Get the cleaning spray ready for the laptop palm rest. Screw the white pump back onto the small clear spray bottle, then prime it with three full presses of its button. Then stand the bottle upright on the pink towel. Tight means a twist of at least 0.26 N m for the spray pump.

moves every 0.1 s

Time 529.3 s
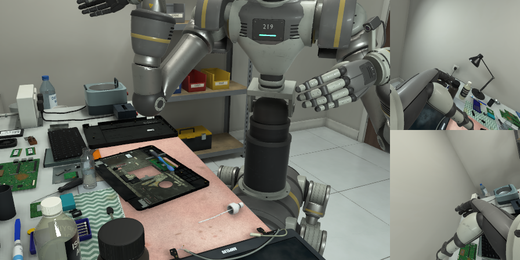C521 R428504488416529454454509588081t513490603i518589604m503590605r489590602l476588586e468569485 L552539402416543534541507591081t513510603i518411604m503411605r489410602l476412586e629582451

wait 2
Li501500500r500509501l500502501
Lm501500500r500536496l502520506
Li502500500m502500500r502553473l505545497
Lr502543457l506551473
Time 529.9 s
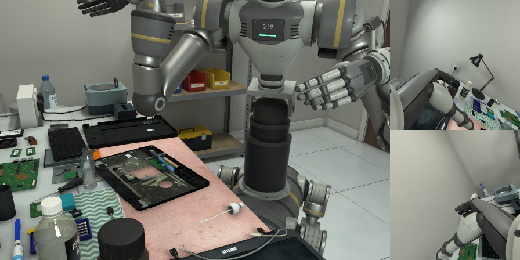C521 R428504488416529454454509588081t513490603i518589604m503590605r489590602l476588586e468569485 L552539402416543534541507591081t513510603i519411604m504411605r489435601l478425591e629582451

Lr502519463l503531461
Ll502510471
hold
Li500501501r500500496l501500495
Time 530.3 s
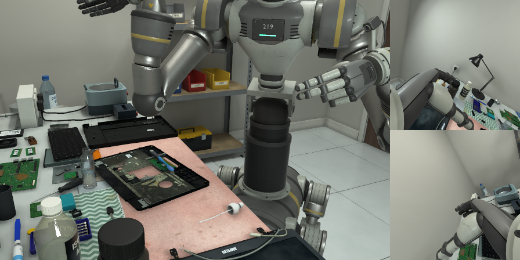C521 R428504488416529454454508588081t513490603i518589604m503590605r489590602l476588586e468569485 L552539402416543534541507591081t513511603i520411604m505411605r491466559l482468554e629582451

R496504497502500502500t500503501i500497501m500496500r500496500l500497501e506509504 L499503501497501499500t500497501i500506501m500504500r500500496
R490509493505499506500t500507501i500493501m500493500r500493500l500495503e516521510 L498506504493504499500t500493501i500510501m500507500
R486513489507498509500t500510501i500490501m500490500r500490500l500493504e519528517 L496510506489506498500t500490501i500511500m500510500l500500499
R486515488507498509500t500506502i500496501m500498500r500495500l500496502e513528525 L495513507486508497500t500489500m500511500
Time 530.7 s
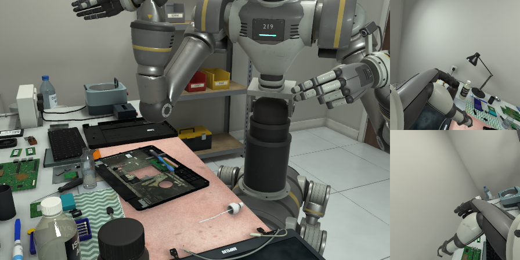C521 R426507486415526454453501588077t513495605i518583606m503584605r490584602l476584588e473577490 L551541403418546534545513589075t513506604i520420607m505416605r491467556l482467550e629582452

R487516489506498509500t500518501i500491501m500495500r500496500l500497501 L495515509485509496500t500489500i500506499m500511500
R487516489506497509500t500501500i500499500m500498500l500501500 L495515509484509496500t500494500m500505500
R488518488506495508500t500506500i500498500m500497500r500499500l500499500 L495516509483509497500t500495500i500505500m500505500
R489522486506494507500t501518498i500491500m500493500 L495516509484509497500t500494500i500502500m500502500
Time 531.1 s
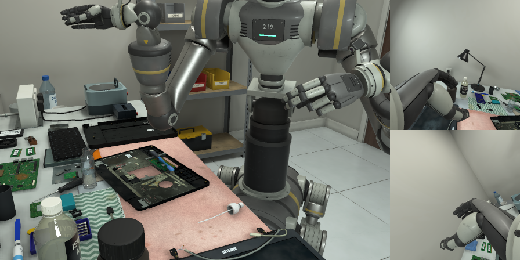C521 R419515479414518452449485585061t513504606i518577606m503579605r490579602l476581589e476587504 L549549407427561532558531575053t513494605i520428605m505427605r491467555l482467550e630584455

R491524486506493506500t500495499i500503499m500499500 L495516510484510497500t501482499i500507500m500508499r500499498l500499498
R492526487505492506500t500504500i500497500m500498500 L495516510484510497500t500499500i500501500m500502500r500499500l500499500
R492527487504491505500t500486499i500506499m500503500 L495516509484509497500r500500501l500500501
R493529487504490504500 L494515509484509497500l500500501
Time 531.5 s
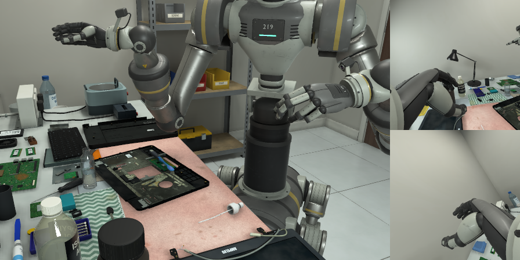C521 R416526473419514443442474577055t513508606i518575606m503576605r490579602l476579589e480594519 L547556411435571525570544556044t513488605i520432605m505431605r492466555l482467550e632585457

R495530489504490503500 L494516509483510497500
R498531491503490502500 L495516510483510497500
R499531492502489500500 L495516510484510497500
R500532493502489499500 L495517510484510497500
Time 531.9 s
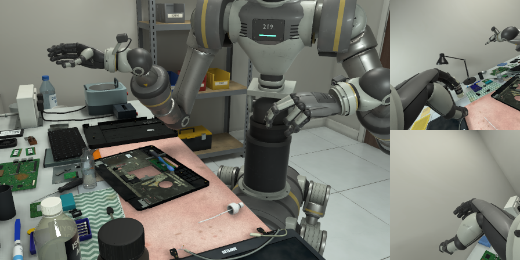C521 R415538469427514433433469567065t513501604i518578605m503578605r490579602l476579589e485597534 L545562414441579517578551536048t513491605i520431605m505431605r492466556l482467550e632586459

R501532495502490499500e506499535 L495517510484510497500
R502533497501490498500e505497536 L495517510484510498500
R503532498501489497500e507497532 L495516510484510498500
R504533499501490496500 L495517510484510498500
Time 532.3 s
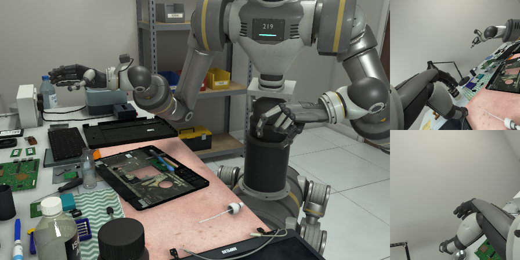C521 R416554466441518422421470553065t513500604i518578605m503578605r490579602l476579589e488596549 L542571419447585504585553508048t513491605i520431605m505431605r492466556l482467550e633587461

R505532500501490495500 L495517510484510498500
R506532502501490495500 L495518511484510497500
R507531504500491495500 L495517510484510498500e500503506
R507531506500492494500 L495518510485510498500
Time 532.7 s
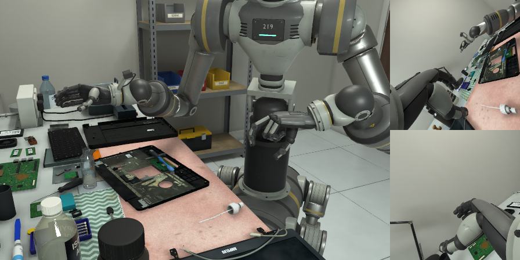C521 R419568467454523414412475540065t513500604i518578605m503578605r490579602l476579589e491594561 L540578423450586491586548482048t513491605i520431605m505431605r492466556l482467550e634587464

R508531507500492493500 L495518510485510498500
R509530508500492492500 L495517510484510498500
R509530510500492492500 L495518511484511498500
R509529511500492492500e500485527 L496519511484511498500
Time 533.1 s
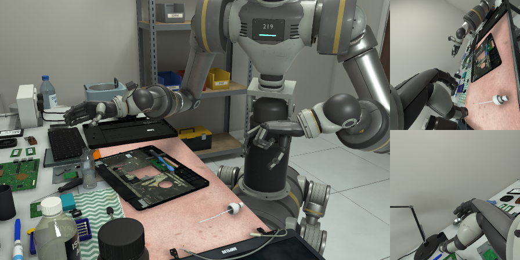C521 R423581470468527409406486529065t513500604i518578605m503578605r490579602l476579589e494590572 L537586427451584478583538458048t513491605i520431605m505431605r492466556l482467550e635588466

R509526510500493492500e493482528 L496519510484511499500
R508523509500494493500e490482524 L495518510485511499500
R508521508500495493500e490483520 L495519510485510498500
R507519507500495494500e491484517 L495519511484510498500
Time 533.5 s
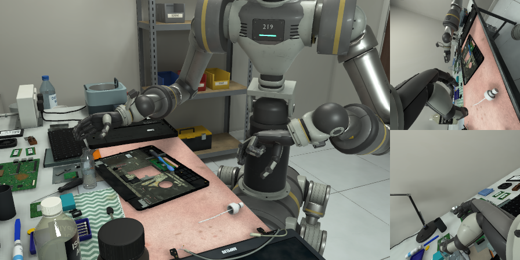C521 R427591474478530407402495521065t513500604i518578605m503578605r490579602l476579589e491583582 L535593430449580468576525440048t513491605i520431605m505431605r492466556l482467550e636588467

R505513505500496496500e493488512 L496518511484511499500
R502506503e497495505 L496519510485511499500
Re499499501 L496518509487510499500
L496514507489508499500
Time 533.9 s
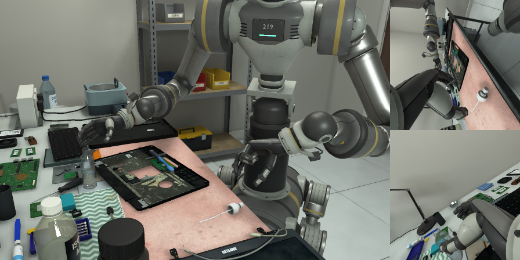C521 R429596476484531406401500517065t513500604i518578605m503578605r490579602l476579589e489580585 L533602435445573459566507425048t513491605i520431605m505431605r492466556l482467550e637589469

L498508505493505500500
L499504502497502500500
L500501500
hold
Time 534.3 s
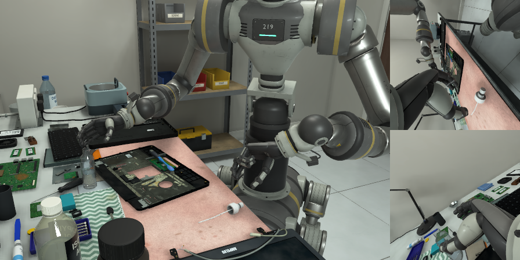C521 R428596476484531406401500517065t513500604i518578605m503578605r490579602l476579589e489580585 L532605436443569456561500421048t513491605i520431605m505431605r492466556l482467550e637589469

hold
hold
Re497498501 L500500500
Re489492504
Re480486506
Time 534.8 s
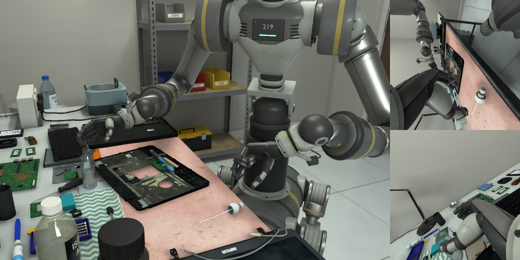C521 R428595476484531406401500517065t513500604i518578605m503578605r490579602l476579589e487578586 L532604436443569456561500421048t513491605i520431605m505431605r492466556l482467550e637589469

Re476483506
Re473481504
Re477483503
hold
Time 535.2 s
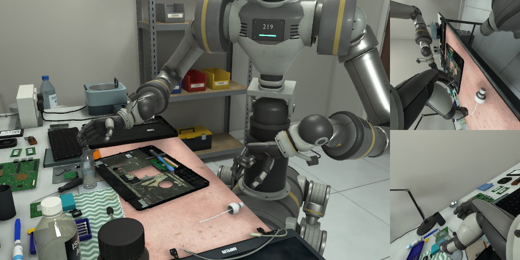C521 R428596476484531406401500517065t513500604i518578605m503578605r490579602l476579589e476571588 L532605436443570456561500421048t513491605i520431605m505431605r492466556l482467550e637589469

hold
hold
R499508495t500503500i500497500m500497500r500497500l500497502 L495510496t500497500i500503500m500503500
R498517490t500505500i500498500m500499500r500496500 L491521493t500492500r500500499
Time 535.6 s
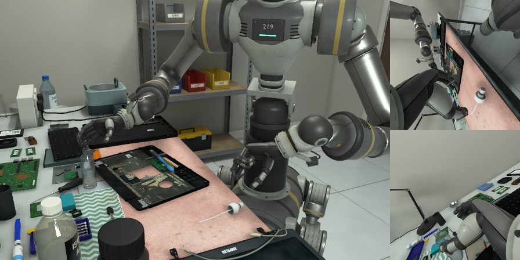C521 R428597475484531406401500517064t513501604i518578605m503578605r490579602l476579590e476571587 L532606435443569456561500421047t513491605i520431605m505431605r492466556l482467550e636589469

R498525485t500517500i500492501m500496500 L489524492500499500500t500498500i500501500m500501500r500500499
R498528482t500501500i500498500m500498500 L491521494t500495500i500503500m500503500
R497525477 L493518495t500502500i500501500m500501500r500500501
R495519472t500499500m500499500r500498500l500498500 L495516496r500500501
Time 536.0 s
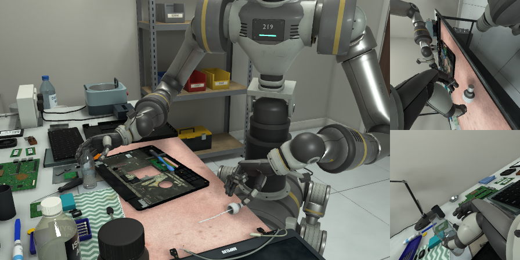C521 R428608467484531406401500517055t513507605i518574606m503575605r490575602l476576591e478580578 L528615432443569456562500421039t513486605i520434605m505434605r492466555l482467550e632591470

R494511471t500504500i500498500m500495500r500495500l500495500 L496513497i500499500m500499500
R495505474t500504500i500496500l500495500 L497511498t500498500i500502500m500502500e495503504
R496502480t500504500i500496500m500495500r500495500l500494500 L498509499t500495500r500500499
R497501485t500504500i500496500m500495500r500495500l500494500 L499507499t501487498i500506499m500506498r500500498l501500498
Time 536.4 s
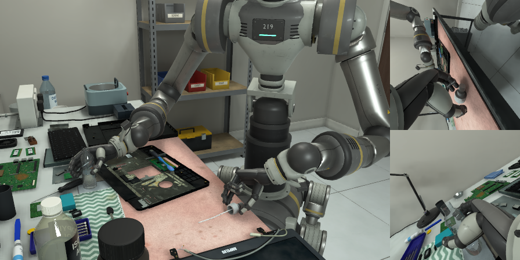C521 R426611456484531406401500517048t513510605i518571606m503570605r490570602l477570592e475585567 L526620431443569456562500421038t513486605i520435605m505436605r492466556l482467550e630592471

R499501492i500495500m500495500r500495500l500494500 Lt500498500i500501500m500501500r500500499l501501500
Rt500503500m500495500r500495500l500494500 L500501500t500503500r500500501
Rt500504500i500495500m500495500r500495500l500494500 Lr500500501l500500501
Ri500495500m500495500r500495500l500494500
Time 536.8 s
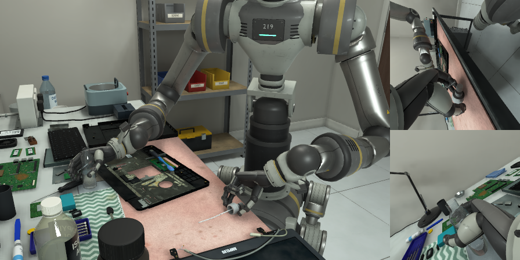C521 R425611454484531406401500517039t513514605i518566606m504564605r490565602l477563592e475586565 L526621431443569456562500421033t513483604i520437605m505437605r492467555l482468550e630592471

Rt500504500i500494500m500495500r500495500l500495500
Rt500505500i500494500m500495500r500495500l500495500
Rt500505500i500494500m500495500r500495500l500495500 Lt500497500i500503500m500503500
Rt500505500i500494500m500495500r500495500l501495500 Lt500495500i500505500m500505500
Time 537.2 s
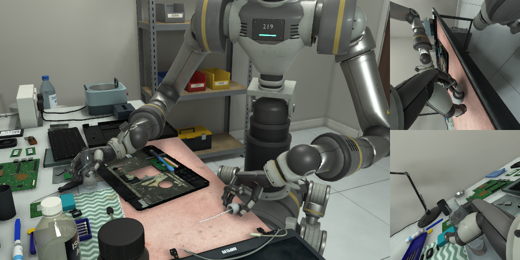C521 R425611454484531406401500517026t513520605i518558606m504557605r490558602l476555592e475586565 L526621431443569456562500421035t513485604i520437605m505437605r492467555l482467550e630592471

Rt500505500i500494500m500495500r500495500l501495500 Lt500495500i500505500m500505500
Rt499505500i500494500m500495500r500495500l500495500 Lt500496500i500505500m500505500
Rt499500500i500494500m500495500r500495500l500501500 Lt500496500i500505500m500505500
Ri500494500m500494500r500495500l500501500 Lt500496500i500504500m500504500
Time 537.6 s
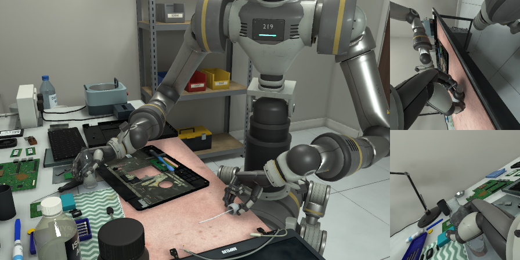C521 R425611454484531406401500517015t513523605i518551606m504551606r490551602l476552592e475586565 L526621431443569456562500421023t513480604i520443606m505444605r492467555l482467550e630592471

Ri500493500m500494500r500495500 Lt500499500i500501500m500501500
Ri500493500m500494500r500495500 Lt500494499i500502499m500502499r500499499l500500499
Ri500498499m500494499r500495500 Lt501489497i499505498m500504498r500500497l500500498
Rt502516496i499493497m500498498r500493500l500499500 Lt501488497m500505498
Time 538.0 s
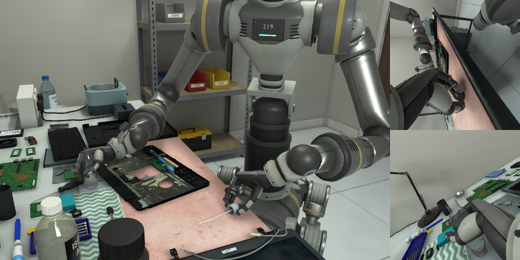C521 R425611454484531406401500517014t512519605i518548607m504544605r490545602l477553592e475586565 L526621431443569456562500421021t513478604i520444605m505445605r492466554l482467549e630592471

Rt504531490i499484493m500496497l500498500 Lt501488497i499507499m500506498l501500498
Rt505540481i498478488m500494495l501497499 Lr500500498l501499498
Rt505534484m500495497 Lr500500498
Rt504528487l501497499 Lr500500498l500500498
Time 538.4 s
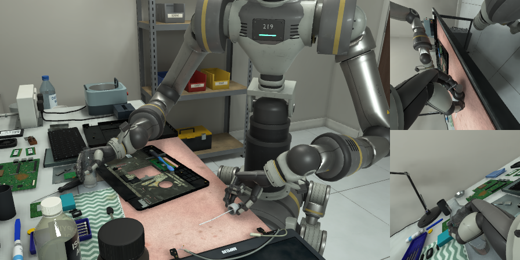C521 R425611454484531406401500517000t513534600i518540603m503538601r490541603l477552591e475586565 L526621431443569456562500421020t513478604i520445606m505445605r492466552l482466547e630592471

Rt504522491i498486493r501494496
R500496500 L500495500r500500498l500500498
R500486500i498484492m501498499r501494497l501497500 L500481500
R502477499500499500500i498482490r501498499 L499467500501499500500
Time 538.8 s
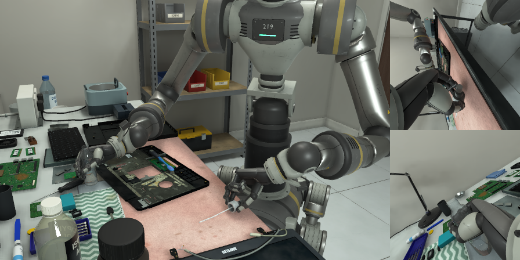C521 R425610454484531406401500517000t513535601i517542604m503539601r490537600l477551591e474585566 L526620431443569456562500421020t513478604i520445606m505445605r492467550l482466545e630592470

R508476498500497500500 L498456500504497499500r500499498l500499499
R514480497500495500500t503521490l501496499 L497451500508494497500e490498486
R520486495500493500500 L496452501512491496500e483499486
R524491493500491500500 L495457501514488496500e480499486
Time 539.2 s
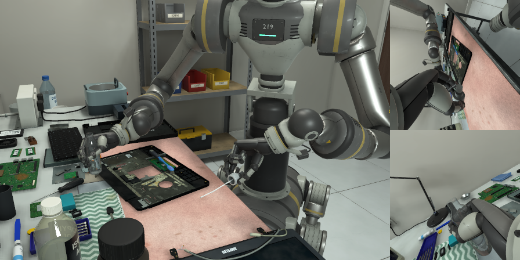C521 R431600453490531405401500510000t513535601i518541604m504539602r491537600l477550591e469580569 L525598432449576459568506427020t513478604i520445606m505445605r492466548l482465544e627590464

R527496492500489500500 L495462501514487496500e479499486
R528500492500489500500 L495467501514488495500r500499499l500499499e478498486
R529501492500489500500t503520491i498484491r500499500 L494469501513488496500e477497487
R529500492500489500500 L495470501513487496500e477497488
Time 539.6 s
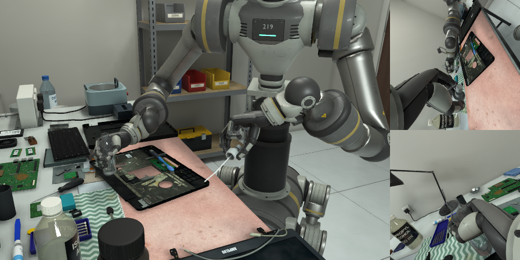C521 R442599450504531405400500496000t513535601i518541604m504539602r491537600l477550591e468579570 L524585432460585466580514441020t513478604i520445606m505445605r492465547l482465543e617590458

R530499491500489500500 L495473501513486496500
R529499491500489500500 L495474500513486497500
R529499491500489500500l502496499 L495476500513486498500
R530500492500490500500 L495477501513486498500
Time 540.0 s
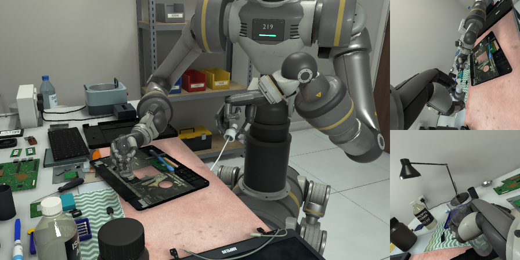C521 R456599446519531407402500480000t513535601i518541603m504539602r490537601l477550591e466578569 L522573432470592477591520463020t513478604i520445606m505445605r492465547l482464543e608588453

R530500491500490500500 L495479501512486498500
R529499491500489500500 L496480500512485498500
R529499491500489500500e496501494 L496482500512485498500e490490487
R529500491500489500500e497502493 L496483501512485499500e493490487
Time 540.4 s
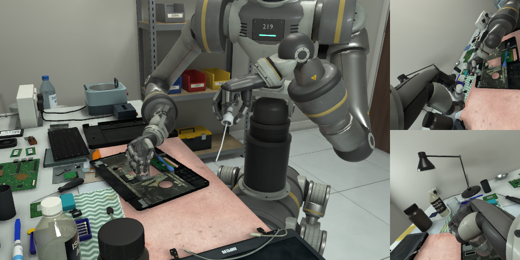C521 R470599443534531411406500465000t513535601i518540603m504539602r490537601l477549591e465579567 L520564433476596489597523488020t513478604i520445606m505445605r492465547l482464543e600585448

R530499491500489500500 L497484501512485500500e494491488
R529500492500489500500t503519492i498484492r500498499 L496486501512485500500e496490489
R529499491500489500500 L496488500511485500500e495492492
R529499491500490500500 L497488500511485501500e498492491
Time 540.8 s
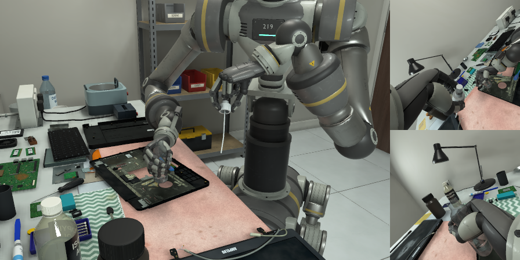C521 R485598439549531419415500448000t513534601i518541604m504539602r490537600l477549591e463579562 L518557434477597502596522517020t513478604i520445606m505445605r492465547l482464543e598581444

R529500491500490500500e489499484 L497490501512485501500e498493492
R530501490500489500500e486496481 L497491500512485502500e497495495
R529502491501489500500 L496492501511485502500e500494494
R528503491501489500500e490499480 L497493501511485502500e499496496
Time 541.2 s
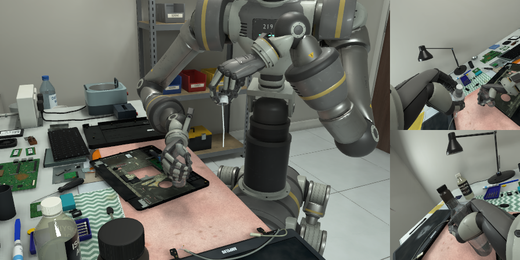C521 R498599436561531427424500435000t513534601i518541604m504539601r490537600l477549591e459579554 L516553434472595513589520542020t513478604i520445606m505445605r492465547l482464543e598578440

R528505491500490500500e493500479 L498495500511485503500e496501501
R527507491500490500500e496502480 L497496501511485504500e500500499
R525508492500491500500e497502481 L497496501510485504500e502499498
R523508493500492500500t502519493i498483491l502496499e497501482 L498497501510485504500e498503503
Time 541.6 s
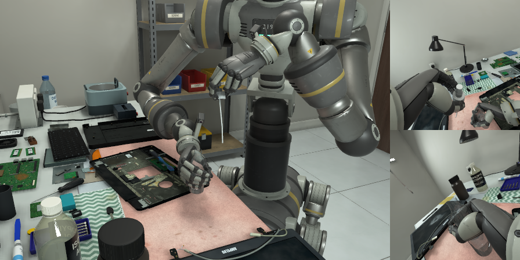C521 R511602432571531437434500425000t513534601i518541604m504539601r490537600l477549591e457580546 L515551435463591521575516564020t513478604i520445606m505445605r492465547l482464543e597578440

R520508494500493500500 L498499501511485505500e500504504
R514506496500494500500 L498501501511485505500e504502502
R507503498 L498503501511485505500
L498504502510486506500
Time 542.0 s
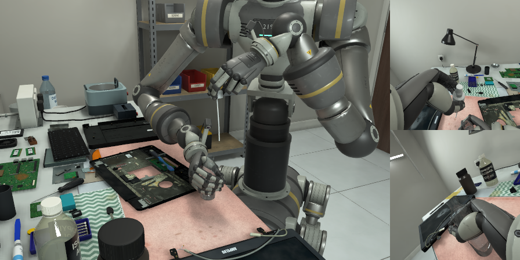C521 R517604431576531443440500420000t513534601i517541604m504538601r490536600l477548591e458581541 L514551435451583525558509581020t513478604i520445606m505445605r492465547l482464543e597580442

L498507501510486506500e501512514
L498509501510487506500e507508509
R500500500 L498508501508489505500e509505506
R500500500 L499506501505492504500e505505506
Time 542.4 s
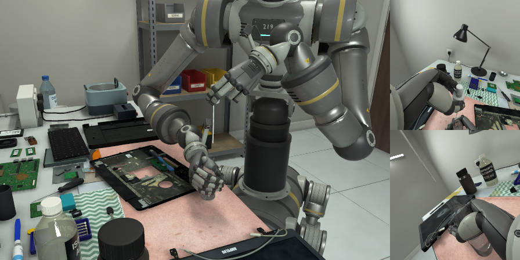C521 R517604431576531443440500420000t513534602i517541604m504538601r490536600l477548591e458581541 L512553436439575526540502592020t513478604i520445606m505445605r492465547l482464543e599583447

L500504501503496502500e502504504
hold
L500499499
hold
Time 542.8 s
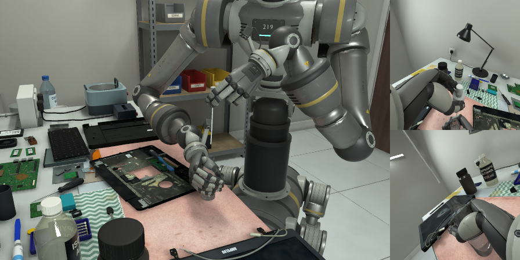C521 R517604431576531443440500420000t513534602i517541604m504538601r490536600l477548591e458581541 L512554436436573525537500593020t513478604i520445606m505445605r492465547l482464543e600585448

hold
L500507497502500500500
L501513495504500501500
L501515496503500501500
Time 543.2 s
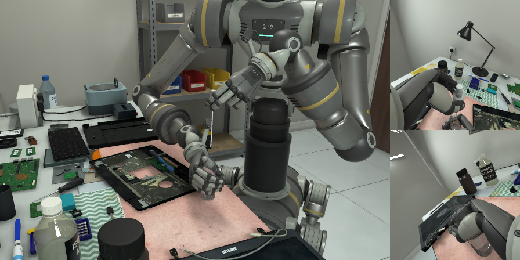C521 R517604431576531443440500420000t513534602i517541604m504538601r490536600l477548591e458581541 L512556435436572527537498593020t513478604i520445606m505445605r492465547l482464543e601586449

L500515499
L499516501
Rm500498499r500499500l502495498 L500518501i499507498m500504499r499499500
L500522501501500500500
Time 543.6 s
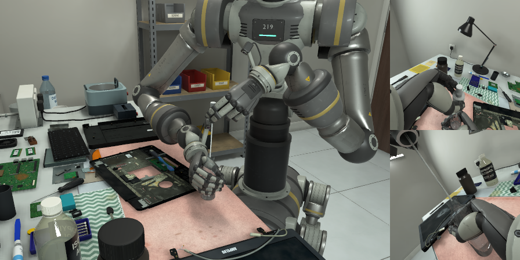C521 R517604431576531443440500420000t513534602i517541604m504538601r490536600l477548591e458581541 L512563435436571528537497593020t513478604i520445606m505445605r492465547l482464543e605589454

L499525500
L498527500
L499528501
L500528501
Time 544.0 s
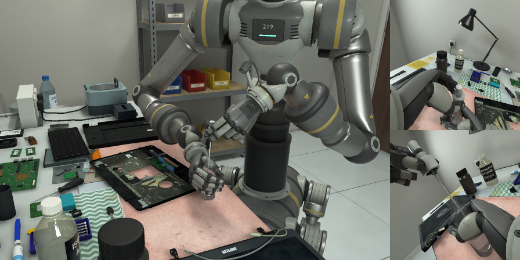C521 R517604431576531443440500420000t513534602i517541604m504538602r490536601l477547590e458581541 L512576435436571529537496593021t513478604i520445606m505445605r491464547l482464543e611592460

L500526501
L499521501
Rt504526486i498484492m500497499r501498499l500501501 L499515501
L500508501
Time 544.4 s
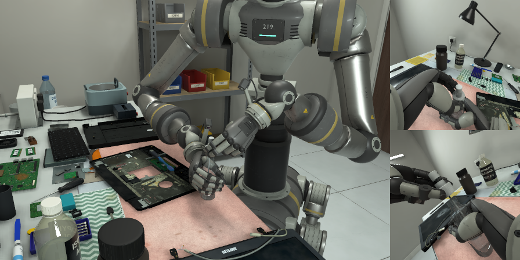C521 R517604431576531443440500420000t513534601i518541604m504538602r490536601l477548591e458581541 L512585435436571529537496593021t513478604i520445606m505445605r491464547l482464543e614594465

hold
hold
L500500500
hold
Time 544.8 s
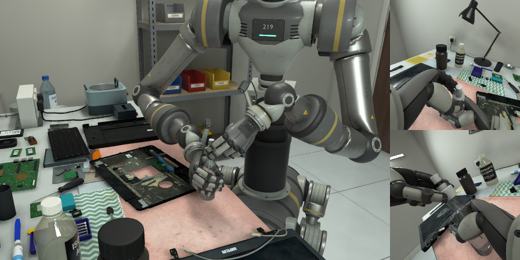C521 R517604431576531443440500420000t514536600i518542604m504538602r490537601l477550592e458581541 L512586436436571529537496593021t513478604i520445606m505445605r491464547l482464543e614594466

L500502500
Ri497482491r500499499 L501504501
L501505501
L500503500
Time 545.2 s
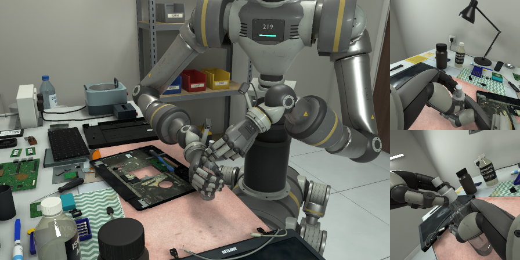C521 R517604431576531443440500420000t514536600i518542605m504538602r490537600l477550592e458581541 L512587436436571529537496593021t513478604i520445606m505445605r491464547l482464543e615594466

L499502498
L500501498
L501500499
L502500500
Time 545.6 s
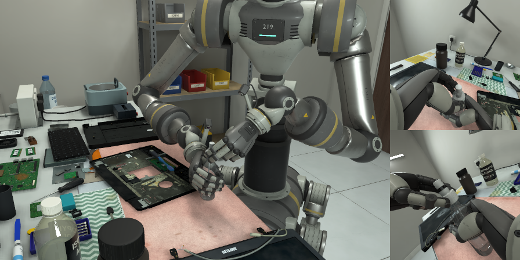C521 R517604431576531443440500420000t514536600i518542605m504538602r490536600l477550592e458581541 L512587435436571529537496593020t513478604i520445606m505445605r491464547l482464543e615594466

L502500501
L501500502
L499500503
L498500503
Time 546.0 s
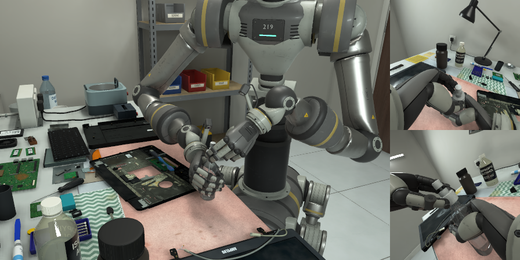C521 R517604431576531443440499420000t514536600i518542605m504538602r490537600l477550592e458581541 L512588436436571529537496593020t513478604i520445606m505445606r491464547l482464543e616595467

L498500501
L498500499
L498500498t503488497m499505498
L499500498
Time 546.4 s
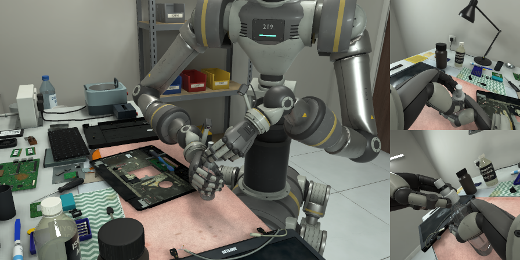C521 R517604431576531443440500420000t514536600i518542605m504538602r490537600l477550592e458581541 L511588436436571529537496593020t513478604i520445606m505445605r491464547l482464543e615595467

L501500498
L502500498
L501501500
L500503501t500488497
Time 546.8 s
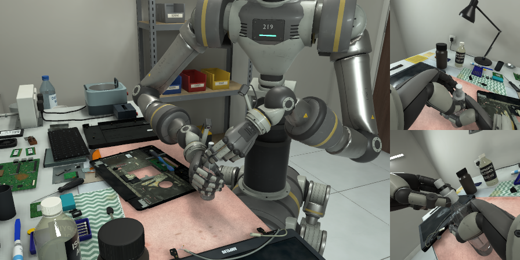C521 R517604431576531443440500420000t514536600i518542605m504538602r490537600l476550592e458581541 L512588435436571529537496593020t515478604i520445606m504446605r491464547l482464543e615595467

L500504502e503499500
L500505501
hold
hold
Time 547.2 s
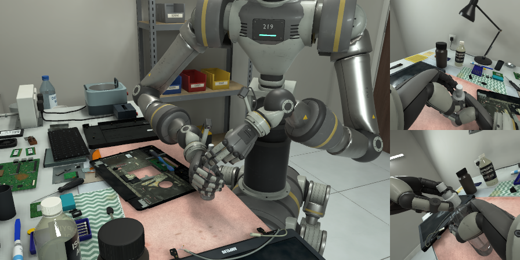C521 R517605431576531443440500420000t514536600i518542605m504538602r490537600l476550592e458581541 L512589436436571529537496593020t514478604i520445606m504446605r491464547l482464543e616594467

hold
Lt500494499i500504499m500502500
L500499500t499500500i500501500m500501500
Lt500501500i500499500m500499500
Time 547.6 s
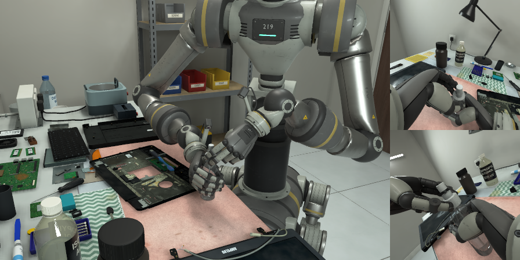C521 R517604431576531443440500420000t514536600i518542605m504538602r490537600l476550592e458581541 L512589436436571529537496593021t514479605i520445606m504445605r491464547l482464543e616594467

L500499500500500499500
L500499501499498496500t501500500i500499500m500499500
L499499501498496492500t500501500i500498500m500498500
L498499501498494488500t500504500i499494500m500495500
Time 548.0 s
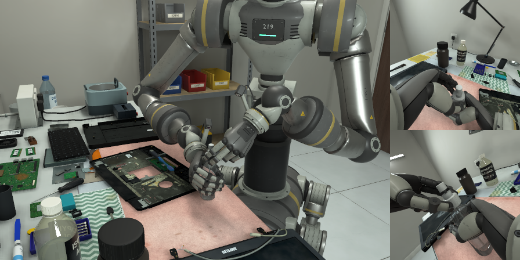C521 R517604431576531443440500420000t514536600i518542605m504538602r490537600l476550592e458581541 L512589436438574527535495594024t514480605i520443606m504444605r491464547l482464543e613594466

L498499501498493486500t500507500i500491500m500491500r500500501l500500502
L498499501498492485500t499507500r500502505l500501503
L498500502498492484500t499504500m501495500r500501504l501502505e474492483
L497499502497492484500r501502504l500501503e476487475
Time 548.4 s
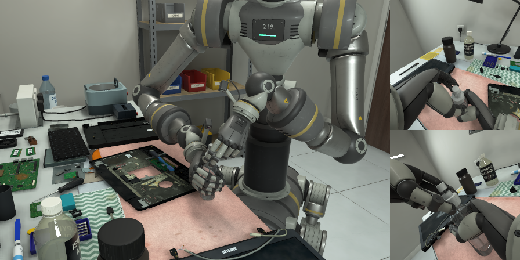C521 R517604431576531443440500420000t514536600i518542605m504538602r490537600l476550592e458581541 L511589436453586519523491597039t513487605i520435606m505435605r491465550l481465545e602593461

L498499501497492484500r501502503e476484474
L498499501498492484500r500501503l501501503e474483477
L496499502498493485500r500499503e474481478
L495498503498494487500e482463457
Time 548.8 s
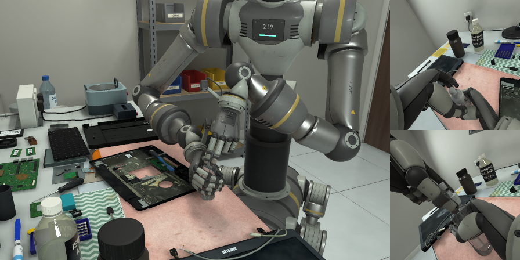C521 R517604431576531443440500420000t514536600i518542605m504538602r490537600l476550592e458581541 L511589437475596511507491599041t513488605i520434606m505434605r492467554l482467549e592586450

L497499502498495489500e488443440
L501501498498494489500e488437446
L501501498499494489500e484444463
L500500500500494490500t500498500i500503500m500502500e481452476
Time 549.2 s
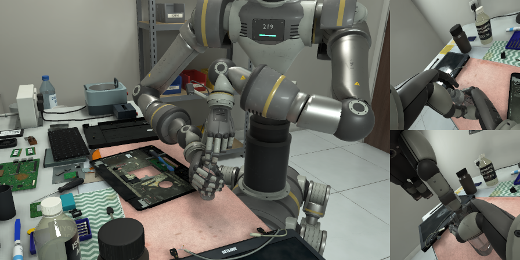C521 R517604431576531443440500420000t514536600i518542605m504538602r490537600l476550592e458581541 L511589437491599506497494600041t513488605i520434606m505434605r492466555l483467550e586561429

L500500500501490494500i500502500m500501500e482460484
L500499500501486498500t500492499i500505499m500504499r500500499l500500499e484468490
L500499500500489499500t500498500i500502500m500501500r499500500l500501500
Lt500497500i500503500m500502500l500501500e496494499
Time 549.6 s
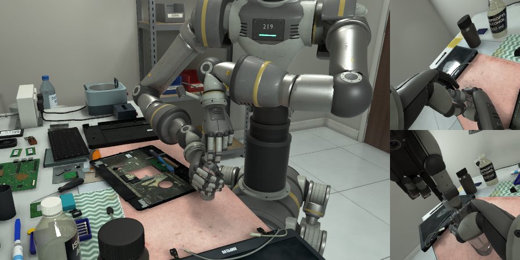C521 R517604431576531443440500420000t514536600i518542605m504538602r490537600l476550592e458581541 L511589436496600506481494598032t513483604i520438605m505437605r492466555l482467550e580548424

Lt500501500i500499500
Lt500499500i500502500
Lt500496500i500505500m500504500l500499500
Lm500505500
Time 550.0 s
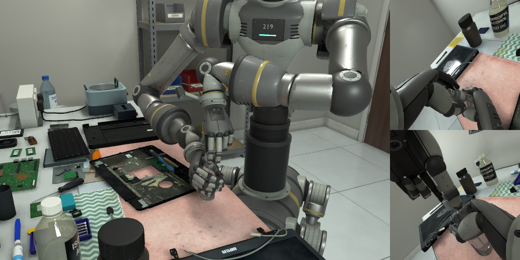C521 R517604431576531443440500420000t514536600i518542605m504538602r490537600l476550592e458581541 L511589437496600506480494598032t513483604i520439605m505438605r491466555l482468550e580547424

Lt500495500i500506500m500505500
Lt500496500i500506500m500505500
Lt500501500i500501500m500505500
Lt500501500m500505500
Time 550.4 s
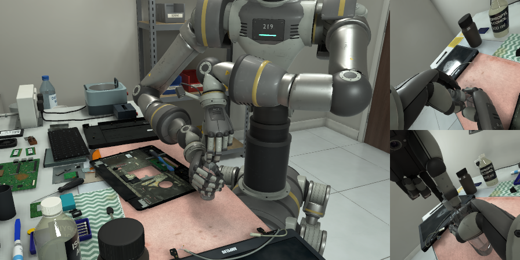C521 R517604431576531443440500420000t514536600i518542605m504538602r490537600l476550592e458581541 L511589436496600506480494598022t513479605i520445606m505445605r491466555l482467550e580547424

Lt500493498i499505498m500502499
Lt501483496i499510498m500504498r500500498l500500498
Lt502481495i499511497m499506497l501500498
L500500501500504500500r500500497
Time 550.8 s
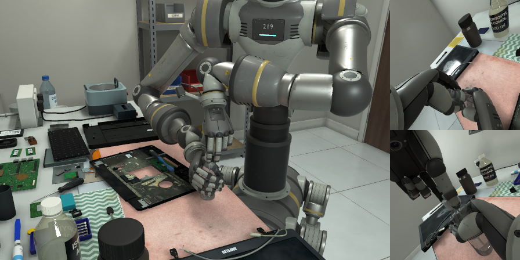C521 R517604431576531443440500420000t514536600i518542605m504538602r490537600l476550592e458581541 L511589436496600506480494598019t512477604i521446606m505445605r491466554l482467549e580547424

L500500500500521502500m500508497l501500498e513485490
L500500500499538503500i498511497r500500498
L501500500498546503500t501483495r500500498l500500498e535479485
L500500500498548503500
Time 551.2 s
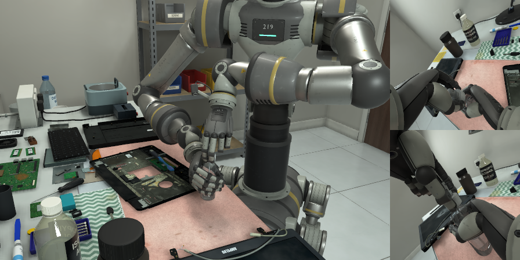C521 R517604431576531443440500420000t514536600i518542605m504538602r490537600l477550592e458581541 L511589437496600506528495596019t513477605i521446606m506446605r491466552l482467547e590540419

L500500500499549503500r500500498l500500498e540483490
L500501500499549503500t501482494r500500498
L500501501499549503500t501479493i497512496m499508497r500499498l500499498e532482495
L500500501499548503500t502477492i497514495m499510496r500499498
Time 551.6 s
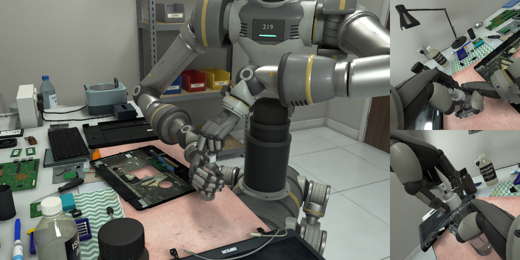C521 R517605431576531443440500420000t514536600i518542605m504538602r490537600l476550592e458581541 L511589437497600506585499552019t513477604i521446606m505446605r492466549l482466544e605533416

L500500501499543503500t502476492e514476497
R499500500501500500500 L500501501499538503500r500499499l500499499
R499500500 L500501500499535503500r500499499
L500500500499532502500
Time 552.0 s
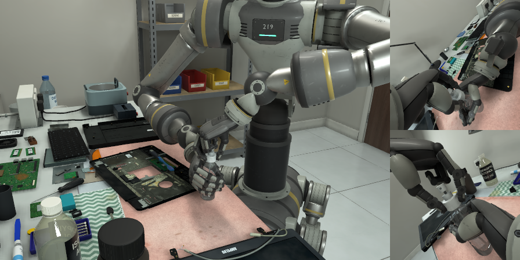C521 R517605431576531443440500420000t514536600i518542605m504538602r490537600l476550592e458581541 L511589437496600506600504496018t513477605i520446606m505446605r492465548l481465543e608522415

L499500500499529502500
L499500500499528502500e498518501
L500500501499532502500e501542504
L501501500499536502500e494543505
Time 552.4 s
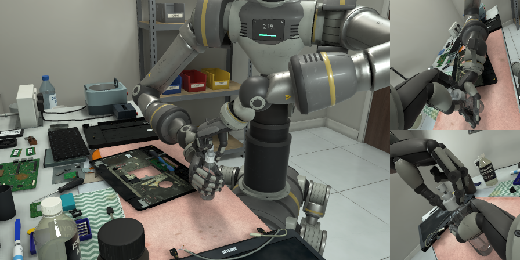C521 R517604431576531443440500420000t514536600i518542605m504538602r490537600l476550592e458581541 L511589437497600506588506453018t513477605i520446606m505446605r492465547l481465543e607528415

R500500500 L500501500498540503500
L500500500498545503500
L500500501499541503500
L500500501499523502500t501477491r500499499
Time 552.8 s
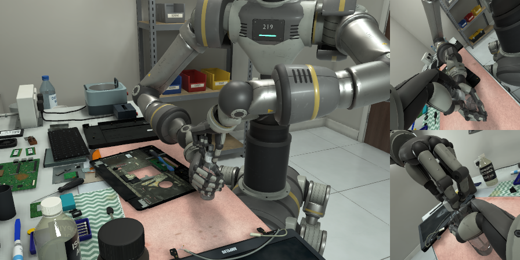C521 R517604431576531443440500420000t514536600i518542605m504538602r490537600l476550592e458581541 L511589437496600507545508411018t513477605i520446606m505446605r492465547l481465543e597538417

hold
hold
hold
Lt500485496i499509498m500506498
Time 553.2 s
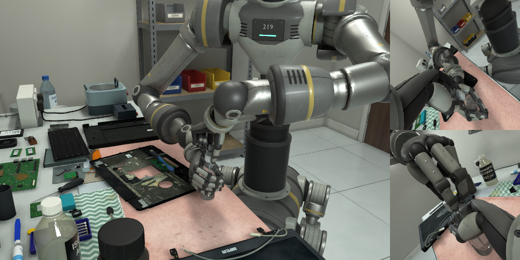C521 R517604431576531443440500420000t514536600i518542605m504538602r490537600l476550592e458581541 L511589437496600506539507408018t513477604i520446606m505446605r492464547l481465543e595538417

Lt500497500i500501500m500501500
Lt500501500i500499500m500499500
hold
Lt500500499i500499500m500499500
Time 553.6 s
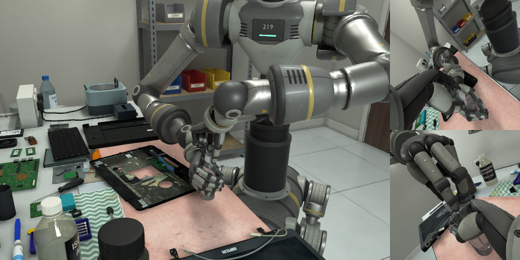C521 R517604431576531443440500420000t514536600i518542605m504538602r490537600l476550592e458581541 L511589437496600506539507408022t513479605i520444606m505445605r492464547l481465543e595538417

Li500499500m500499500
Lt500503500i500496500m500496500
Lt500507500i500492499m500492500r500500501l500500502
Lt500510500i500490499m500490500r500502505l500501503
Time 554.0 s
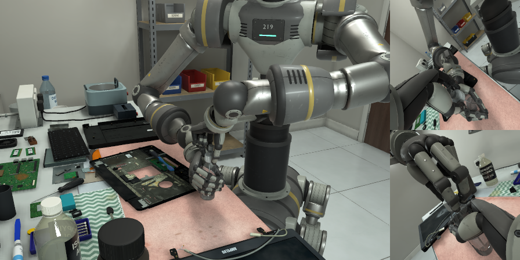C521 R517604431576531443440500420000t514536600i518542605m504538602r490537600l476550592e458581541 L511589437496600506539507408029t513482604i520440606m505440605r492464547l481465543e595538417

Lt500506500r500501504l501503504
Lr500502506l501502504
Lr500501504l500500503
L500500500501493499500r500501504l500499502e505496499
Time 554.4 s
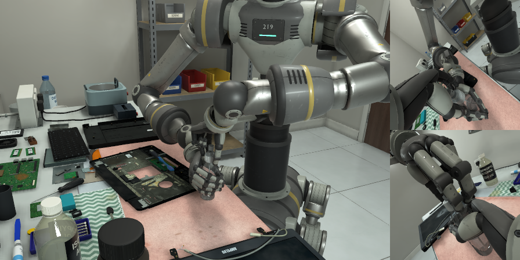C521 R517604431576531443440500420000t514536600i518542605m504538602r490537600l476550592e458581541 L511589437496600506539507408043t512488604i520433605m505433605r492466553l482467548e595538417

L500500500501474498500l500500501
L500500500501459498500
L501500500502457498500l500500501e528487496
R500500500 L500500500502460498500m501500500e519475495
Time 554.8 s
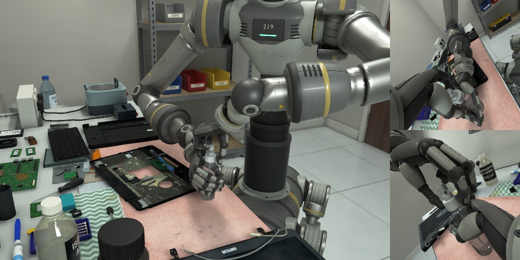C521 R517604431576531443440500420000t514536600i518542605m504538602r490537600l476550592e458581541 L511590437496600506579507439043t513488604i520433605m505433605r492467555l482467549e605534416

L499500500501465498500
L500499501502470498500l501500500e505477498
L501500500502472498500
L500500500501471498500
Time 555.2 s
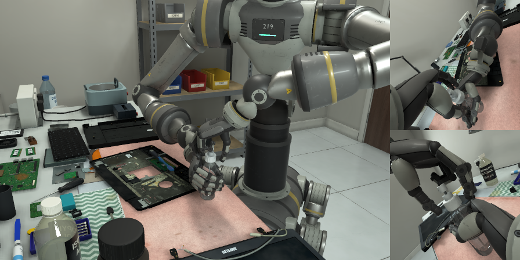C521 R517604431576531443440500420000t514536600i518542605m504538602r490537600l476550592e458580541 L511589437496600506598505482043t513488604i520433605m506433605r492467556l482467550e609524415

L500501501501468498500
L499500500502466498500
L499499499502462498500e494521502
L499499499501456497500
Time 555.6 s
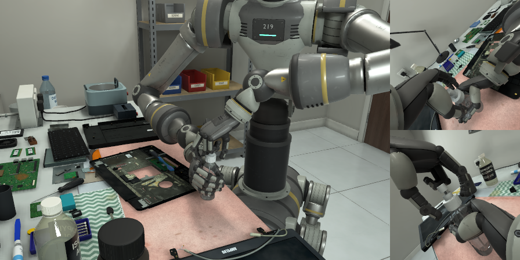C521 R517604431576531443440500420000t514536600i518542605m504538602r490537600l476550592e458581541 L511590437496600507597502525043t513488604i520433605m506433605r492467556l482467550e608531416

L499500500501452497500
L499500500502451497500e468518506
L500500500502451497500
L500500500501451497500e460515510
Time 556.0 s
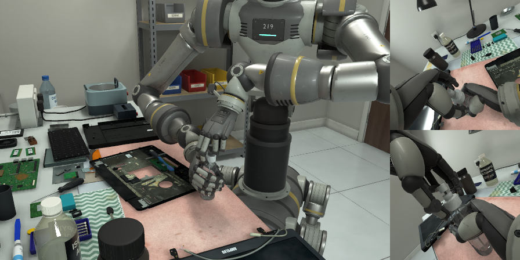C521 R517604431576531443440500420000t514536600i518542605m504538602r490537600l476550592e458580541 L511589437496600507549496587043t513488604i520433605m506433605r492467556l482467550e596539418

L500501500502451497500e458510510
L500501500502452496500e457492508
L500500500501463497500e466483505
L500499500500482498500
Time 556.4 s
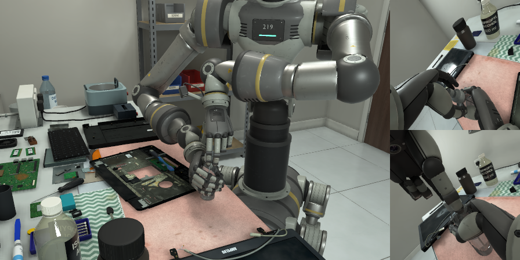C521 R517604431576531443440500420000t514536600i518542605m504538602r490537600l476550592e458581541 L511589437496600506485493599043t513488604i520433605m506433605r492467556l482467550e579538421

hold
L500500500
L499500501500500500500
hold
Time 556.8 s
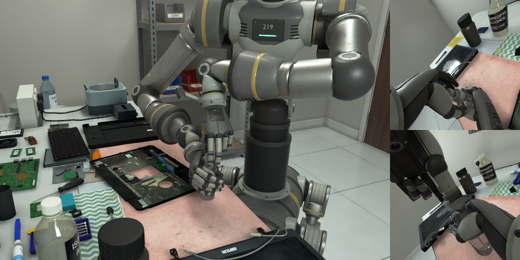C521 R517604431576531443440500420000t514536600i518542605m504538602r490537600l476550592e457581541 L511590437496600506481493598043t513488604i520433605m506433605r492467556l482467550e578538421

hold
Lt500496500i499503500m500504500e500494499
Lt500497500i499501500m500502500
L500499500t501490499i499505500m499505499r500500499l500500499e499494499
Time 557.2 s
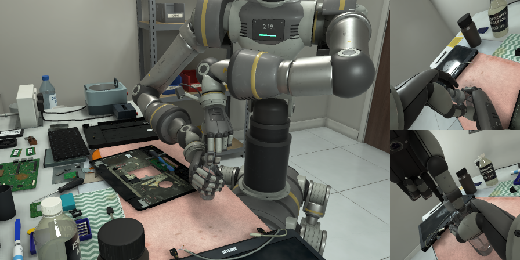C521 R517604431576531443440500420000t514536600i518542605m504538602r490537600l476550592e458580541 L511589437496600506480493598038t513486604i520435605m506436605r492467556l482467550e578536421

Lt500498500i500502500m500502500r500499500l500501500
Lt500497500i500505500m500505500l500500501
Lt499498500i501505500m500504500l500500501
Lt500497500m500505500
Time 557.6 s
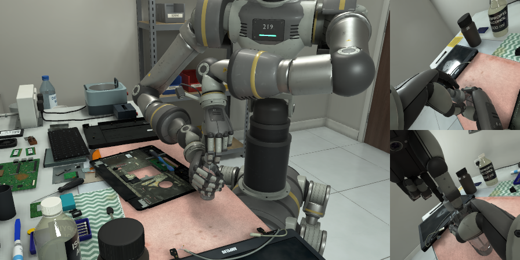C521 R517604431576531443440500420000t514536600i518542605m504538602r490537600l476550592e458581541 L511589437496600506481493598029t513481604i520440605m505440605r492466556l482467550e577536421

Lt500497500i500505500m500505500
Lt500497500i500505500m500505500r500501500
Lt500497500i500505500m499500500
Lt500501500i500501500m500501500
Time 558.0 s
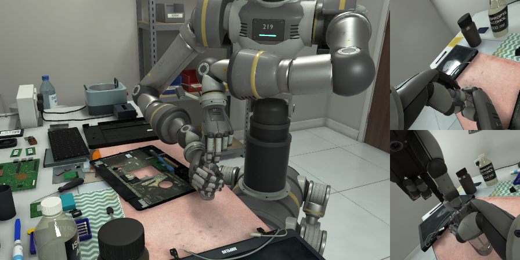C521 R517604431576531443440500420000t514536600i518542605m504538602r490537600l476550592e458581541 L511589437496600506481493598022t513479604i520444605m505444606r492466556l482467550e578536421

Lt501491498i499504499m500505498r500500499l500500499
Lt501484496i498508498m500509497r500500497l500500498
L500500500500503501500t501486497i499507498m500507498l501500498
L499500500500520502500t501485495i499508497m500507497l501500498
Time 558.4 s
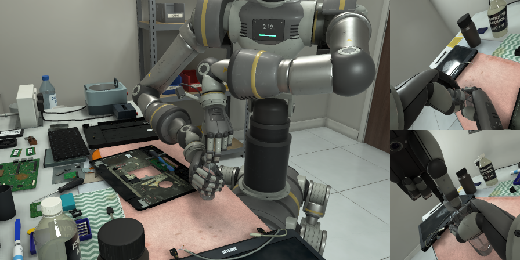C521 R517604431576531443440500420000t514536600i518542605m504538602r490537600l476550592e458581541 L511589437496600506482493598020t513477604i520445605m505445605r492467553l482467548e578535420

L500500500499539502500r500500498l501500498e525484489
L501500500498547503500t501486496r500500498l500500498
L500500500498548504500r500500498l500500498e537483490
L500500500499548503500
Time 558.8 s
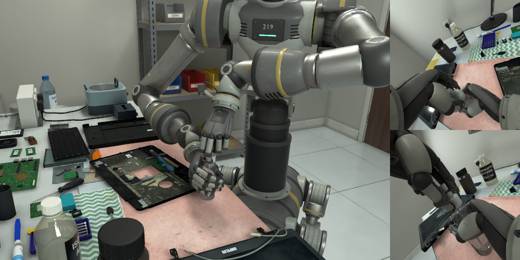C521 R517604431576531443440500420000t514536600i518542605m504538602r490537600l476550592e458581541 L511590437496600506545496589019t513477604i520445605m505445605r492467551l482467546e591529416

L500500501499549503500i499507498r500500498l500500498e536485494
L500501501498549504500
L500500500498548504500r500499498l500499498e522478498
L500500501499543503500
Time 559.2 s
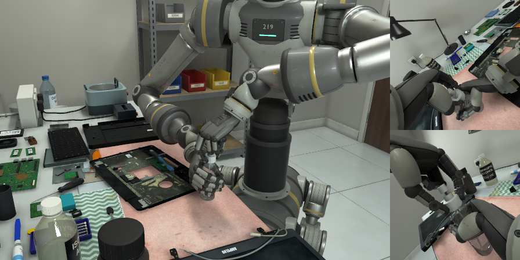C521 R517605431576531443440500420000t514536600i518542605m504538602r490537600l476550592e458581541 L511590437496600506589500545019t513477604i520445605m505445605r492467549l482467544e604521415

L499500502500539502500
L499501502500534502500r499499499l500499499e483458503
L499500500499526503500e480463505
L499499500499520502500e490485503
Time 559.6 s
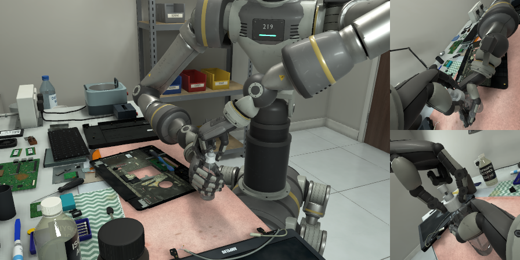C521 R517604431576531443440500420000t514536600i518542605m504538602r490537600l477550592e458581541 L511590437497600507599504488019t513477604i520445605m505445605r491465548l482465543e599505416

L500499500499518502500
L500500500500518502500r500499499e514534495
L500500500500518501500e515543496
L499500501499526502500e511552499
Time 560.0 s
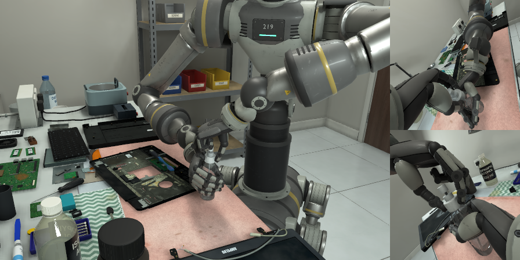C521 R517605431576531443440500420000t514536600i518542605m504538602r490537600l477550592e458581541 L511590437496600507592506462019t513477604i520445605m505445605r491465547l482465543e603516415

L500500501498536503500e500550503
L501501500498543503500t500484495r500499500
L500500500498547503500t501482494i499509498m500508497
L499500501499538503500t501479493i498510497m499509497
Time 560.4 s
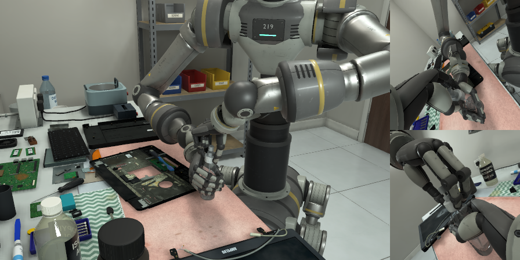C521 R517604431576531443440500420000t514536600i518542605m504538602r490536600l476550592e458581541 L511590437496600506554507416019t513477604i520445605m505445605r491464547l482465543e598532416

L499500501500519501500m499510497
Lt501479492
Li499510497
L500500500
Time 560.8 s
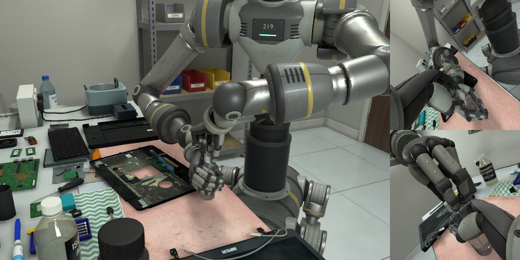C521 R517604431576531443440500420000t514536600i518542605m504538602r490537600l477550592e458581541 L511590437496600507539508408019t513477604i520445605m504446605r492464547l482465543e594534417

Lt500489497i499505498m500505498
Lt500500501i499500500m500501500
Lt500501500i500499500m500499500
Li500499500
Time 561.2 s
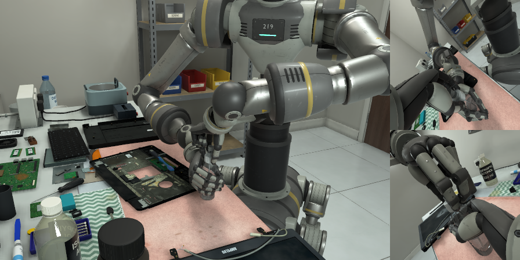C521 R517604431576531443440500420000t514536600i518542605m504538602r490536600l476550592e458581541 L511590437496600507539508408022t513479605i519444605m504445606r492464547l482465543e594534417

Lt500500499i500499500m500499500
Li500499500m500499500
Lt500504500i500495500m500495500
Lt500508500i500491500m500491500r500500503l501502502
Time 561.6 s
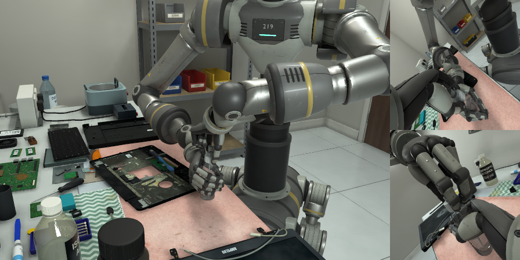C521 R517604431576531443440500420000t514536600i518542605m504538602r490536600l476550592e458581541 L511590437496600507539508408025t513481604i520442605m504443605r492464547l482465543e594534417

Lt499509500i500492500m501491500r500502505l500502504
Lt500505500i500495500m501494500r500501503l500501503
Lr500502504l500500505
Lr500501504
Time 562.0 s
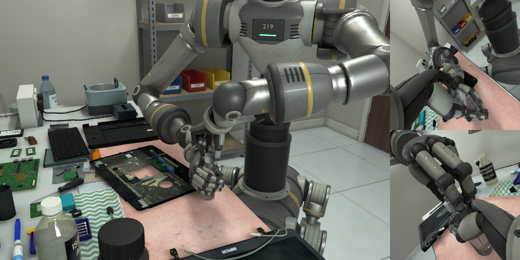C521 R517604431576531443440500420000t514536600i518542605m504538602r490536600l476550592e458581541 L511590437496600507539508408041t513488604i520434605m505434606r492465552l482467547e594534417

L500500500500490500500r500501503e508495498
L500500500501471498500r500500502
L501500500501459497500e528486495
L501500500501456497500
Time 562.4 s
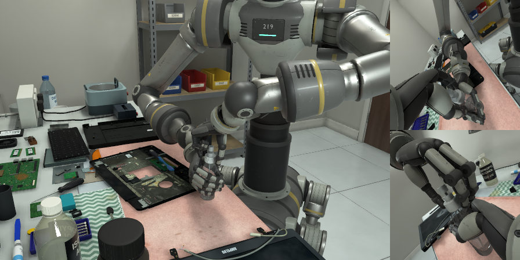C521 R517604431576531443440500420000t514536600i518542605m504538602r490536600l476550592e458581541 L511590437497600506570507428042t513488604i520434605m505434606r492466555l482467550e602530416

L500500500501460498500e513466496
L500500500502467499500
L500499500502473499500
L500500501502475498500e500487500
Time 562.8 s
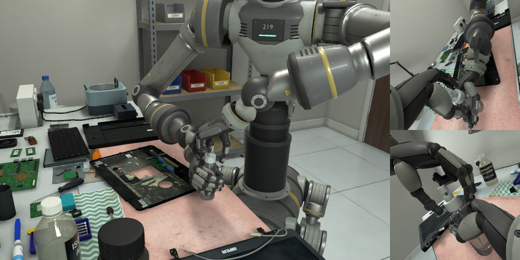C521 R517604431576531443440500420000t514536600i518542605m504538602r490536600l476550592e457581541 L511590437496600506596506472042t513488604i520434605m505434606r492466555l482467550e605517415

L500500502502474498500e507512500
L500500501502470498500e513535501
L499500498501468498500e512545504
L499500498501463498500
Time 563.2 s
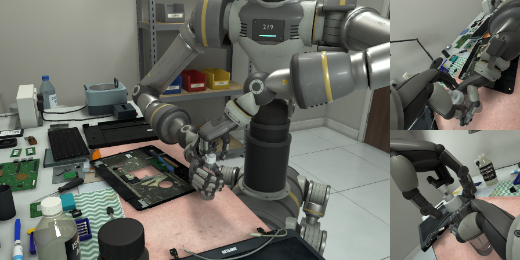C521 R517604431576531443440500420000t514536600i518542605m504538602r490536600l476550592e457581541 L511590437497600507599502514042t513488604i520434605m505434606r492466555l482467550e609528415

L499499499501458497500
L499499500500470499500
L499500499500488500500
hold
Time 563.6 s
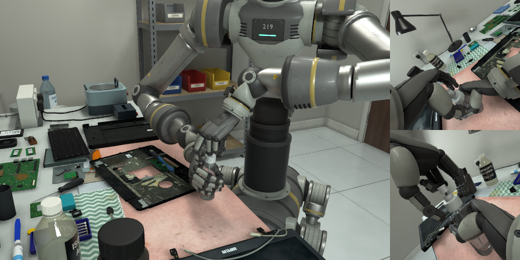C521 R517604431576531443440500420000t514536600i518542605m504538602r490536600l476550592e458581541 L510590437496600507585500553042t513488604i520434605m505434606r492466555l482467550e606536417

L500500500
hold
hold
L501500500t500497500i500502500m500503499
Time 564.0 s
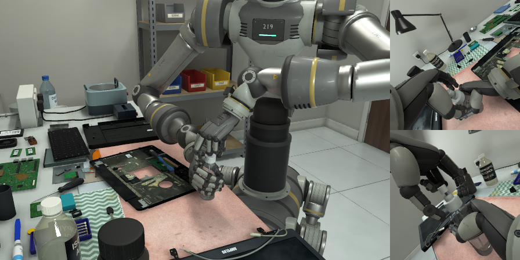C521 R517604431576531443440500420000t514536600i518542605m504538602r490536600l476550592e458581541 L510590437496600507585500553042t513488604i520434605m505434606r492466555l482467550e606536417

L501500500501500500500t500495500i500505500m500505499
Lm500505500
Lt499496500i500504500m500504500
Lt499496500i500504500m500504500
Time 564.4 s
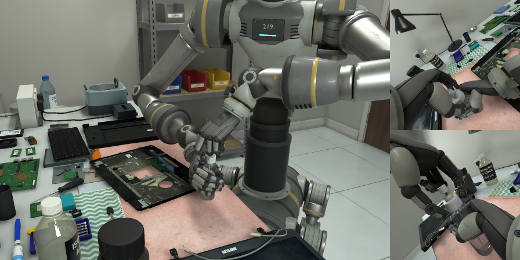C521 R517604431576531443440500420000t514536600i518542605m504538602r490536600l476550592e458581541 L511590437496600508585500553032t513484604i520439605m505439605r492466555l482467550e606536417

Li500504500m500505500
Lt500497500i500504500
Lt500497500i500504500m500504500
Lt500497500i500504500m500499500
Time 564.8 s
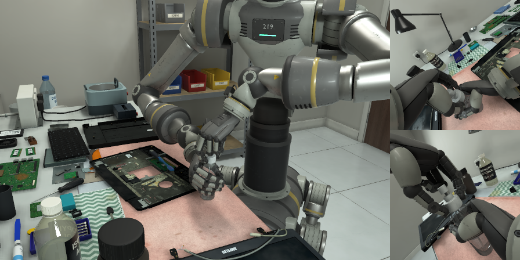C521 R517604431576531443440500420000t514536600i518542605m504538602r490536600l476550592e458581541 L511590437496600508585500553024t512480604i520444605m505443605r492466555l482467550e606536417

Lt500496500i500505500m500499500
Lt501495499i500503499m500504499
Lt502481495i499509497m500511497r500500498l500500499
Lt503470488i498515494m499515494l501500498
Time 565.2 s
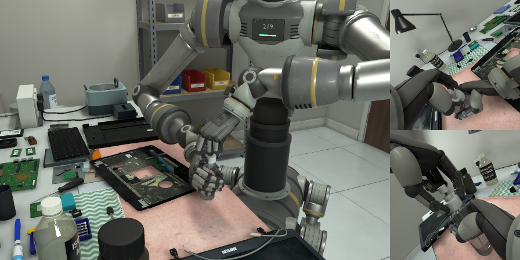C521 R517604431576531443440500420000t514536600i518542605m504538602r490536600l476550592e458581541 L511590437496600508585500553020t513478604i520445605m505444605r492466555l482467549e606536417

L500500501500502500500r500500497
L500500501499514501500t503470487i497516494m499517493l501500498
L501500500499525502500r500500498l500500498
L501500499500519502500t503470486i498517494m501517492r500500498l500500498
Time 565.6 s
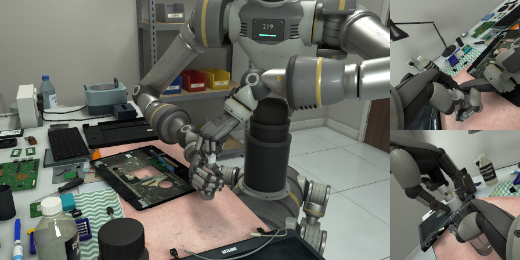C521 R517604431576531443440500420000t514536600i518542605m504538602r490536600l476550592e458581541 L511590437496600507593501536017t515476604i519446605m503446605r492466552l482467547e609534416

L500500499t501468484i498518493m501517492r500500498l500500498
L499500500500501500500r500500498
L500499501t498467484r500500498l500499498
L500500501500501500500r500499498
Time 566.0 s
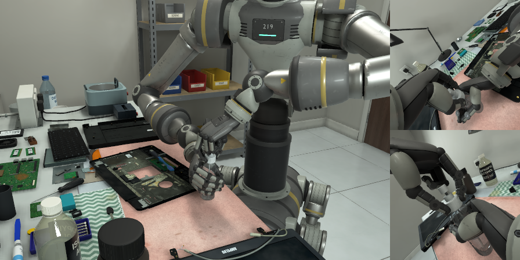C521 R517604431576531443440500420000t514536600i518542605m504538602r490536600l476550592e458581541 L511590437495600508595502530017t517476604i519446605m505446605r492466549l482466545e610533416

L500500501500508500500
L500500500500514500500
L500500500500511501500t497468484r500499499l500499499
hold
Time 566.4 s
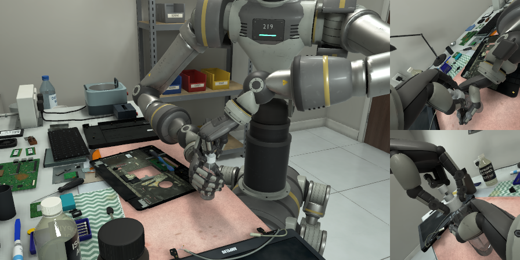C521 R517604431576531443440500420000t514536600i518542605m504538602r490536600l476550592e458581541 L511590437496600508599503517017t517476604i519446605m504446605r492465548l482466543e610531416

R500500500500499500500
hold
Rt504523489l500498500 L501500500500501500500t495468484r499499499
L501500500499507500500e499492499
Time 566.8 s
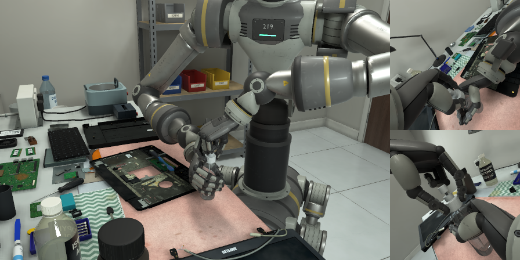C521 R517604431576531443440500420000t514536600i518542605m504538602r490536600l476550592e458581541 L511590437496600508599503516017t517476604i519446605m504446605r492465547l482465543e610531416

L500500500499512501500
L500500500500509501500
hold
Lt495468485
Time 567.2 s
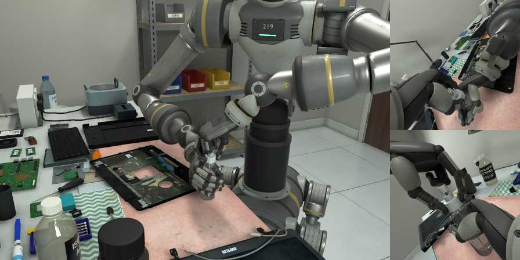C521 R517604431576531443440500420000t514536600i518542605m504537602r490536600l476550592e458581541 L511590437495600507600504505018t515476604i519445605m504446605r491464547l482465543e610528416

hold
Rt503524488l500497499 L500500501500502500500
L500500501500508500500
L500500501500513500500t494468484
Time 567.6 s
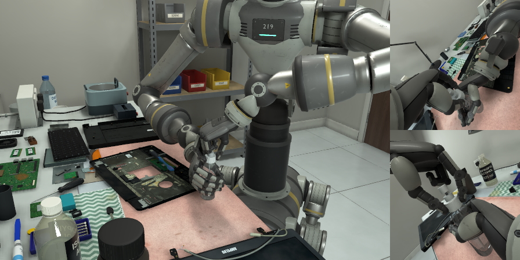C521 R517604431576531443440500420000t514536600i518542605m504537602r490536600l476549592e458581541 L511590437496600508600504501018t515476604i519445605m504446605r491464547l482465543e610528416

L500500500500510501500
hold
hold
hold
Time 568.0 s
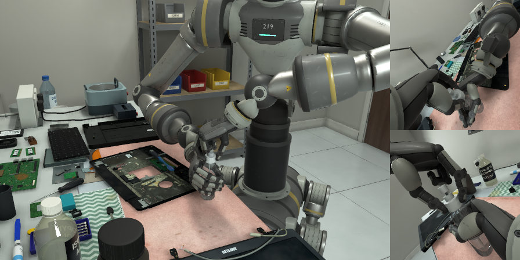C521 R517604431576531443440500420000t514536600i518542605m504537602r490536600l476549591e458581541 L511590437495600508600505493018t515476604i519445605m504446605r491464547l482465543e610526415

L500500501500507500500t492468484
L500500501499511501500
L500499501499509501500e497494499
L500499501500504500500
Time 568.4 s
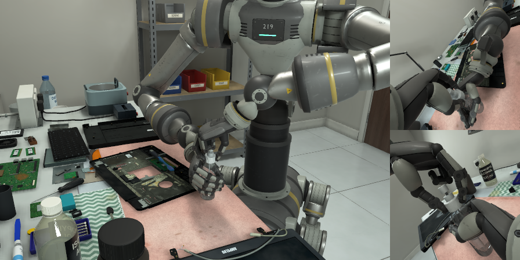C521 R517604431576531442440500420000t514536600i518542605m504537602r490536600l476549591e458581541 L511590437495600507598506483018t515476604i518445605m504446605r491464547l482465543e609525415

Rl501498500
L500500500
hold
Lt496475490i499514495m501513494
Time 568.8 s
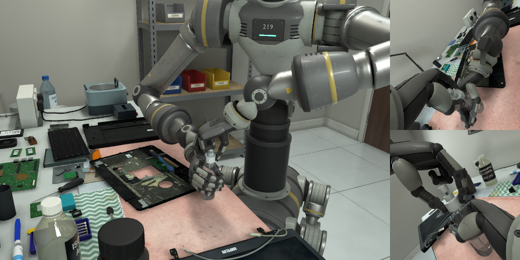C521 R517604431576531442439500420000t514536600i518542605m504537602r490536600l476550592e458581541 L511590437496600508598506483018t515476604i518445605m504446605r491464547l482465543e608524415

Lt497491498i500505499m501505499
Lt499500500i500499500m500499500
Lt498500500
L500500501t497500500m500498500
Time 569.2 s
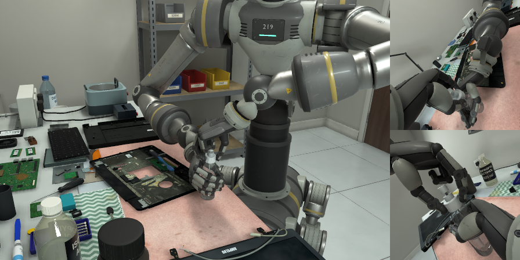C521 R517604431576531443440500420000t514536600i518542605m504537602r490536600l476550592e458581541 L511590437496600508598506482021t517478604i518443605m504445605r491464547l482465543e609524415

Rr500501501l502497499 Lt498500500i500499500
Lt498502499i500497500m500497500
Lt498507499i500494500m500493500r500501502l500501502
Rr500499499l500498500 Lt497511499i501491500m501489499r500501503l501502503
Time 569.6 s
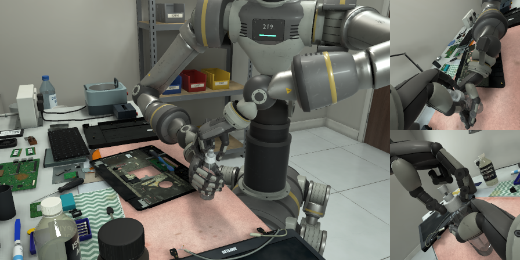C521 R517604431576531443440500420000t514536600i518542605m504537602r490537601l477549592e458581541 L511590437496600508598506482027t515481604i518440605m504441605r491464547l482465543e608524415

Lt498508500m501492500r501503504l501502505
Lt499504501i501497500m501496500r500501505l500500503
Lt499500501l500500503
Rl502497499 L500498500r500499503
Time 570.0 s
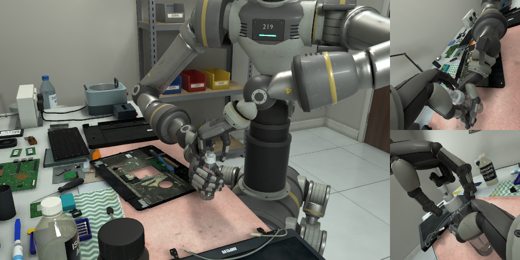C521 R517604431576531443441500420000t514536600i518542605m504537602r490536600l476550592e457580541 L511590437496600508598506482042t513488604i520434605m505434605r492466553l482466548e608524415

L501488499500497500500r500500502
L501478498500495500500r500500502l500500501
L502476498501494504500
L502481498502494509500
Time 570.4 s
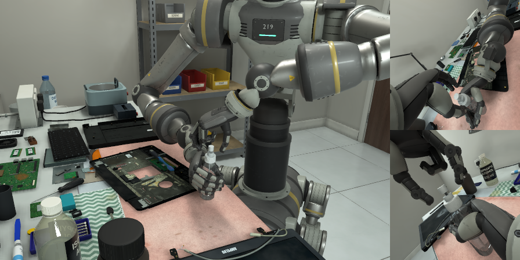C521 R517604431576531443441500420000t514536600i518542605m504537602r490536600l477550592e457580541 L511583436495600508599506487041t512488605i520434605m505434605r492466555l482467549e611521415

L503489498502495513500
L503495499502496515500
Rr500500501l500498500 L503498499502496516500
L503499499502496516500
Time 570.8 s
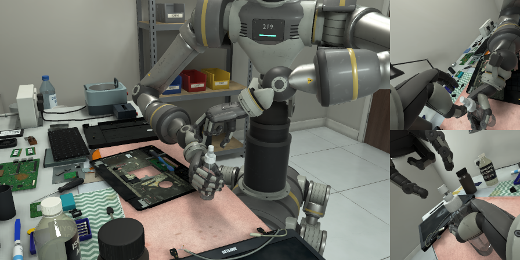C521 R517604431576531443441500420000t514536600i518542605m504537602r490536600l477550592e457580541 L511579436474596509596526494041t512488605i520434605m505434605r492466555l482467549e622528417

L503499499502497515500
Rr500498499l501497499 L502499499502497514500
L502499499502497513500
L502500500502497510500
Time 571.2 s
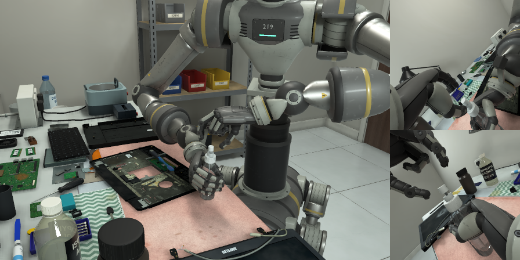C521 R517604431576531443441500420000t514536600i518542605m504537602r490536601l476549592e457580541 L512578435451587509587549501041t512488605i520434605m505434605r492466555l482467549e630539422

L501500500501498506500
L500500500500500502500
hold
hold
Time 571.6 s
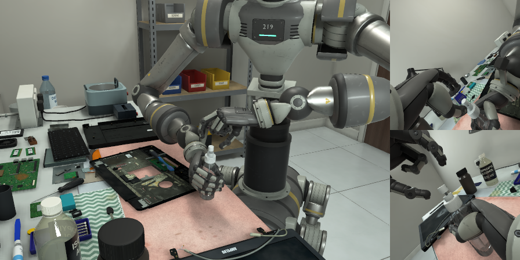C521 R517604431576531443441500420000t514536600i518542605m504537602r490536600l476549591e457580541 L512578435447584509585553502041t512488605i520434605m505434605r492466555l482467549e632543424

Li500499500
Lt513494500i501491500m500496501r500500501
Lt535476494i502473496m500483502r500500514l501501506
Lt544457481i502461487m500464498r497478541l497494526
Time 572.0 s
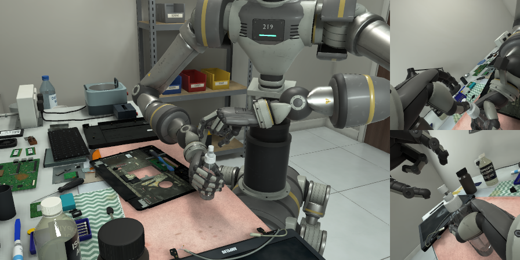C521 R517604431576531443441500420000t514536600i518542605m504537602r490536600l476549591e457580541 L512578435447584509585553502043t528481605i521423605m505428607r492467559l482467551e632543424

Lt530445467i502458478m499450485r494434539l489464537
Lt503447462i501473482m499462484r494418513l482437519
Lt489465473r497436486l487438495
Lt491485488i499499498m499491492r500479489l495469489
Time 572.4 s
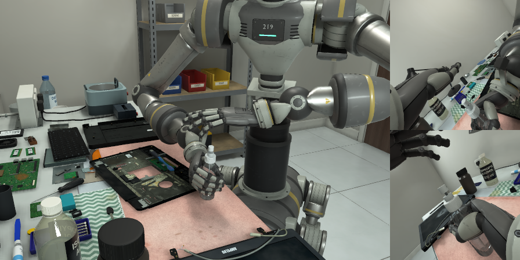C521 R517604431576531443441500420000t514536600i518542605m504537602r490536600l476549591e457580541 L512578435447584509585553502026t555419566i523382585m504378593r485389592l466410582e632543424

Lt495497500i497506506m499501500r500496497l500490492
Rt503523488i498483491r501498499 Lt497511508i492531520m499536515r501517509l500504503
Rt503522488i498484492 Lt490523511i493558522m500575502r503558508l506532511
Ri498483492 Lt480534507i495563513m502578471r505577479l513561496
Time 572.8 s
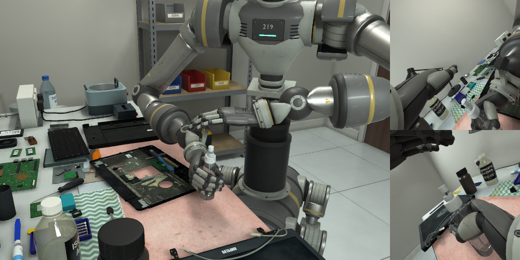C521 R517604431576531443441500420000t514536600i517542604m504537602r490536600l476549591e457580541 L512578435447584509585553502000t546425572i515412604m503416605r487408599l467411582e632543424

Lt473537496i499547501m502548461r505558458l514557472
Rt502521488i499482491 Lt480525495r502523461l504532467
Ri499482491r500499500 Lt489514496i501508498r501503483l504507478
Lt495505498i501505499m500501495r500500495l503500494
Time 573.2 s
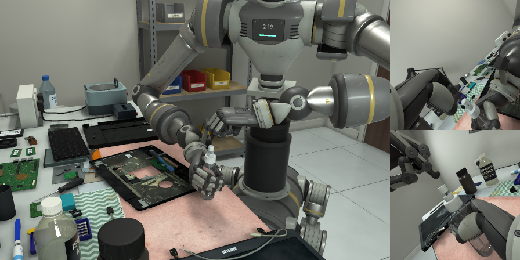C521 R517604431576531443441500420000t514536600i517542605m504537602r490535600l476549591e457580541 L512578435447584509585553502000t522459570i514456606m505464567r491466558l480468556e632543424

L500501500m500500496l501500496
Rt503521489r501498499 L499504500t499501499
Rl501499500 L499508501t499501499
Rt503522490i499482491 L499510501t499501499
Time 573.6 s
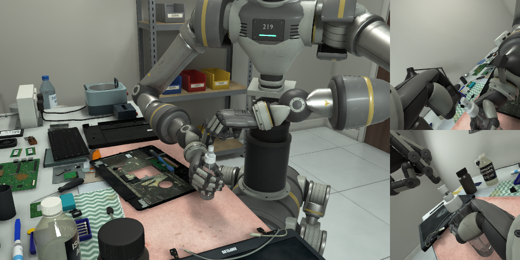C521 R517604431576531443441500420000t513536600i517542605m504537602r491535600l476549591e457580541 L512580435447584509585553502000t519462568i515460605m505464563r491466556l481468550e632544424

L498511501
Rr500500499 L497514501
L497519502i500501500
L498519501
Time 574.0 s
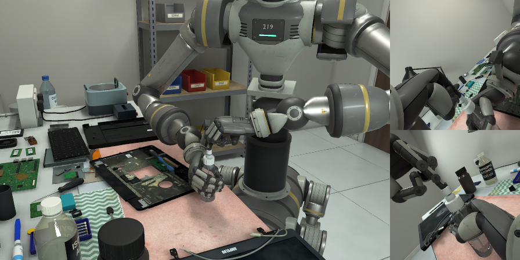C521 R517606431577530443440501420000t513536600i518542605m504537602r491535600l476549592e458581541 L511584436446584509584554502000t518463567i514458605m505464563r491466556l481468550e630547425

L499516501
Rt504524488r500501501 L500513500
L500512500
Li500504499
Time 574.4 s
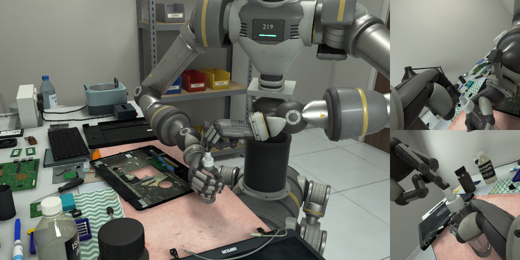C521 R517606431577529443440501420000t513536600i518542605m504537602r491537600l476549592e459582542 L510585436445583509584555501000t518463567i514458605m505464563r491466556l481468550e630549425

hold
L501509500i501505498
L501500499
L501490498500499496500
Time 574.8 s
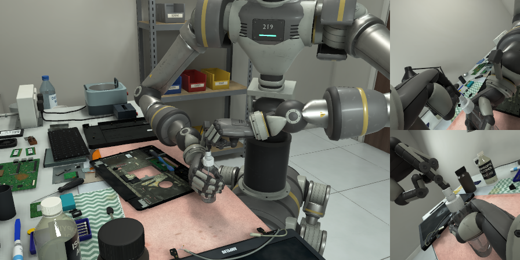C521 R517606431577529443441501420000t513536600i518542605m504537602r491537601l477549592e459582542 L510584436446583509584554501000t518463567i514458605m505464563r491466556l481468550e630548425

L501489498i501505498
L501493499i501505498
L501497499
Li500503499
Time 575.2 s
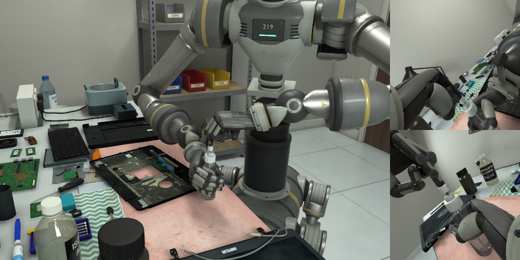C521 R517604431577530443441500420000t514536600i518542605m504537602r491537601l477550592e458581541 L511581436448585509586552502000t518463567i515463603m505464563r491466556l481468550e630545424

L500503500
L499509501i500500501
L498515501
L498519502i500498501
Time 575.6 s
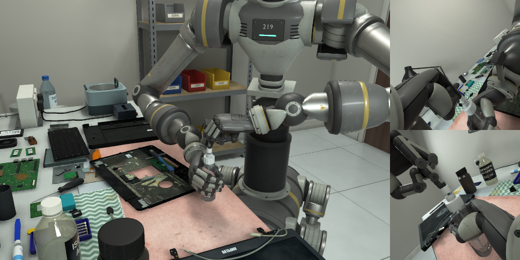C521 R517605431577531443440501420000t514536600i518542605m504537602r491537601l477550592e458581541 L510583436448585509585552502000t518463567i515462604m505464563r491466556l481468550e630546424

L498518502
L499517501500500499500i499498501
hold
hold
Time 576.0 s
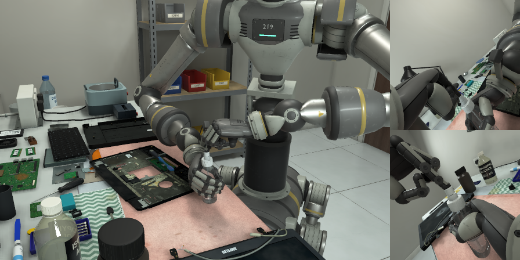C521 R517606431577529443440501420000t514536600i518542605m504537602r491537601l477549592e459582542 L510585436447584509585553502000t518463567i514458605m505464563r491466556l481468550e629549425

hold
L501501499
L503491498e501486495
L502489498e501485495
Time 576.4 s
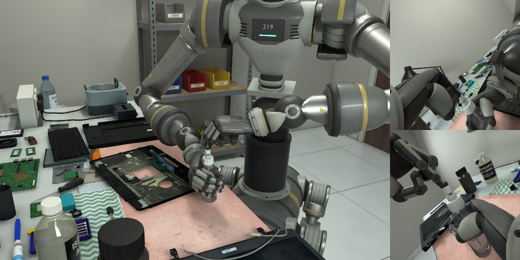C521 R517605431577529443441501419000t514536600i518542605m504537602r491537601l477549592e459581541 L510583436448585509585552502000t518463567i514459605m505464563r491466556l481468550e630546424

L501492499i500501500e500491497
L501496499e500497499
L500499499
L499504500
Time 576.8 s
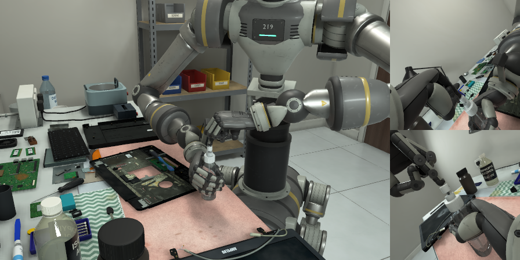C521 R517604431577530443441500420000t514536600i518542605m504537602r491537601l477549592e458581541 L511580435448585509586552502000t518463567i515460604m505464563r491466556l481468550e630543423

L499509501
L498514502
L498519502
L498518502
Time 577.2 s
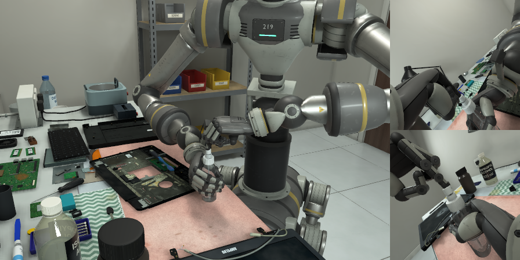C521 R517605431577530443440501420000t514536600i518542605m504537602r491537601l477549592e458581541 L510584436448585509585553502000t518463567i514459605m505464563r491466556l481468550e629547424

L499515501
R501494499500500502500 L500513501
hold
hold
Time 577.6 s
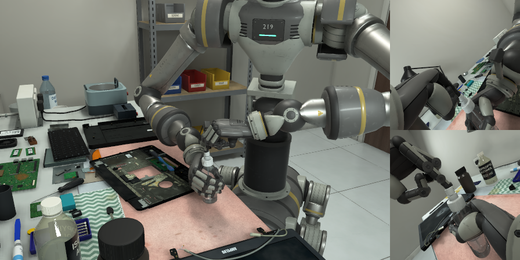C521 R517606431577529443440501420000t514536600i518542605m504537602r491537601l477549592e459582542 L510585436447584509585553502000t518463567i514457606m505464563r491466556l481468550e629548425

L500500500i501504499
L502488500
L509480496i501505498
L519477492
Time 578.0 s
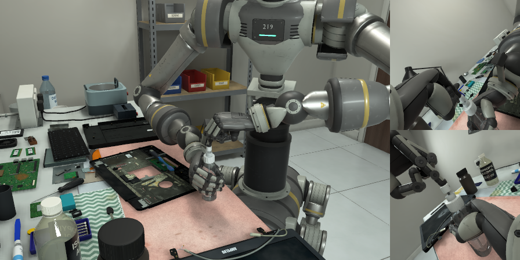C521 R517604431577529443440500420000t514536600i518542605m504537602r491537601l477550592e458581541 L511580435448585509585552502000t518463567i515460604m505464563r491466556l481468550e631543423

R500503500500500501500 L530480487
R501503500499500500500 L536486485500501500500i499498501
R502503499498500499500 L536490485
R501503498497500499500 L533492485
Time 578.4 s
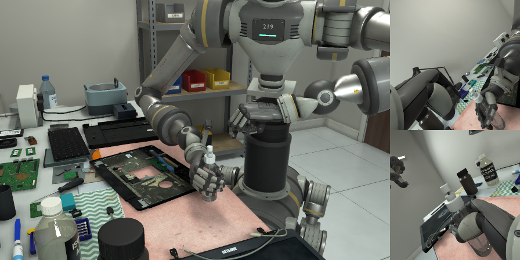C521 R518604431577529443441499420000t514536600i518542605m504537602r491537601l477550592e460583542 L524574430448585509585552501000t518463567i515461604m505464563r491466556l481468550e642523424

R502503498497500498500 L530493487e509449506
R502503498496501498500 L527494488e508460508
R501503499497501499500 L519497493e504474506
L508498497e500488502
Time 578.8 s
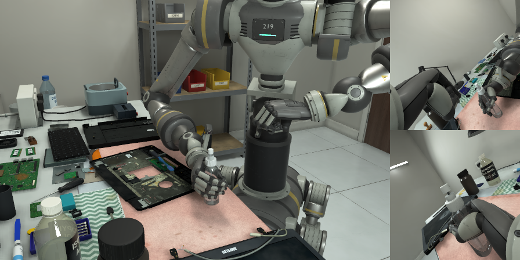C521 R519606430577524441440496420000t514536600i518542605m504537602r491537601l477550592e467587545 L537571425448585509585552501000t518463567i514460605m505464563r491466556l481468550e645505427

L501500499e500497500
hold
L500500500
hold
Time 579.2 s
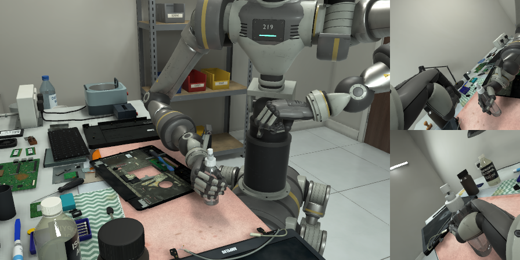C521 R518606430577523441440496420000t514536600i518542605m504537602r491537601l477550592e467587545 L538571425448585509585552501000t518463567i514460605m505464563r491466556l481468550e645505427

R500503500501500501500
R501506501503499502500
R501508501503500503500
R499508500502500502500
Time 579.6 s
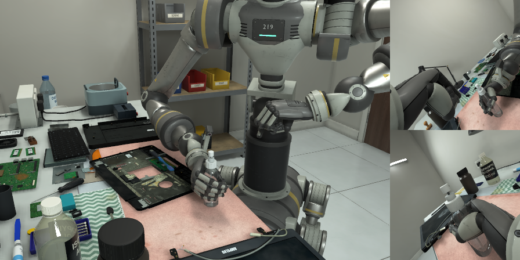C521 R519608430577527442440496420000t514536600i518542605m504537602r491537601l477550592e465586543 L537571425448585509586552501000t518463567i514460605m505464563r491466556l481468550e645505427

R500508501
R500507500
R500505500
hold
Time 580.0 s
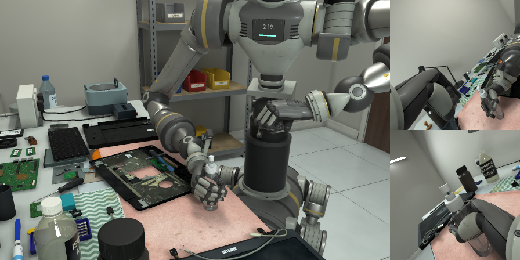C521 R519611430577528442441497420000t514536600i518542605m504537602r491537601l477550592e466587544 L538571425448585509586552501000t518463567i514460605m505464563r491466556l481468550e645505427

hold
hold
hold
hold
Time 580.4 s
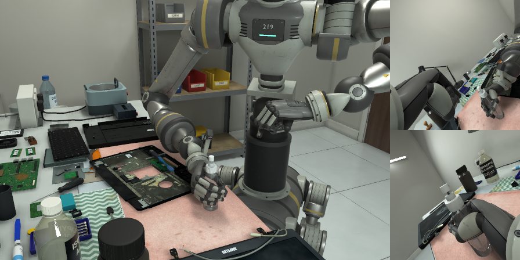C521 R519611430577528442441497420000t514536600i518542605m504537601r491537601l477550592e466587543 L538571425448585509586552501000t518463567i514460605m505464563r491466556l481468550e645505427

Rt501516493i498488494
Rt500504499i500497499m500499500l500499500
Rt500499500i499501500m500501500r500501500l500501500
hold
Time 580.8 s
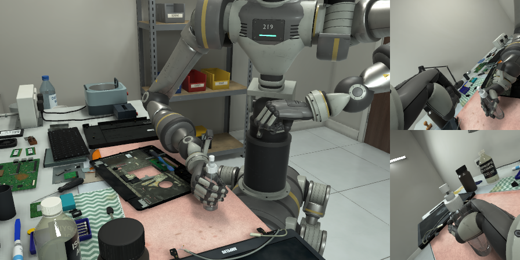C521 R519611430577528442441497420000t515534601i520544605m504537602r491537601l478550592e466587543 L538571425448585509586552501000t518463567i514460605m505464563r491466556l481468550e645505427

Rt499500500i499500500m500502500r500502500l500501500
Ri499500499m500502500l500501500
Rt499497500i500503500m500505501r500505500l500503500
Rt498490502i500512500m500512502r500512501l499508500
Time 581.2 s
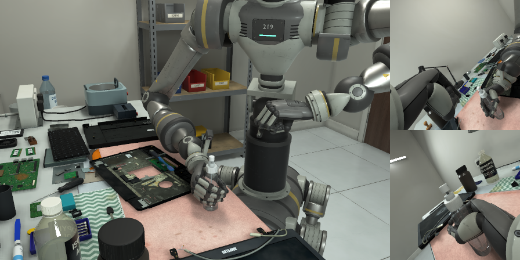C521 R519611430577528442441497420000t515532601i518545605m504540602r491540601l478552592e466587543 L538571425448585509586552501000t518463567i514460605m505464563r491466556l481468550e645505427

R500501500t498482502i500516499m500514502r500515501l500508500
Rt498481502i499517499m500515502r499516501l500509500
Rt499485502i499513500m499517502r499516501l500511500
Rt500488501i499511501m499515501r499516501l499512500
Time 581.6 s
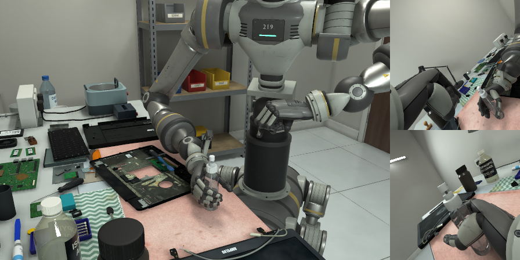C521 R519611430577528442440497420037t512512604i518564604m504558605r490559602l478564592e466587544 L538571425448585509586552501000t518463567i514460605m505464563r491466556l481468550e645505427

Rt500489501i500510501m499515501r500515500l500510500
Rm500511500r500511500
Rt500496500i500504500
Rt501500500l500502499
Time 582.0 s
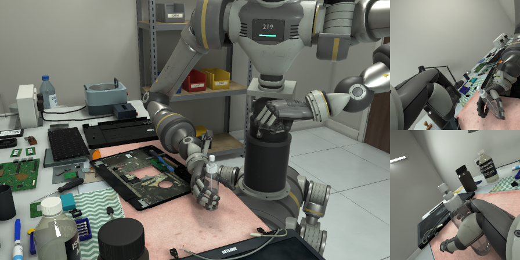C521 R519611430577528442440497420060t512501605i518574605m503574605r490575602l478574592e466587544 L538571425448585509586552501000t518463567i514460605m505464563r491466556l481468550e645505427

R498500502t500498500i500504500m500504500r500504500l499505498
R491498508t500494500i500507500m500507500r500507500l499507498
R483495514t500493500i500508500m500508500r500508500l499508497
R476493519501500501500t500496500l499507497
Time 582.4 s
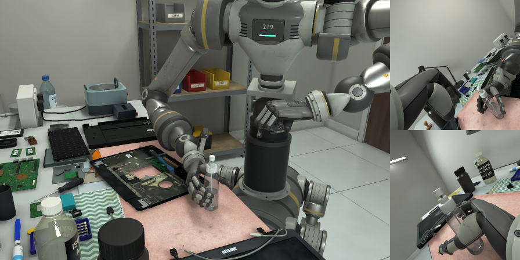C521 R515610433577528442440497420072t512496605i518581605m503581605r490581603l477580590e464585547 L538571425448585509586552501000t518463567i514460605m505464563r491466556l481468550e645505427

R474489521501500502500t500499500
R474482520503500504500
R476475519506500507500
R479471517507500509500
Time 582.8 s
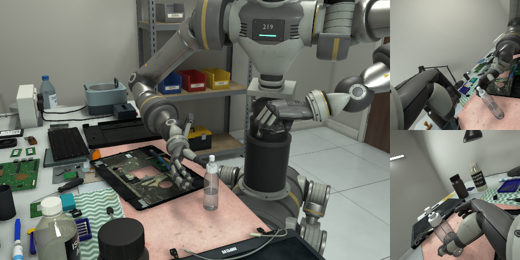C521 R504604441575534443441497420075t512495605i518583605m503583605r490584603l476583588e450570552 L538571425448585509586552501000t518463567i514460605m505464563r491466556l481468550e645505427

R482473515507500509500
R485477512507500508500
R489482509505500506500
R494491505
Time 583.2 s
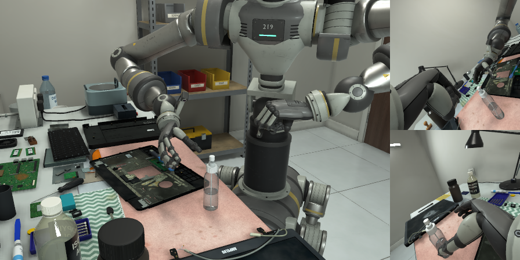C521 R496593447569550447441497420075t512495605i518583605m503583605r490584603l476583588e438551552 L537571425448585509586552501000t518463567i514460605m505464563r491466556l481468550e645505427

R498497501501500501500
hold
hold
hold
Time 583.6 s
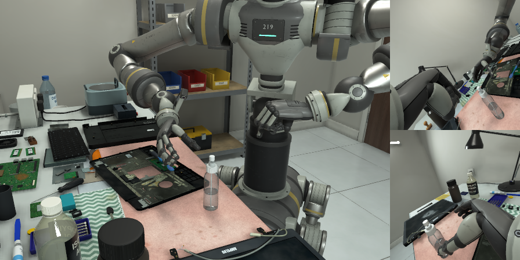C521 R496592447568551448441497420075t512495605i518583605m503583605r490584603l476583588e437550551 L537571425448585509586552501000t518463567i514460605m505464563r491466556l481468550e645505427

hold
hold
hold
hold
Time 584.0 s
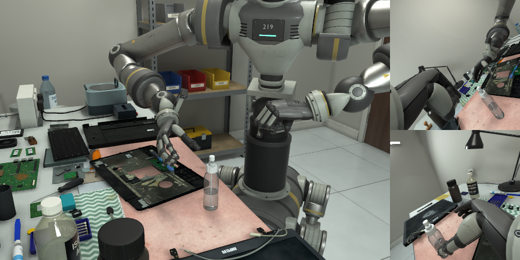C521 R496592447568551448441497420075t512495605i518583605m503583605r490584603l476583588e437550551 L537571425448585509586552501000t518463567i514460605m505464563r491466556l481468550e645505427

hold
hold
hold
hold
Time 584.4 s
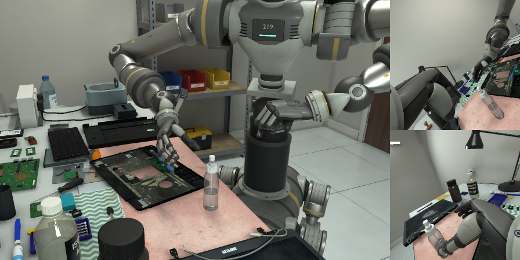C521 R496592447568551448441497420075t512495605i518583605m503583605r490584603l476583588e437550551 L538571425448585509586552501000t518463567i514460605m505464563r491466556l481468550e645505427

done
